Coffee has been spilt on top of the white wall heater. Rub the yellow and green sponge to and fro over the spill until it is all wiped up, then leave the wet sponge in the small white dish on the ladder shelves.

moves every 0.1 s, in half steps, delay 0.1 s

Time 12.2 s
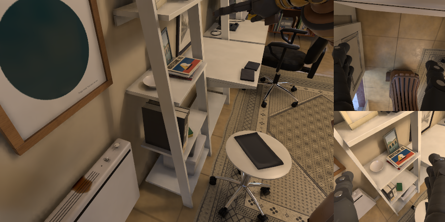C538 R551535419456541580589508545126t500425645i523574647m500574647r477574647e640561401 L414646275500600500541500591126t500576645i523426647m500426647r477426647e488616242

hold
R500504500 L500504500
R500516500e500516500 L500516500e500516500
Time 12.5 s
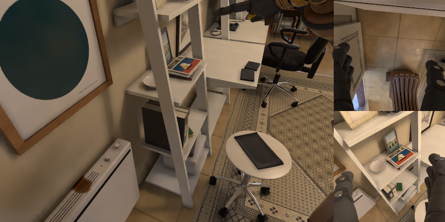C538 R551535419456541580589508545126t500425645i523574647m500574647r477574647e639561402 L414646275500600500541500591126t500576645i523426647m500426647r477426647e488616242

R500532500e503532499 L500532500e500534500
R502546501e496546503 L502544501e500544500
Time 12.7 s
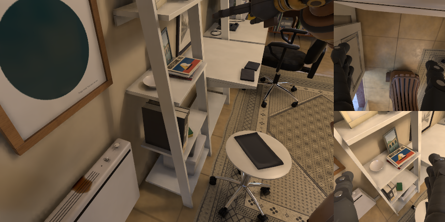C538 R551539419456541580589508545126t500425645i523574647m500574647r477574647e640565402 L414650275500600500541500591126t500576645i523426647m500426647r477426647e488620242

R502554501e491552505 L500552500e503548499
R502550501e495548502 L500550500e503546499
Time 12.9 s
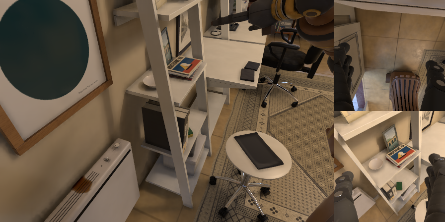C538 R551545419457541580589508544126t500425645i523574647m500574647r477574647e639571402 L414656275500600500541500591126t500576645i523426647m500426647r477426647e488625242

R502548501e497544501 L500546500e500544500
R504544500e500544500 L500542500e500544500
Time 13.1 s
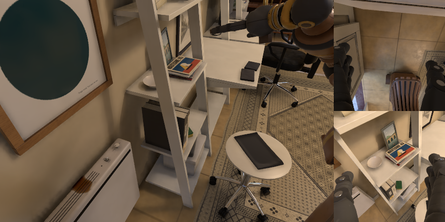C538 R550550419457541580589508544126t500425645i523574647m500574647r477574647e639576402 L414661275500600500541500591126t500576645i523426647m500426647r477426647e488630242

R504544502e500544500 L502544501e500544500
R502544501e500542500 L502542501e500544500
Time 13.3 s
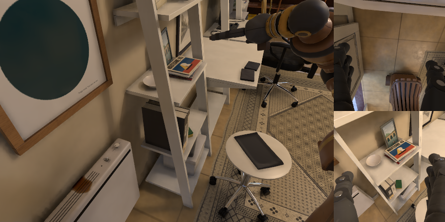C538 R551555419457541580589508544126t500425645i523574647m500574647r477574647e639581402 L414666275500600500541500591126t500576645i523426647m500426647r477426647e488635242

R502536501e505538498 L500534500e499540502
R502520501e509522495 L500518500e497528501
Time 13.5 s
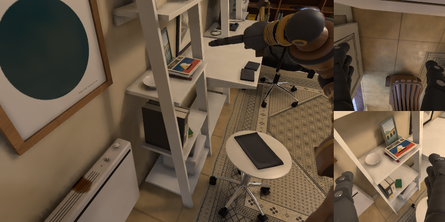C538 R551559419456541580589508545126t500425645i523574647m500574647r477574647e639585402 L414670275500600500541500591126t500576645i523426647m500426647r477426647e488640242

hold
R501500498
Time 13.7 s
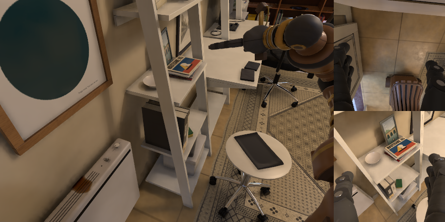C538 R551560419456541580589508545126t500425645i523574647m500574647r477574647e640586401 L414671275500600500541500591126t500576645i523426647m500426647r477426647e488641242

hold
hold
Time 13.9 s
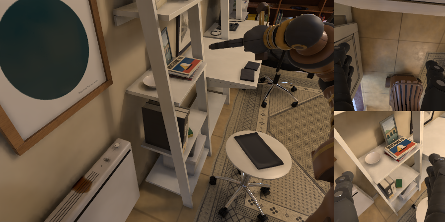C538 R551560419456541580589508545126t500425645i523574647m500574647r477574647e640586401 L414671275500600500541500591126t500576645i523426647m500426647r477426647e488641242

hold
R494520508499502493500e507494495
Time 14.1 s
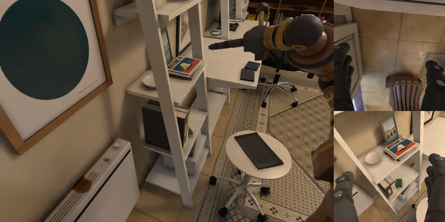C538 R551560419456541580589508545126t500425645i523574647m500574647r477574647e640586401 L414671275500600500541500591126t500576645i523426647m500426647r477426647e488641242

R488542516498502486500e504494497
R482560524499502479500e480524510
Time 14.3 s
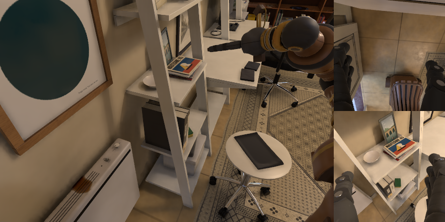C538 R549564421459544580590504544126t500425645i523574647m500574647r477574647e640585401 L414671275500600500541500591126t500576645i523426647m500426647r477426647e488641242

R482572529498504477500e469536514
R482584533497504474500
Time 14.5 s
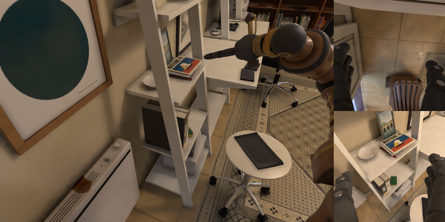C538 R547572424464548580590496543126t500425645i523574647m500574647r477574647e637589403 L414671275500600500541500591126t500576645i523426647m500426647r477426647e488641242

R486590533496504471500e480532508
R491594533496504471500e479540507 L501500498
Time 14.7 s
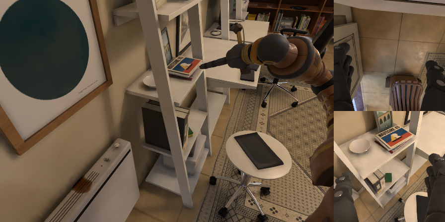C538 R546582428471552580590486541126t500425645i523574647m500574647r477574647e635592404 L414671275500600500541500591126t500576645i523426647m500426647r477426647e488641242

R492596536495504473500e480548506
R498596537494506475500e488542503
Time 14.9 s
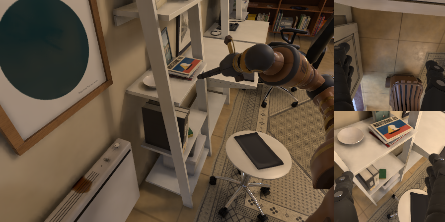C538 R545593432478556580589477540126t500425645i523574647m500574647r477574647e633597404 L414671275500600500541500591126t500576645i523426647m500426647r477426647e488641242

R501594534494506475500
R505594536495504478500
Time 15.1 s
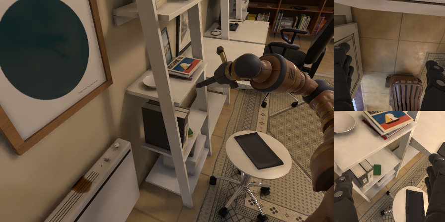C538 R545604435485559579587470539126t500425645i523574647m500574647r477574647e630604404 L414671275500600500541500591126t500576645i523426647m500426647r477426647e488641242

R506596538494504480500
R512590539496504480500
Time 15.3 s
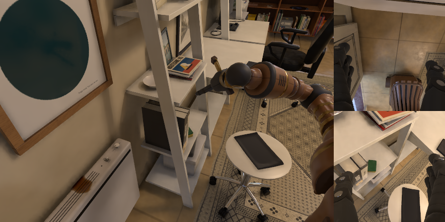C538 R546615440491562578585463538126t500425645i523574647m500574647r477574647e632606404 L414671275500600500541500591126t500576645i523426647m500426647r477426647e488641242

R511592541495502482500
R514590545495502482500
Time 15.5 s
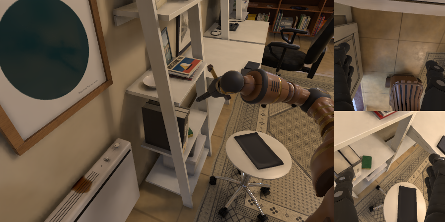C538 R547625445497563577583458538126t500425645i523574647m500574647r477574647e632609403 L414671275500600500541500591126t500576645i523426647m500426647r477426647e488641242

R516588545494502484500
R517588548495500487500
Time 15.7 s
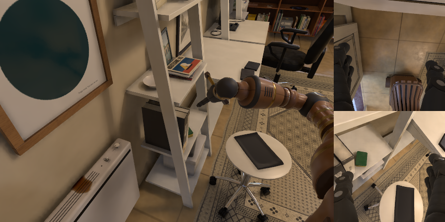C538 R549635450501565576580454538126t500425645i523574647m500574647r477574647e632615402 L414671275500600500541500591126t500576645i523426647m500426647r477426647e488641242

R516586550494498488500
R518584551495498491500
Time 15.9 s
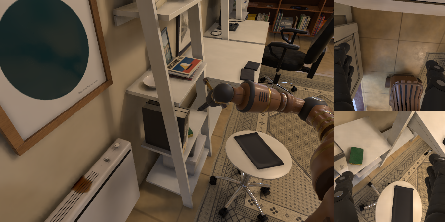C538 R551645455504566575577451540126t500425645i523574647m500574647r477574647e633619401 L414671275500600500541500591126t500576645i523426647m500426647r477426647e488641242

R517586553495496493500
R516584554493494497500
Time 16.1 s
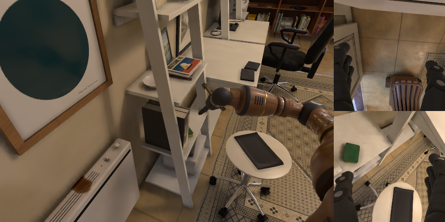C538 R553654461505568573575449542126t500425645i523574647m500574647r477574647e633622399 L414671275500600500541500591126t500576645i523426647m500426647r477426647e488641242

R515584556494494499500
R511584556494492504500
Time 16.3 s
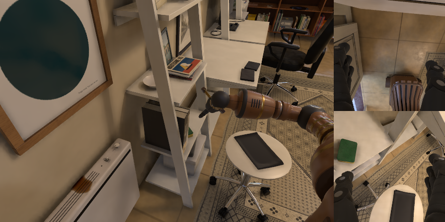C538 R555664467504570571574450545126t500425645i523574647m500574647r477574647e633626398 L414671275500600500541500591126t500576645i523426647m500426647r477426647e488641242

R507584554492490507500
R499584553492486512500
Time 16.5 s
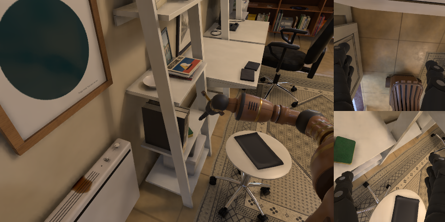C538 R555673473500572569573453549126t500425645i523574647m500574647r477574647e633630396 L414671275500600500541500591126t500576645i523426647m500426647r477426647e488641242

R489586550492484516500
R476586546493484523500
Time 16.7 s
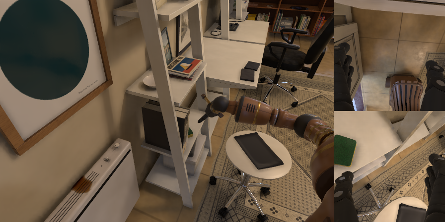C538 R554683479492574567573459555126t500425645i523574647m500574647r477574647e631635394 L414671275500600500541500591126t500576645i523426647m500426647r477426647e488641242

R461582539493482528500
R445572527496480531500
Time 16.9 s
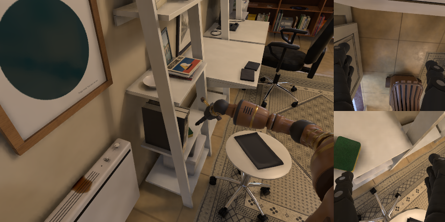C538 R550693483481575563573467560126t500425645i523574647m500574647r477574647e627640392 L414671275500600500541500591126t500576645i523426647m500426647r477426647e488641242

R434560517499482535500
R436544509502486532500
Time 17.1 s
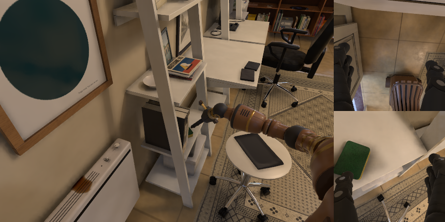C538 R543700485468573561572477566126t500425645i523574647m500574647r477574647e622645390 L414671275500600500541500591126t500576645i523426647m500426647r477426647e488641242

R440530505505490527500
R451516501503494521500
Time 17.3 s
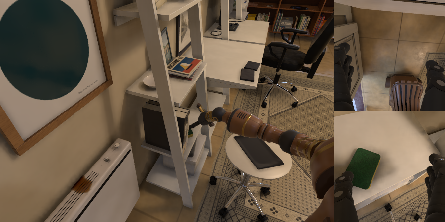C538 R537704486458568560571483568126t500425645i523574647m500574647r477574647e618649388 L414671275500600500541500591126t500576645i523426647m500426647r477426647e488641242

R463508498502496514500
R481504498
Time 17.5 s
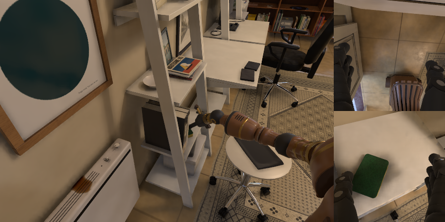C538 R532705486454565560571487569126t500425645i523574647m500574647r477574647e615651387 L414671275500600500541500591126t500576645i523426647m500426647r477426647e488641242

R494500499501498503500
hold
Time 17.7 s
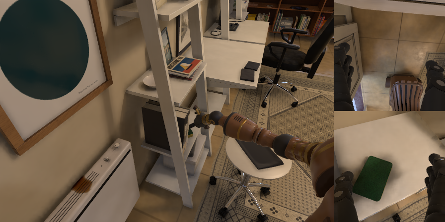C538 R531705485453565560571487570126t500425645i523574647m500574647r477574647e614651387 L414671275500600500541500591126t500576645i523426647m500426647r477426647e488641242

hold
R486508498t500504500i500496500m500496500r500496500
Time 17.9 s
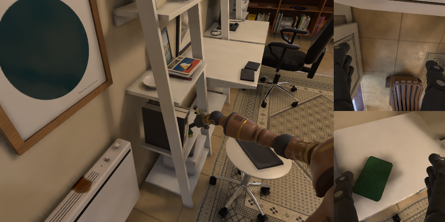C538 R532705485452565560570487570126t500425645i523574647m500574647r477574647e614651387 L414671275500600500541500591126t500576645i523426647m500426647r477426647e488641242

R472518498t500508503i500496501m500496501r500496501
R470528499t500503500i500498500m500497500r500497500
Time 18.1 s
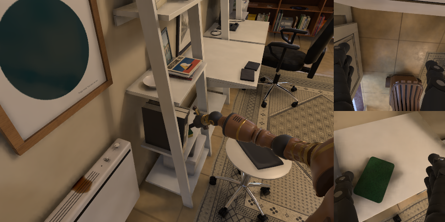C538 R529707485452565560570488570125t500428646i523571647m500571647r477571647e611652386 L414671275500600500541500591126t500576645i523426647m500426647r477426647e488641242

R474532499t500510503i500495502m500495502r500495502
R483536498t500521504i500489503m500489503r500489503
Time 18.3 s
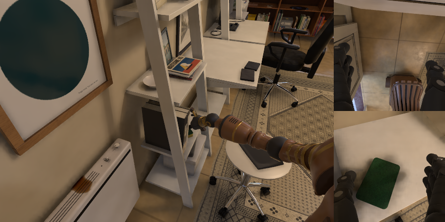C538 R526711485452565560570487570121t500431647i523570647m500569647r477569647e606654385 L414671275500600500541500591126t500576645i523426647m500426647r477426647e488641242

R490534502t500502500i500499500m500499500r500499500
R495524502t500508502i500496501m500496501r500496501
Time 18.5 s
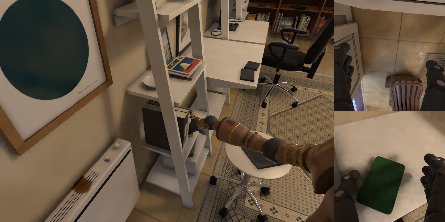C538 R524715485452565560570487570105t500441649i523564649m500563649r477563649e602654384 L414671275500600500541500591126t500576645i523426647m500426647r477426647e488641242

R497514501t500487496i500506498m500506498r500506498
R500506500i500505498m500505498r500505498
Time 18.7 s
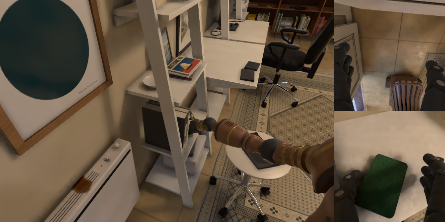C538 R524716485452564560570487570109t500438649i523565649m500565649r477565649e600654384 L414671275500600500541500591126t500576645i523426647m500426647r477426647e488641242

hold
hold
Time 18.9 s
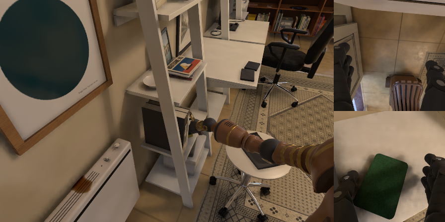C538 R524717485452564560570487570120t500430646i523569647m500569647r477569647e600654384 L414671275500600500541500591126t500576645i523426647m500426647r477426647e488641242

Rt500498499
Rt500505500i500497500m500497500r500497500
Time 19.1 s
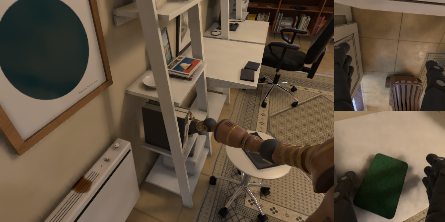C538 R524717485452564560570487570123t500429645i523570647m500570647r477570647e600655384 L414671275500600500541500591126t500576645i523426647m500426647r477426647e488641242

Rt500513500i500488500m500488500r500488500
Rt500511500
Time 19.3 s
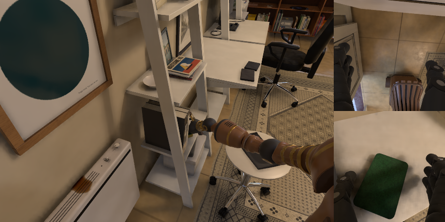C538 R524717485452564560570487570114t500434646i523566647m500566647r477566647e600655384 L414671275500600500541500591126t500576645i523426647m500426647r477426647e488641242

Rt500509499i500489499m500489499r500489499
Rt500505499i500489499m500489499r500489499
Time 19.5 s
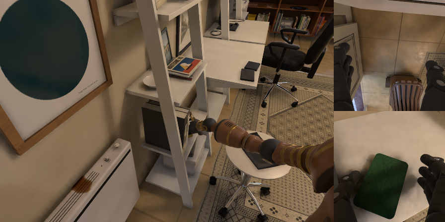C538 R524717485452564560570487570099t500440646i523558647m500558647r477558647e600655384 L414671275500600500541500591126t500576645i523426647m500426647r477426647e488641242

Rt500504500i500489500m500489500r500489500
Rt500505499i500487500m500487500r500487500
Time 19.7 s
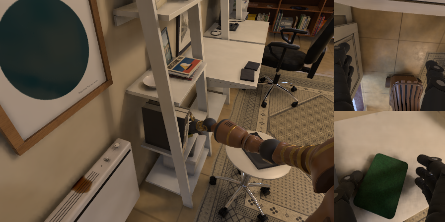C538 R524717485452564560570487570090t500443645i523551646m500551646r477551646e600655384 L414671275500600500541500591126t500576645i523426647m500426647r477426647e488641242

Rt500507499i500487500m500487500r500487500
Rt500509499i500488500m500488500r500488500
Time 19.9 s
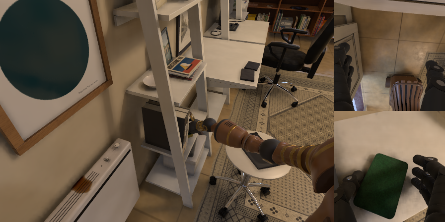C538 R524717485452564560570487570080t500446645i523544646m500543646r477543646e600655384 L414671275500600500541500591126t500576645i523426647m500426647r477426647e488641242

Rt500509500i500488500m500488500r500488500
Rt500510500i500488500m500488500r500488500
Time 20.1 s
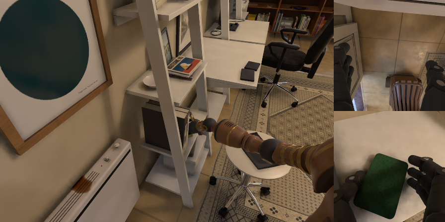C538 R524717485452564560570487570069t500450645i523537647m500537647r477537646e600655384 L414671275500600500541500591126t500576645i523426647m500426647r477426647e488641242

Rt500510500i500494500m500494500r500495500
Rt500511500i500495500m500495500r500495500
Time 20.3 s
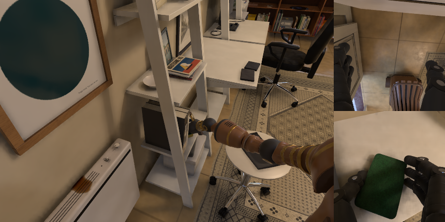C538 R524717485452564560571487570061t500454645i523531647m500533647r477531647e600655384 L414671275500600500541500591126t500576645i523426647m500426647r477426647e488641242

Rt500512500i500497500m500495500r500496500
Rt500512500i500497500r500496500
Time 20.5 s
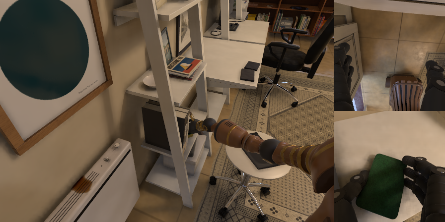C538 R524717485452564560571487570056t500458645i523529647m500533647r477531647e600655384 L414671275500600500541500591126t500576645i523426647m500426647r477426647e488641242

Rt500503500m500498500r500498500
Rt500507499i500495499m500494499r500494499
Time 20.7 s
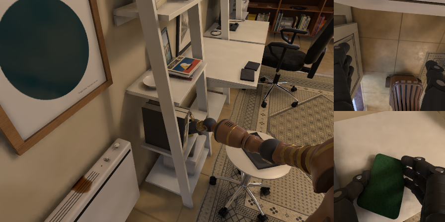C538 R524717485452564560571487570053t500461645i523528647m500532647r477530647e600655384 L414671275500600500541500591126t500576645i523426647m500426647r477426647e488641242

Rt500512498i500493499m500491498r500491498
Rt500514498i500493499m500490498
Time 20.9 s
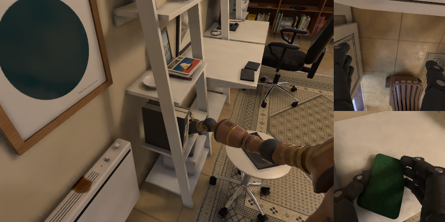C538 R524717485452564560571487570050t500462645i523525646m500530647r477528647e600655384 L414671275500600500541500591126t500576645i523426647m500426647r477426647e488641242

Rt500513498i500494499m500491498r500491498
Rt500512498i500495499m500491499r500491499
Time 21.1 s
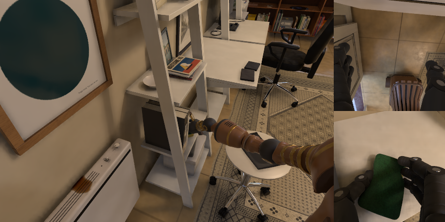C538 R524717485452564560570487570043t500467644i523521646m500528646r477526646e600654384 L414671275500600500541500591126t500576645i523426647m500426647r477426647e488641242

Rt500511498i500495500m500491499r500491499
Rt500511498i500496500m500491499r500491499
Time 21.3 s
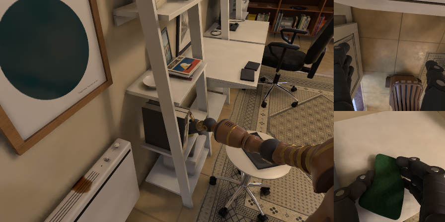C538 R524717485452564560571487570039t500469644i523519645m500526646r477525646e600654384 L414671275500600500541500591126t500576645i523426647m500426647r477426647e488641242

Rt500508499
Rt500505499i500499500r500493499
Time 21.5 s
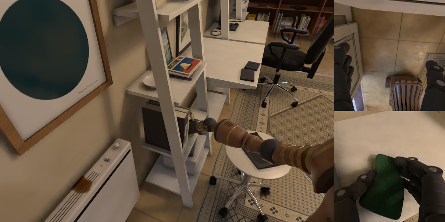C538 R524716485452564560571487570036t500471644i523516645m500525647r477523647e600654384 L414671275500600500541500591126t500576645i523426647m500426647r477426647e488641242

R502500501t500502500i500501501m500494499r500494499
R507488499t500501500m500495499r500495499
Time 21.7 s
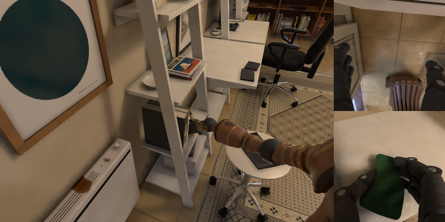C538 R524716485452564560571487570037t500470644i523517645m500525647r477523647e600654384 L414671275500600500541500591126t500576645i523426647m500426647r477426647e488641242

R516476499t500501500i500502501m500496500r500496499
R531464500502496501500t500502500
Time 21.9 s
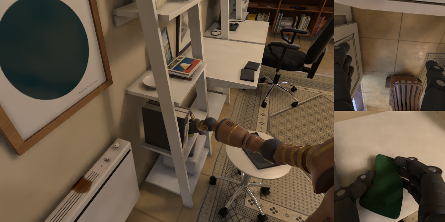C538 R526714485453565560571487570039t500468645i523518646m500525647r477523647e604654384 L414671275500600500541500591126t500576645i523426647m500426647r477426647e488641242

R546460496503492499500t500502500
R565464485502486496500i500501500m500496499
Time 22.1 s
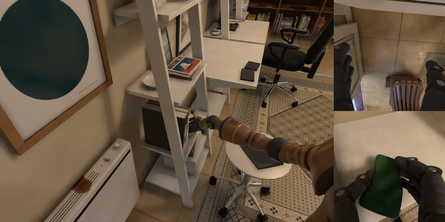C538 R531710485451564559569486571040t500467645i523518646m500525647r477523647e612653386 L414671275500600500541500591126t500576645i523426647m500426647r477426647e488641242

R576472470502478496500t500502500r500496499
R564478446499470497500
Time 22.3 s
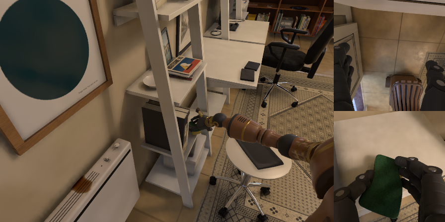C538 R539707482448565556563484576041t500466645i523519646m500525647r477523647e625647388 L414671275500600500541500591126t500576645i523426647m500426647r477426647e488641242

R543482425496466498500m500497499
R521490410493466501500
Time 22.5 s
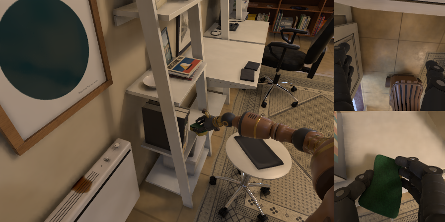C538 R544705474442566548553485584042t500465645i523519646m500525647r477523647e637639389 L414671275500600500541500591126t500576645i523426647m500426647r477426647e488641242

R504500400489468504500
R495506395487470505500
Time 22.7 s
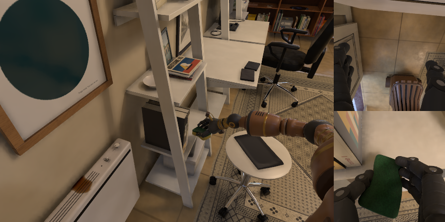C538 R545705462436567539542488590043t500465645i523519646m500525647r477524647e643632391 L414671275500600500541500591126t500576645i523426647m500426647r477426647e488641242

R490506395482470505500
R487506398480472504500
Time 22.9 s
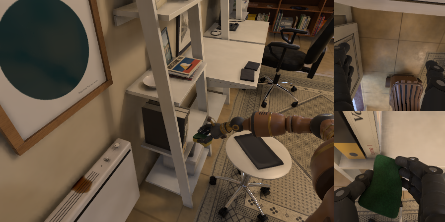C538 R544706451432568527533495594043t500465645i523519646m500525647r477524647e646626392 L414671275500600500541500591126t500576645i523426647m500426647r477426647e488641242

R484504399480474504500
R480502399479474503500
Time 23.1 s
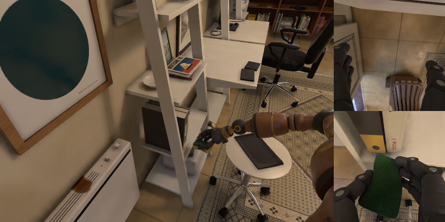C538 R542706439429568516524502597043t500465645i523519646m500525647r477524647e648623393 L414671275500600500541500591126t500576645i523426647m500426647r477426647e488641242

R477500400477474502500r500497499
R472492402477474502500
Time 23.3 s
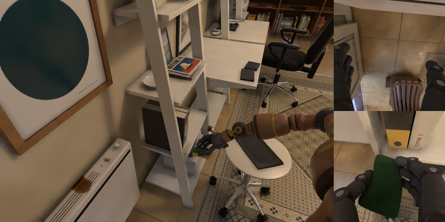C538 R540707428428569503514510598043t500465645i523519646m500525647r477524647e648623392 L414671275500600500541500591126t500576645i523426647m500426647r477426647e488641242

R469486403479472501500
R460480408482474500500
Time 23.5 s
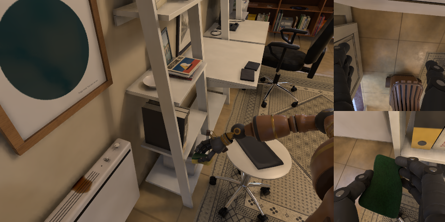C538 R537705417428568490504518598043t500465645i523519646m500525647r477524647e648625392 L414671275500600500541500591126t500576645i523426647m500426647r477426647e488641242

R450474414486476502500
R440466427492476503500
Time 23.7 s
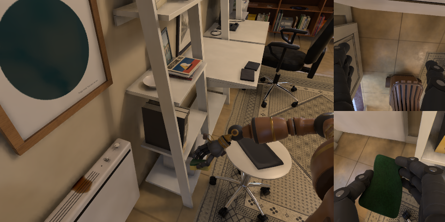C538 R531702407429567480495523597043t500465645i523519646m500525647r477524647e647630390 L414671275500600500541500591126t500576645i523426647m500426647r477426647e488641242

R430460438496478503500
R420454448500482504500
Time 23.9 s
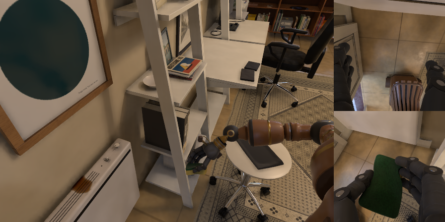C538 R524698399430566473486525596043t500465645i523519646m500525647r477524647e643639387 L414671275500600500541500591126t500576645i523426647m500426647r477426647e488641242

R415452459505486507500
R413452469506488510500
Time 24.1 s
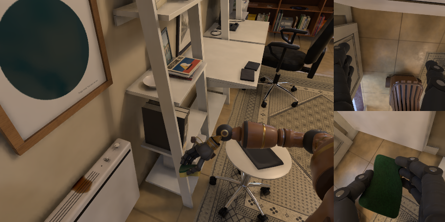C538 R514693395430565470480522595043t500465645i523519646m500525647r477524647e636647384 L414671275500600500541500591126t500576645i523426647m500426647r477426647e488641242

R409452476506490514500
R408452483506492516500
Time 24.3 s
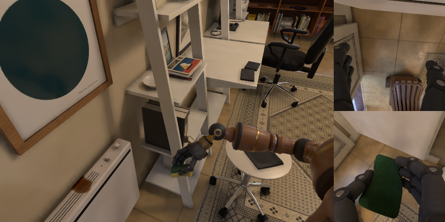C538 R504688392428562469475519595043t500465645i523519646m500525647r477524647e627655380 L414671275500600500541500591126t500576645i523426647m500426647r477426647e488641242

R409452485506494516500
R409452487506496514500
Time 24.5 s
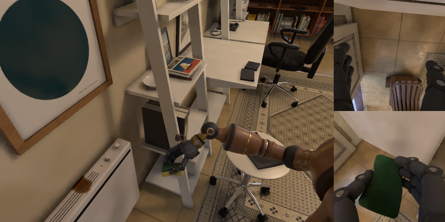C538 R494682390425558468472516595043t500465645i523519646m500525647r477524647e617661377 L414671275500600500541500591126t500576645i523426647m500426647r477426647e488641242

R407450486507496512500
R407452486506498510500
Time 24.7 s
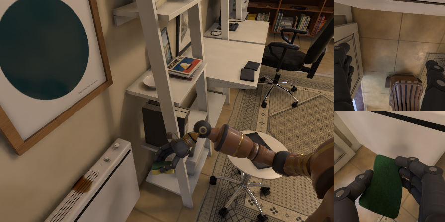C538 R484677388423555468469512594043t500465645i523519646m500525647r477524647e605664374 L414671275500600500541500591126t500576645i523426647m500426647r477426647e488641242

R408452484506498510500
R408452483507500508500
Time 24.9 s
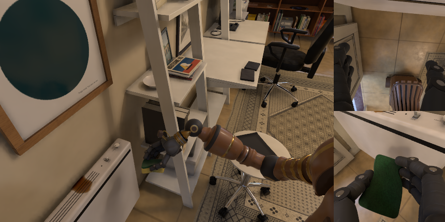C538 R473672387421553469468509594043t500465645i523519646m500525647r477524647e593666370 L414671275500600500541500591126t500576645i523426647m500426647r477426647e488641242

R409452481508500506500
R408452478508500506500
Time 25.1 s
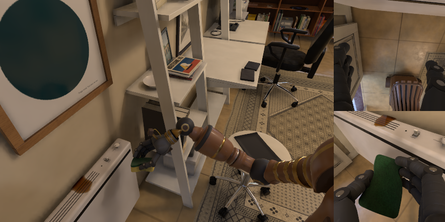C538 R463667384420552470468505595043t500465645i523519646m500525647r477524647e582665366 L414671275500600500541500591126t500576645i523426647m500426647r477426647e488641242

R407454475507502503500
R407460473509502500500
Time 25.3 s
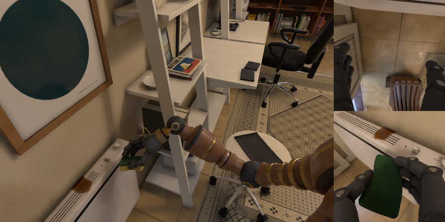C538 R453662382419552471468502595043t500465645i523519646m500525647r477525647e571663362 L414671275500600500541500591126t500576645i523426647m500426647r477426647e488641242

R406464470510502498500
R407476467511502496500
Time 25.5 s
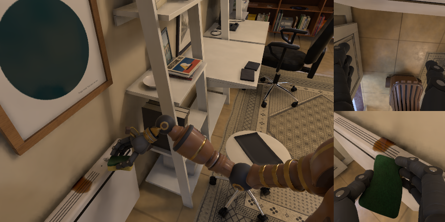C538 R442658378420553474468499595043t500465645i523519646m500525647r477525647e560659358 L414671275500600500541500591126t500576645i523426647m500426647r477426647e488641242

R409490463514502494500
R421506466516504490500
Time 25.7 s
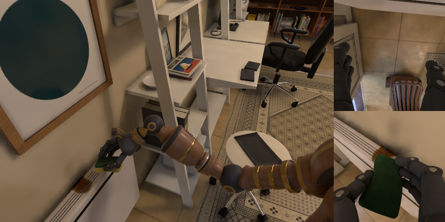C538 R432657374421556476468495595043t500465645i523519646m500525647r477525647e550654353 L414671275500600500541500591126t500576645i523426647m500426647r477426647e488641242

R437520474516506490500
R457528484513504491500
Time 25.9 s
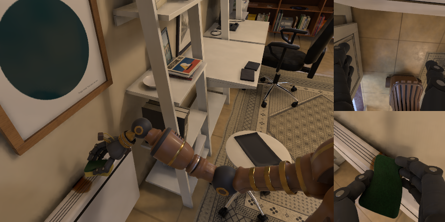C538 R425659371423561481470491595043t500465645i523519646m500525647r477525647e543650348 L414671275500600500541500591126t500576645i523426647m500426647r477426647e488641242

R471526491510502494500
R485516495506502496500
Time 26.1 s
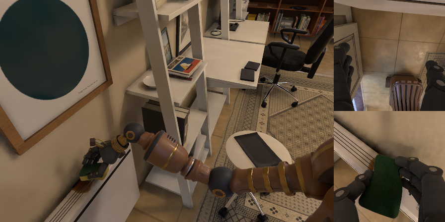C538 R421662370424564484470488595043t500465645i523519646m500525647r477525647e541648346 L414671275500600500541500591126t500576645i523426647m500426647r477426647e488641242

hold
R502498501500502500500
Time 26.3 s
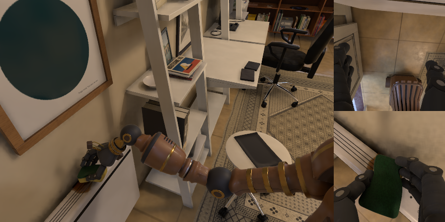C538 R420663370425564485470487595043t500465645i523519646m500525647r477525647e540648346 L414671275500600500541500591126t500576645i523426647m500426647r477426647e488641242

hold
R500500500
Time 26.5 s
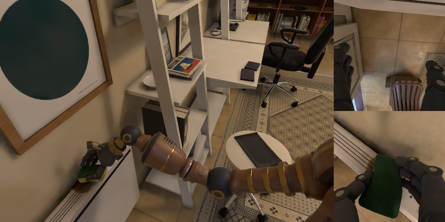C538 R421663370425564485471487595043t500465645i523519646m500525647r477525647e540648346 L414671275500600500541500591126t500576645i523426647m500426647r477426647e488641242

hold
R498508504
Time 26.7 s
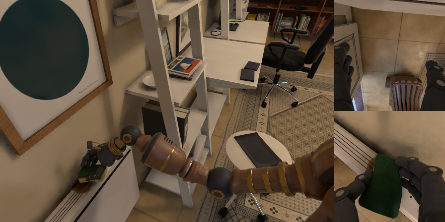C538 R420663370425564486471487595043t500465645i523519646m500525647r477525647e540648346 L414671275500600500541500591126t500576645i523426647m500426647r477426647e488641242

R494520508
R492526512
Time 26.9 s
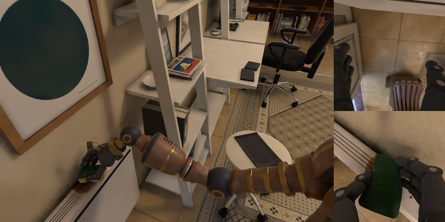C538 R420665371425564486471487595043t500465645i523519646m500525647r477525647e540648346 L414671275500600500541500591126t500576645i523426647m500426647r477426647e488641242

R491526514
R494524508
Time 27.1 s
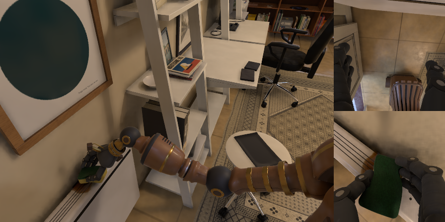C538 R419668372425564485471487595043t500465645i523519646m500525647r477525647e540647347 L414671275500600500541500591126t500576645i523426647m500426647r477426647e488641242

R498520504
R494512488
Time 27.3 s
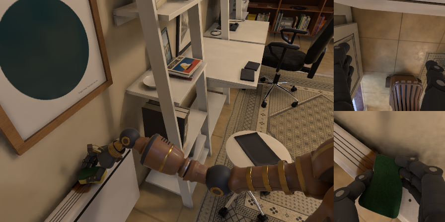C538 R418670372425564485471487595043t500464645i523519646m500526647r477525647e540647347 L414671275500600500541500591126t500576645i523426647m500426647r477426647e488641242

R489506472r500495499
R480504455t500505499m500495499
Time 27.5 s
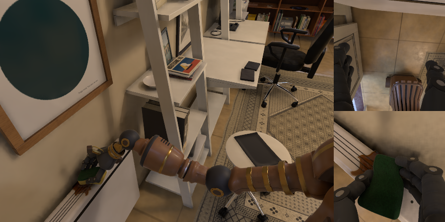C538 R417670370425564486471487595044t500464645i523519646m500526647r477525647e539647345 L414671275500600500541500591126t500576645i523426647m500426647r477426647e488641242

R475504441t500506499r500494499
R474502439
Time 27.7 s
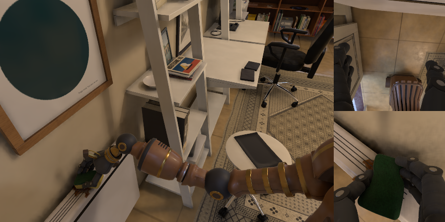C538 R414670364425564486471487595043t500465645i523519646m500526647r477525647e537646342 L414671275500600500541500591126t500576645i523426647m500426647r477426647e488641242

R474502439
R476502444t500505499r500495499
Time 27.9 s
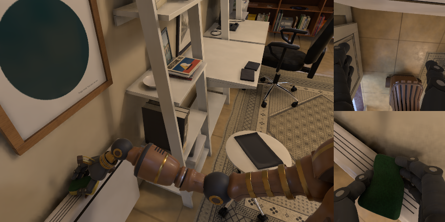C538 R412671357425564486471487595043t500465645i523519646m500526647r477524647e536645338 L414671275500600500541500591126t500576645i523426647m500426647r477426647e488641242

R480502455
R494502488t500504499
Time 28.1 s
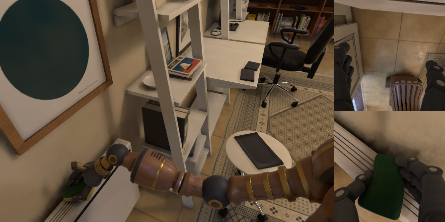C538 R409671352425564486471487595043t500465645i523519646m500526647r477524647e534645335 L414671275500600500541500591126t500576645i523426647m500426647r477426647e488641242

R513500528
R528502562t500504500
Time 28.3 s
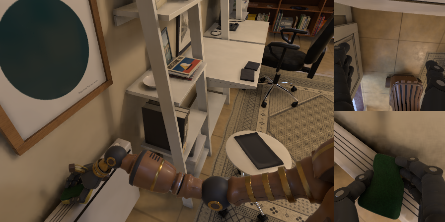C538 R410671355425564486471487595044t500465645i523519646m500526647r477524647e535645336 L414671275500600500541500591126t500576645i523426647m500426647r477426647e488641242

R536502577t500505500
R536500577t500508499i500499500m500494499r500494499
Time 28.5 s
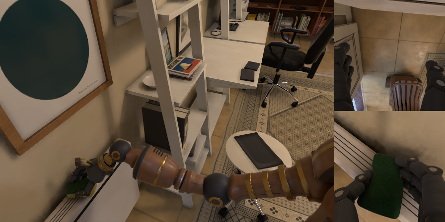C538 R414671363425564486471487595044t500464645i523519646m500526647r477524647e537646341 L414671275500600500541500591126t500576645i523426647m500426647r477426647e488641242

R531502566
R512502526
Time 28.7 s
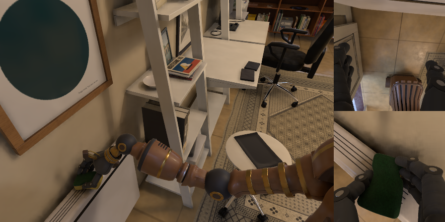C538 R417671370425564486471487595042t500465645i523518646m500525647r477523647e539647345 L414671275500600500541500591126t500576645i523426647m500426647r477426647e488641242

R491502478t500506499r500496499
R474500443m500495499
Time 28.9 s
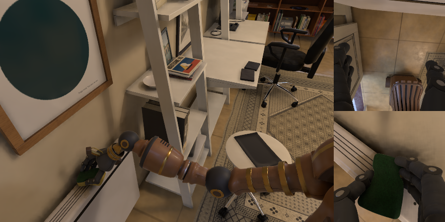C538 R417671368425564486471487595041t500466645i523518646m500525647r477523647e539647344 L414671275500600500541500591126t500576645i523426647m500426647r477426647e488641242

R466500424t500504500i500501500
R466502424m500496499r500496499
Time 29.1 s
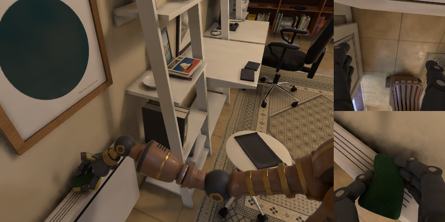C538 R413671360425564486471487595042t500466645i523518646m500525647r477524647e536646339 L414671275500600500541500591126t500576645i523426647m500426647r477426647e488641242

R471502435t500503500
R489500477
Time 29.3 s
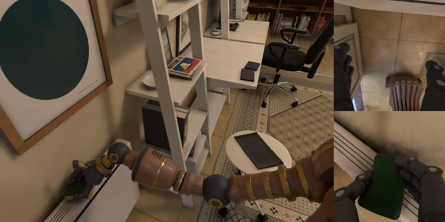C538 R410671353425564486471487595043t500465645i523519646m500526647r477524647e534645335 L414671275500600500541500591126t500576645i523426647m500426647r477426647e488641242

R512500526
R528502562
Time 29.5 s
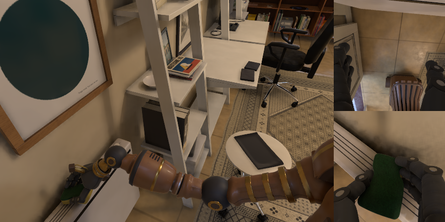C538 R411671355425564486471487595043t500465645i523519646m500526647r477524647e535645336 L414671275500600500541500591126t500576645i523426647m500426647r477426647e488641242

R535502579
R536500577r500496499
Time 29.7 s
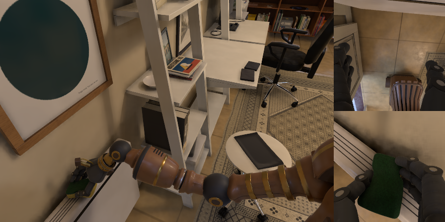C538 R414671363425564486471487595044t500464645i523519646m500526647r477524647e537646341 L414671275500600500541500591126t500576645i523426647m500426647r477426647e488641242

R531502568
R520502545
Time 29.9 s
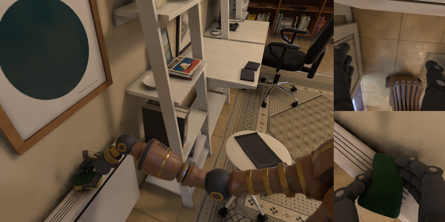C538 R417671370425564486471487595044t500464645i523519646m500526647r477524647e539647345 L414671275500600500541500591126t500576645i523426647m500426647r477426647e488641242

R510500520
hold
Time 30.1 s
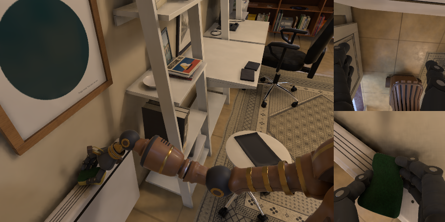C538 R418671372425564485471487595044t500464645i523519646m500526647r477524647e540647347 L414671275500600500541500591126t500576645i523426647m500426647r477426647e488641242

hold
R493502488
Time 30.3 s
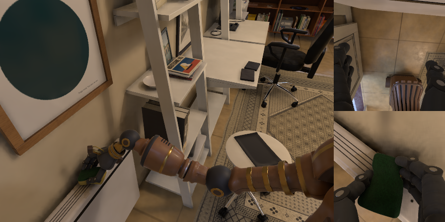C538 R418671372425564485471487595044t500464645i523519646m500526647r477524647e540647347 L414671275500600500541500591126t500576645i523426647m500426647r477426647e488641242

R483502470
R478500454
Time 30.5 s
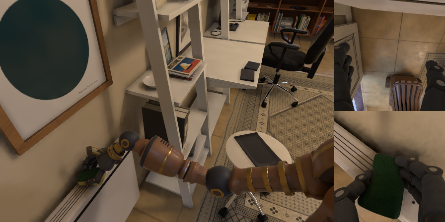C538 R417671369425564486471487595044t500464645i523519646m500526647r477524647e539646345 L414671275500600500541500591126t500576645i523426647m500426647r477426647e488641242

R474500443
R470502441
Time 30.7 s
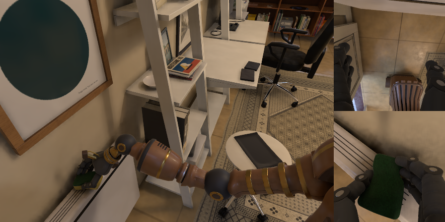C538 R414671363425564486471487595044t500464645i523519646m500526647r477524647e537646341 L414671275500600500541500591126t500576645i523426647m500426647r477426647e488641242

R471502444
R475500450
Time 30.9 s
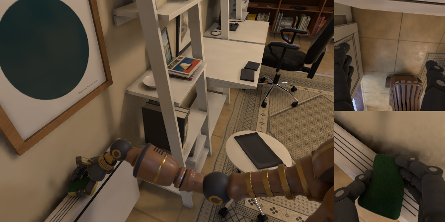C538 R411671357425564486471487595044t500464645i523519646m500526647r477524647e535645338 L414671275500600500541500591126t500576645i523426647m500426647r477426647e488641242

R482500463
R496500494
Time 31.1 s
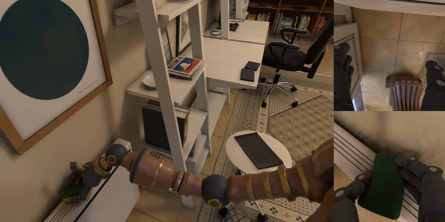C538 R409671353425564486471487595044t500464645i523519646m500526647r477524647e534644335 L414671275500600500541500591126t500576645i523426647m500426647r477426647e488641242

R511500523t500505499
R521502548
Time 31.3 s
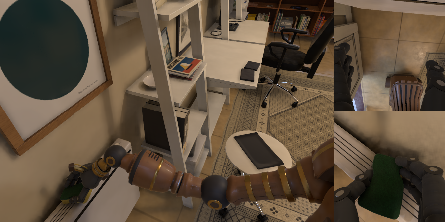C538 R410671355425564486471487595044t500464645i523519646m500526647r477524647e534644336 L414671275500600500541500591126t500576645i523426647m500426647r477426647e488641242

R525502559
R526500561t500506499m500495499r500495499
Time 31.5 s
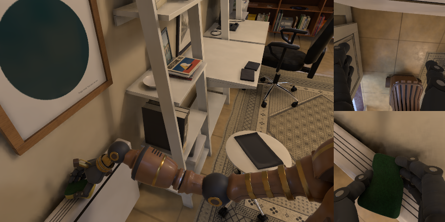C538 R412671361425564486471487595044t500464645i523519646m500526647r477524647e536645340 L414671275500600500541500591126t500576645i523426647m500426647r477426647e488641242

R527500560i500499500m500494499
R525500554
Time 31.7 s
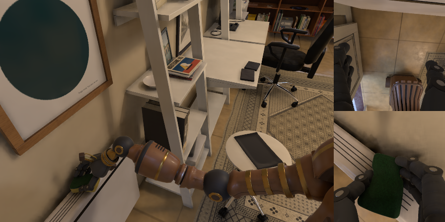C538 R415671367425564486471487595043t500465645i523519646m500526647r477524647e538646344 L414671275500600500541500591126t500576645i523426647m500426647r477426647e488641242

R519500543
R512502526m500495499
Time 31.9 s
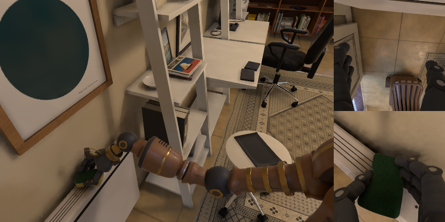C538 R417670371425564485471487595043t500465645i523518646m500525647r477524647e539646346 L414671275500600500541500591126t500576645i523426647m500426647r477426647e488641242

Ri500501500
Rt500505500m500496499
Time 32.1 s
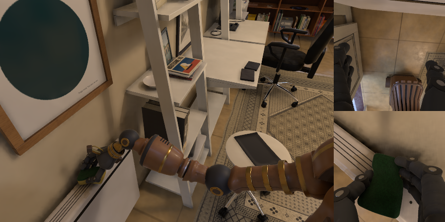C538 R418671372425564485471487595043t500465645i523518646m500525647r477524647e539646347 L414671275500600500541500591126t500576645i523426647m500426647r477426647e488641242

Rr500496499
R502498501t500504500
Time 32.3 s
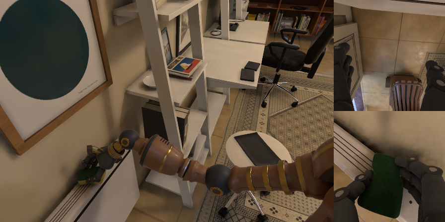C538 R418671372425564485471487595043t500464645i523519646m500525647r477524647e539646347 L414671275500600500541500591126t500576645i523426647m500426647r477426647e488641242

R507484499
R517468497
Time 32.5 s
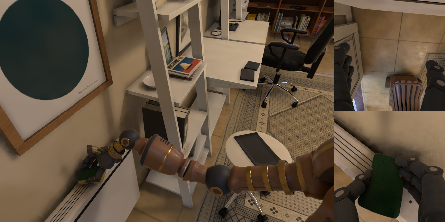C538 R418669372425564485471487595044t500464645i523519646m500525647r477524647e540647347 L414671275500600500541500591126t500576645i523426647m500426647r477426647e488641242

R529450500500502500500
R542440505500504500500
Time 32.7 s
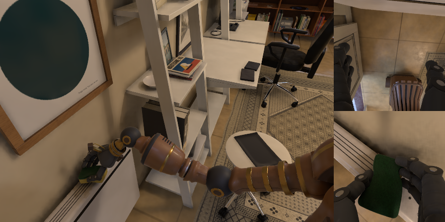C538 R421664372425564486472487595043t500464645i523519646m500525647r477524647e541648347 L414671275500600500541500591126t500576645i523426647m500426647r477426647e488641242

R559438515501508498500
R575442523501510498500
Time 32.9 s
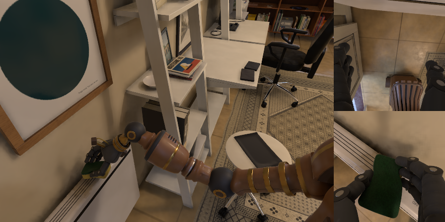C538 R428658374425565489474487596043t500464645i523519646m500525647r477524647e544651347 L414671275500600500541500591126t500576645i523426647m500426647r477426647e488641242

R583442526499512497500
R583442526500512496500
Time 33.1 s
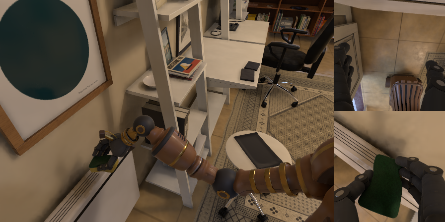C538 R437651377425565492479487597043t500464645i523519646m500525647r477524647e549655350 L414671275500600500541500591126t500576645i523426647m500426647r477426647e488641242

R581440526500512496500
R582440524500512496500
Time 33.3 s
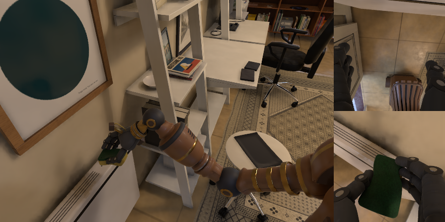C538 R446645380425566496483487598043t500464645i523519646m500525647r477524647e552656353 L414671275500600500541500591126t500576645i523426647m500426647r477426647e488641242

R584440525500510496500
R584442525500510496500
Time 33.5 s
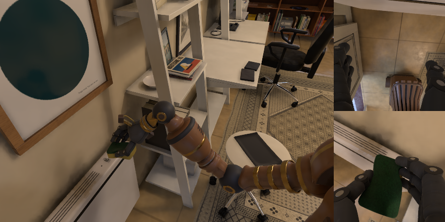C538 R455639382426567499487487598043t500464645i523519646m500525647r477524647e556657358 L414671275500600500541500591126t500576645i523426647m500426647r477426647e488641242

R584442525500512496500
R583442526500512496500
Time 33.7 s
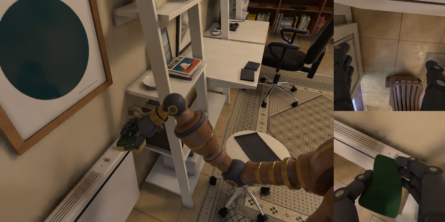C538 R464632385427568503492487599043t500464645i523519646m500525647r477524647e560656363 L414671275500600500541500591126t500576645i523426647m500426647r477426647e488641242

R583442526500512496500
R584442529500512496500
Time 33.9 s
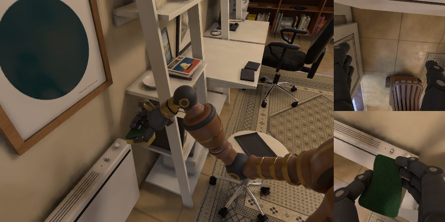C538 R473626388428569506496487599043t500464645i523519646m500525647r477524647e565654370 L414671275500600500541500591126t500576645i523426647m500426647r477426647e488641242

R583442531498510495500
R584442534498510495500
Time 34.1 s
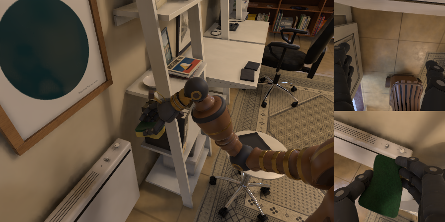C538 R482620392430571509500487599043t500464645i523519646m500525647r477524647e571650379 L414671275500600500541500591126t500576645i523426647m500426647r477426647e488641242

R582446537498512495500
R582448542498512495500
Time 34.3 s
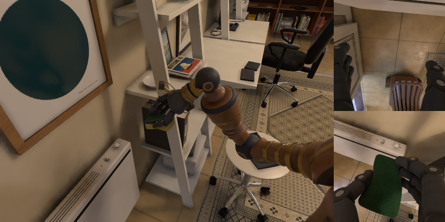C538 R492614396432572512505488599043t500464645i523519646m500525647r477524647e579644388 L414671275500600500541500591126t500576645i523426647m500426647r477426647e488641242

R579450547498512495500
R578452551498512495500
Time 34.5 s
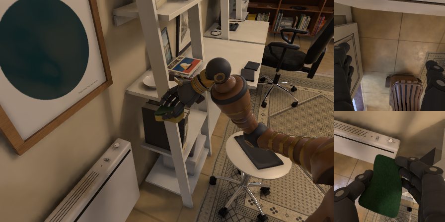C538 R500609401434573515509488599043t500464645i523519646m500525647r477524647e589636396 L414671275500600500541500591126t500576645i523426647m500426647r477426647e488641242

R575458556499512493500
R572462563499512493500
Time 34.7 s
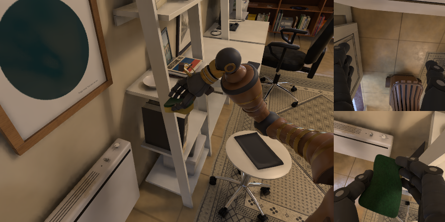C538 R509604407436575518514488598043t500464645i523519646m500525647r477524647e600627402 L414671275500600500541500591126t500576645i523426647m500426647r477426647e488641242

R568466571498512495500
R564470575498514495500
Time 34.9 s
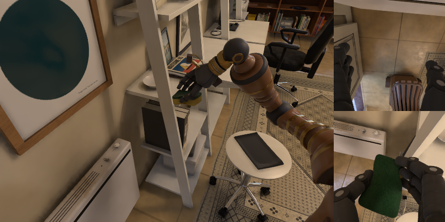C538 R516600415439577520518488598043t500464645i523519646m500525647r477524647e612617405 L414671275500600500541500591126t500576645i523426647m500426647r477426647e488641242

R554474581498514495500
R543480590499514497500
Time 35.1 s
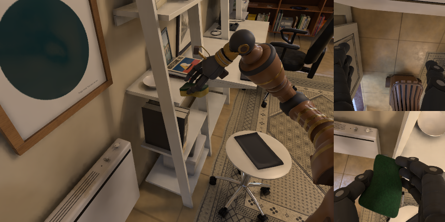C538 R523597424442578523523489597043t500464645i523519646m500525647r477524647e619610406 L414671275500600500541500591126t500576645i523426647m500426647r477426647e488641242

R527490597500512500500
R510496600502512501500
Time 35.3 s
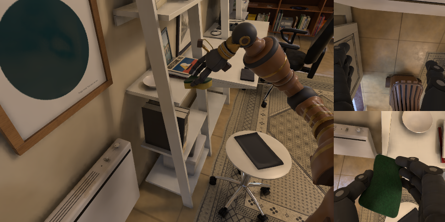C538 R526596435443578525528489595043t500464645i523519646m500525647r477524647e622607406 L414671275500600500541500591126t500576645i523426647m500426647r477426647e488641242

R487506600503512504500t500505499
R466514594504512506500
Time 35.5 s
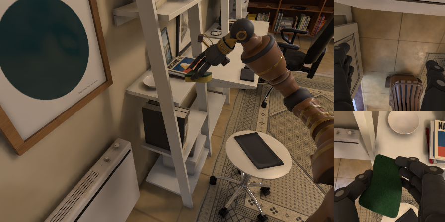C538 R525596446443577528532489594043t500464645i523519646m500525647r477524647e615611406 L414671275500600500541500591126t500576645i523426647m500426647r477426647e488641242

R449520584507510508500
R434524573509510509500
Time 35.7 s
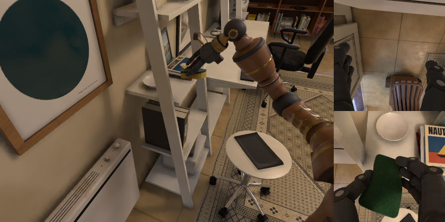C538 R520599456442575531535489593043t500464645i523519646m500525647r477524647e605616406 L414671275500600500541500591126t500576645i523426647m500426647r477426647e488641242

R423526563508510511500
R416526555510508511500
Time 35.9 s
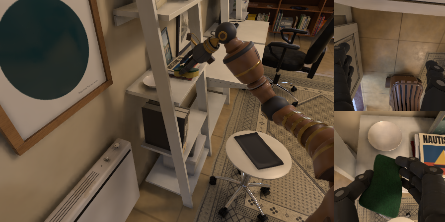C538 R512602463440572535539488591043t500464645i523519646m500525647r477524647e595619404 L414671275500600500541500591126t500576645i523426647m500426647r477426647e488641242

R412526544511508510500
R413524534509510509500
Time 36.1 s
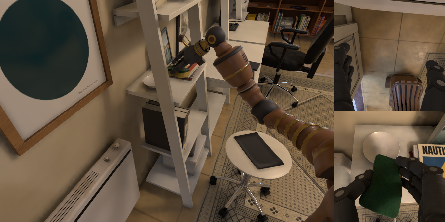C538 R502605468439569539542487590043t500464645i523519646m500525647r477524647e585620402 L414671275500600500541500591126t500576645i523426647m500426647r477426647e488641242

R421522522507510508500
R431518514506508505500
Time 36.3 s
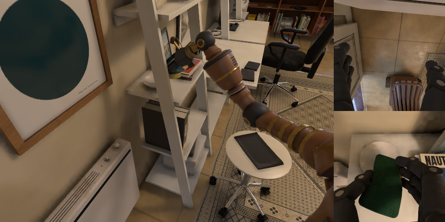C538 R494607471438566542545486588043t500464645i523519646m500525647r477524647e577621399 L414671275500600500541500591126t500576645i523426647m500426647r477426647e488641242

R447512508505506504500
R462506504
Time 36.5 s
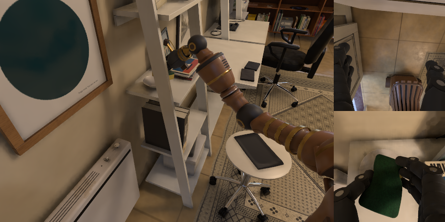C538 R488609472438565544547486587043t500464645i523519646m500525647r477524647e572621397 L414671275500600500541500591126t500576645i523426647m500426647r477426647e488641242

R480502499504502502500
hold
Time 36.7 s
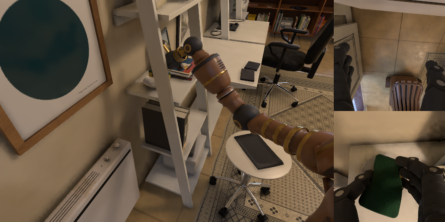C538 R485609473438564545548485586043t500464645i523519646m500525647r477524647e570621396 L414671275500600500541500591126t500576645i523426647m500426647r477426647e488641242

hold
R500498500
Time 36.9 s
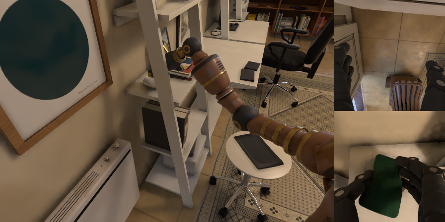C538 R485609472438564546548485586043t500464645i523519646m500525647r477524647e570621396 L414671275500600500541500591126t500576645i523426647m500426647r477426647e488641242

R497500501
R485510508
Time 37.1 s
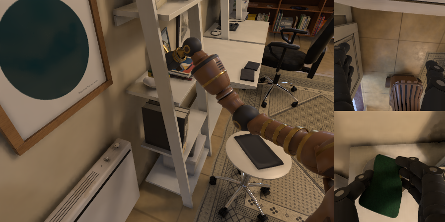C538 R485609473438564546548485586043t500464645i523519646m500525647r477524647e570621396 L414671275500600500541500591126t500576645i523426647m500426647r477426647e488641242

R474520517499500502500
R472528517
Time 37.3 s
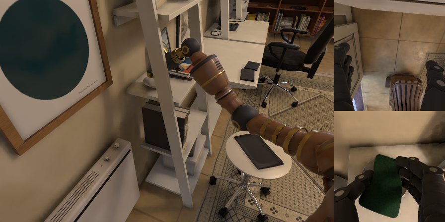C538 R482611474438564545548485586043t500464645i523519646m500525647r477524647e568620395 L414671275500600500541500591126t500576645i523426647m500426647r477426647e488641242

R478530514
R489524508500500500500
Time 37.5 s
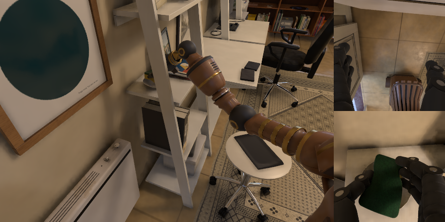C538 R479615476438564545548485586043t500464645i523519646m500525647r477524647e566620394 L414671275500600500541500591126t500576645i523426647m500426647r477426647e488641242

R496516503
hold
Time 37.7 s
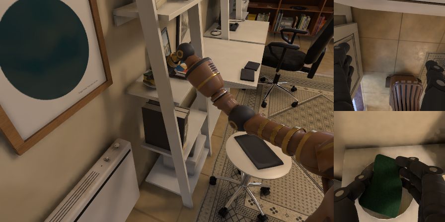C538 R479617476438564545548485586043t500464645i523519646m500525647r477524647e566620394 L414671275500600500541500591126t500576645i523426647m500426647r477426647e488641242

hold
hold
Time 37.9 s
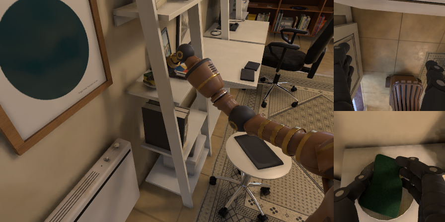C538 R479617476438564545548485586043t500464645i523519646m500525647r477524647e566620394 L414671275500600500541500591126t500576645i523426647m500426647r477426647e488641242

Rt500503500i500503501m500498500r500499500
Rt500496500i500513501m500508500r500508500
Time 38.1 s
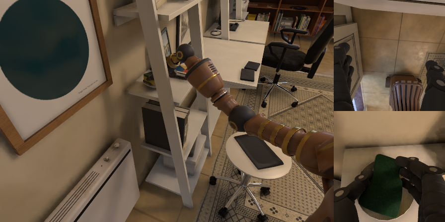C538 R479617476438564545548485586043t500464645i523519646m500525647r477524648e566620394 L414671275500600500541500591126t500576645i523426647m500426647r477426647e488641242

Rt500489500i500524501m500518500r500519500
R500500500t500488500i500525500m500519499r500520499
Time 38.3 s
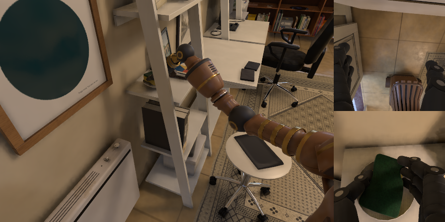C538 R479617476438564545548485586055t500460645i523529647m500533648r477532648e566620394 L414671275500600500541500591126t500576645i523426647m500426647r477426647e488641242

Rt500489499m500517498r500518498
Ri500509499m500510499r500509499
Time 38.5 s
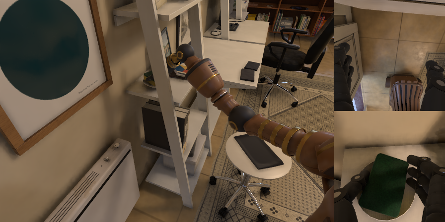C538 R479617476438564545548485586073t500454645i523544647m500544647r477544647e566620394 L414671275500600500541500591126t500576645i523426647m500426647r477426647e488641242

Rt500497499m500503499
Rm500499500
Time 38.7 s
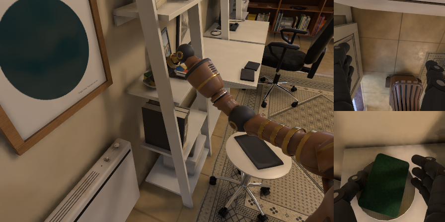C538 R479617476438564545548485586080t500450645i523547647m500549646r477548647e566620394 L414671275500600500541500591126t500576645i523426647m500426647r477426647e488641242

Rt500501500r500499500
hold
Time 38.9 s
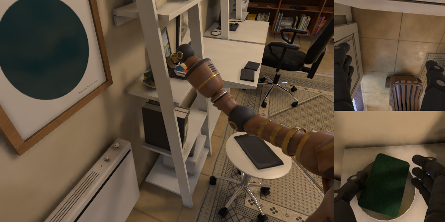C538 R479617476438564545548485586079t500451644i523547647m500547646r477548647e566620394 L414671275500600500541500591126t500576645i523426647m500426647r477426647e488641242

hold
R505488498
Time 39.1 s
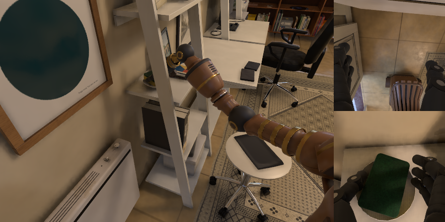C538 R479617476438564545548485586078t500451644i523547647m500547646r477547647e566620394 L414671275500600500541500591126t500576645i523426647m500426647r477426647e488641242

R511478496
R520466492
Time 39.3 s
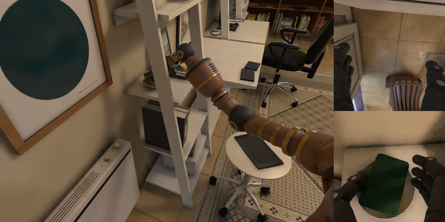C538 R480615476438564545548485586078t500451645i523547647m500547646r477547647e566620394 L414671275500600500541500591126t500576645i523426647m500426647r477426647e488641242

R529458490
R546454487
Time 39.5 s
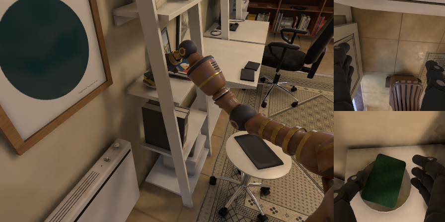C538 R483610475438564545548485586078t500451645i523547647m500547646r477547647e568620395 L414671275500600500541500591126t500576645i523426647m500426647r477426647e488641242

R559456484
R566460483
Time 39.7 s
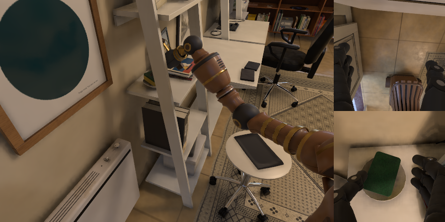C538 R489606473438564546548485586078t500451645i523547647m500547646r477547647e573620397 L414671275500600500541500591126t500576645i523426647m500426647r477426647e488641242

R569464482
R563470484
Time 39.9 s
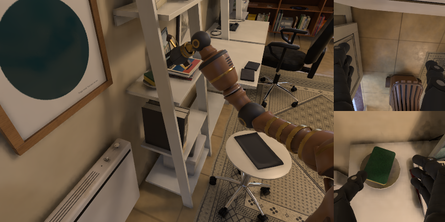C538 R497602471438564546548485586078t500451645i523547647m500547646r477547647e580621400 L414671275500600500541500591126t500576645i523426647m500426647r477426647e488641242

R553476488
R537484491
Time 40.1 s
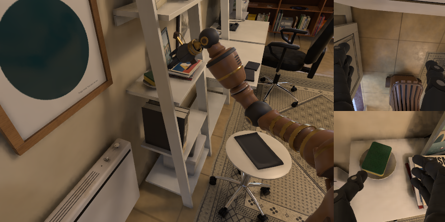C538 R503599470438564546548485586078t500451645i523547647m500547646r477547647e586620402 L414671275500600500541500591126t500576645i523426647m500426647r477426647e488641242

R526490492
R515494496
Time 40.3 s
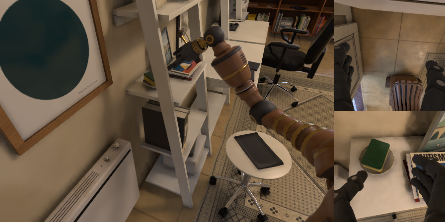C538 R505598469438564546548485586078t500451645i523547647m500547646r477547647e589620403 L414671275500600500541500591126t500576645i523426647m500426647r477426647e488641242

hold
hold
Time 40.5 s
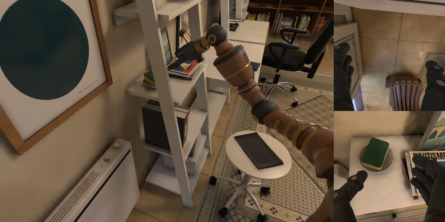C538 R506597469438564545548485586078t500451645i523547647m500547646r477547647e590620403 L414671275500600500541500591126t500576645i523426647m500426647r477426647e488641242

hold
hold
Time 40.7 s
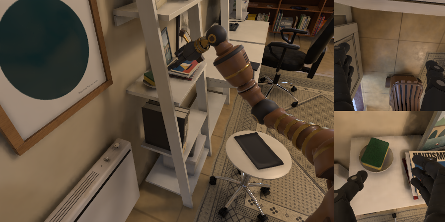C538 R506597469438564545548485586078t500451645i523547647m500547646r477547647e590620403 L414671275500600500541500591126t500576645i523426647m500426647r477426647e488641242

hold
hold
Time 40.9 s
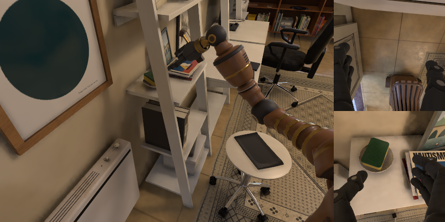C538 R506597469438564545548485586078t500451645i523547647m500547646r477547647e590620403 L414671275500600500541500591126t500576645i523426647m500426647r477426647e488641242

hold
hold
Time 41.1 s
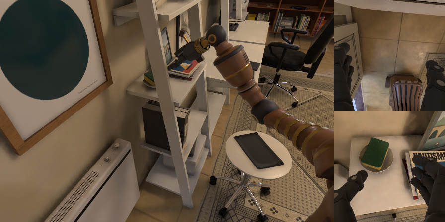C538 R506597469438564545548485586078t500451645i523547647m500547646r477547647e590620403 L414671275500600500541500591126t500576645i523426647m500426647r477426647e488641242

hold
hold
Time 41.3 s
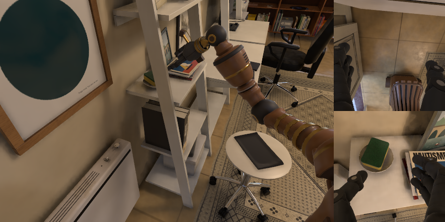C538 R506597469438564545548485586078t500451645i523547647m500547646r477547647e590620403 L414671275500600500541500591126t500576645i523426647m500426647r477426647e488641242

hold
hold
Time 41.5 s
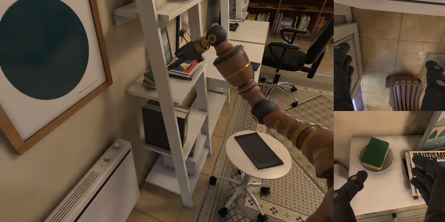C538 R506597469438564545548485586078t500451645i523547647m500547646r477547647e590620403 L414671275500600500541500591126t500576645i523426647m500426647r477426647e488641242

hold
hold
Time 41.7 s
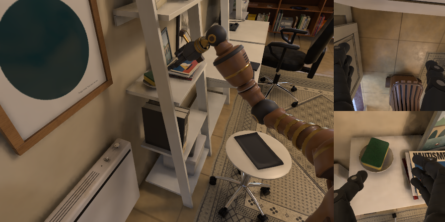C538 R506597469438564545548485586078t500451645i523547647m500547646r477547647e590620403 L414671275500600500541500591126t500576645i523426647m500426647r477426647e488641242

hold
hold
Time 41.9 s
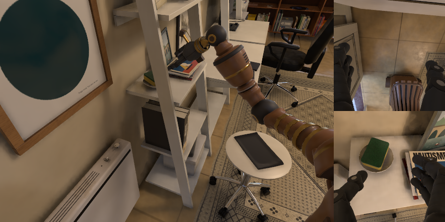C538 R506597469438564545548485586078t500451645i523547647m500547646r477547647e590620403 L414671275500600500541500591126t500576645i523426647m500426647r477426647e488641242

done
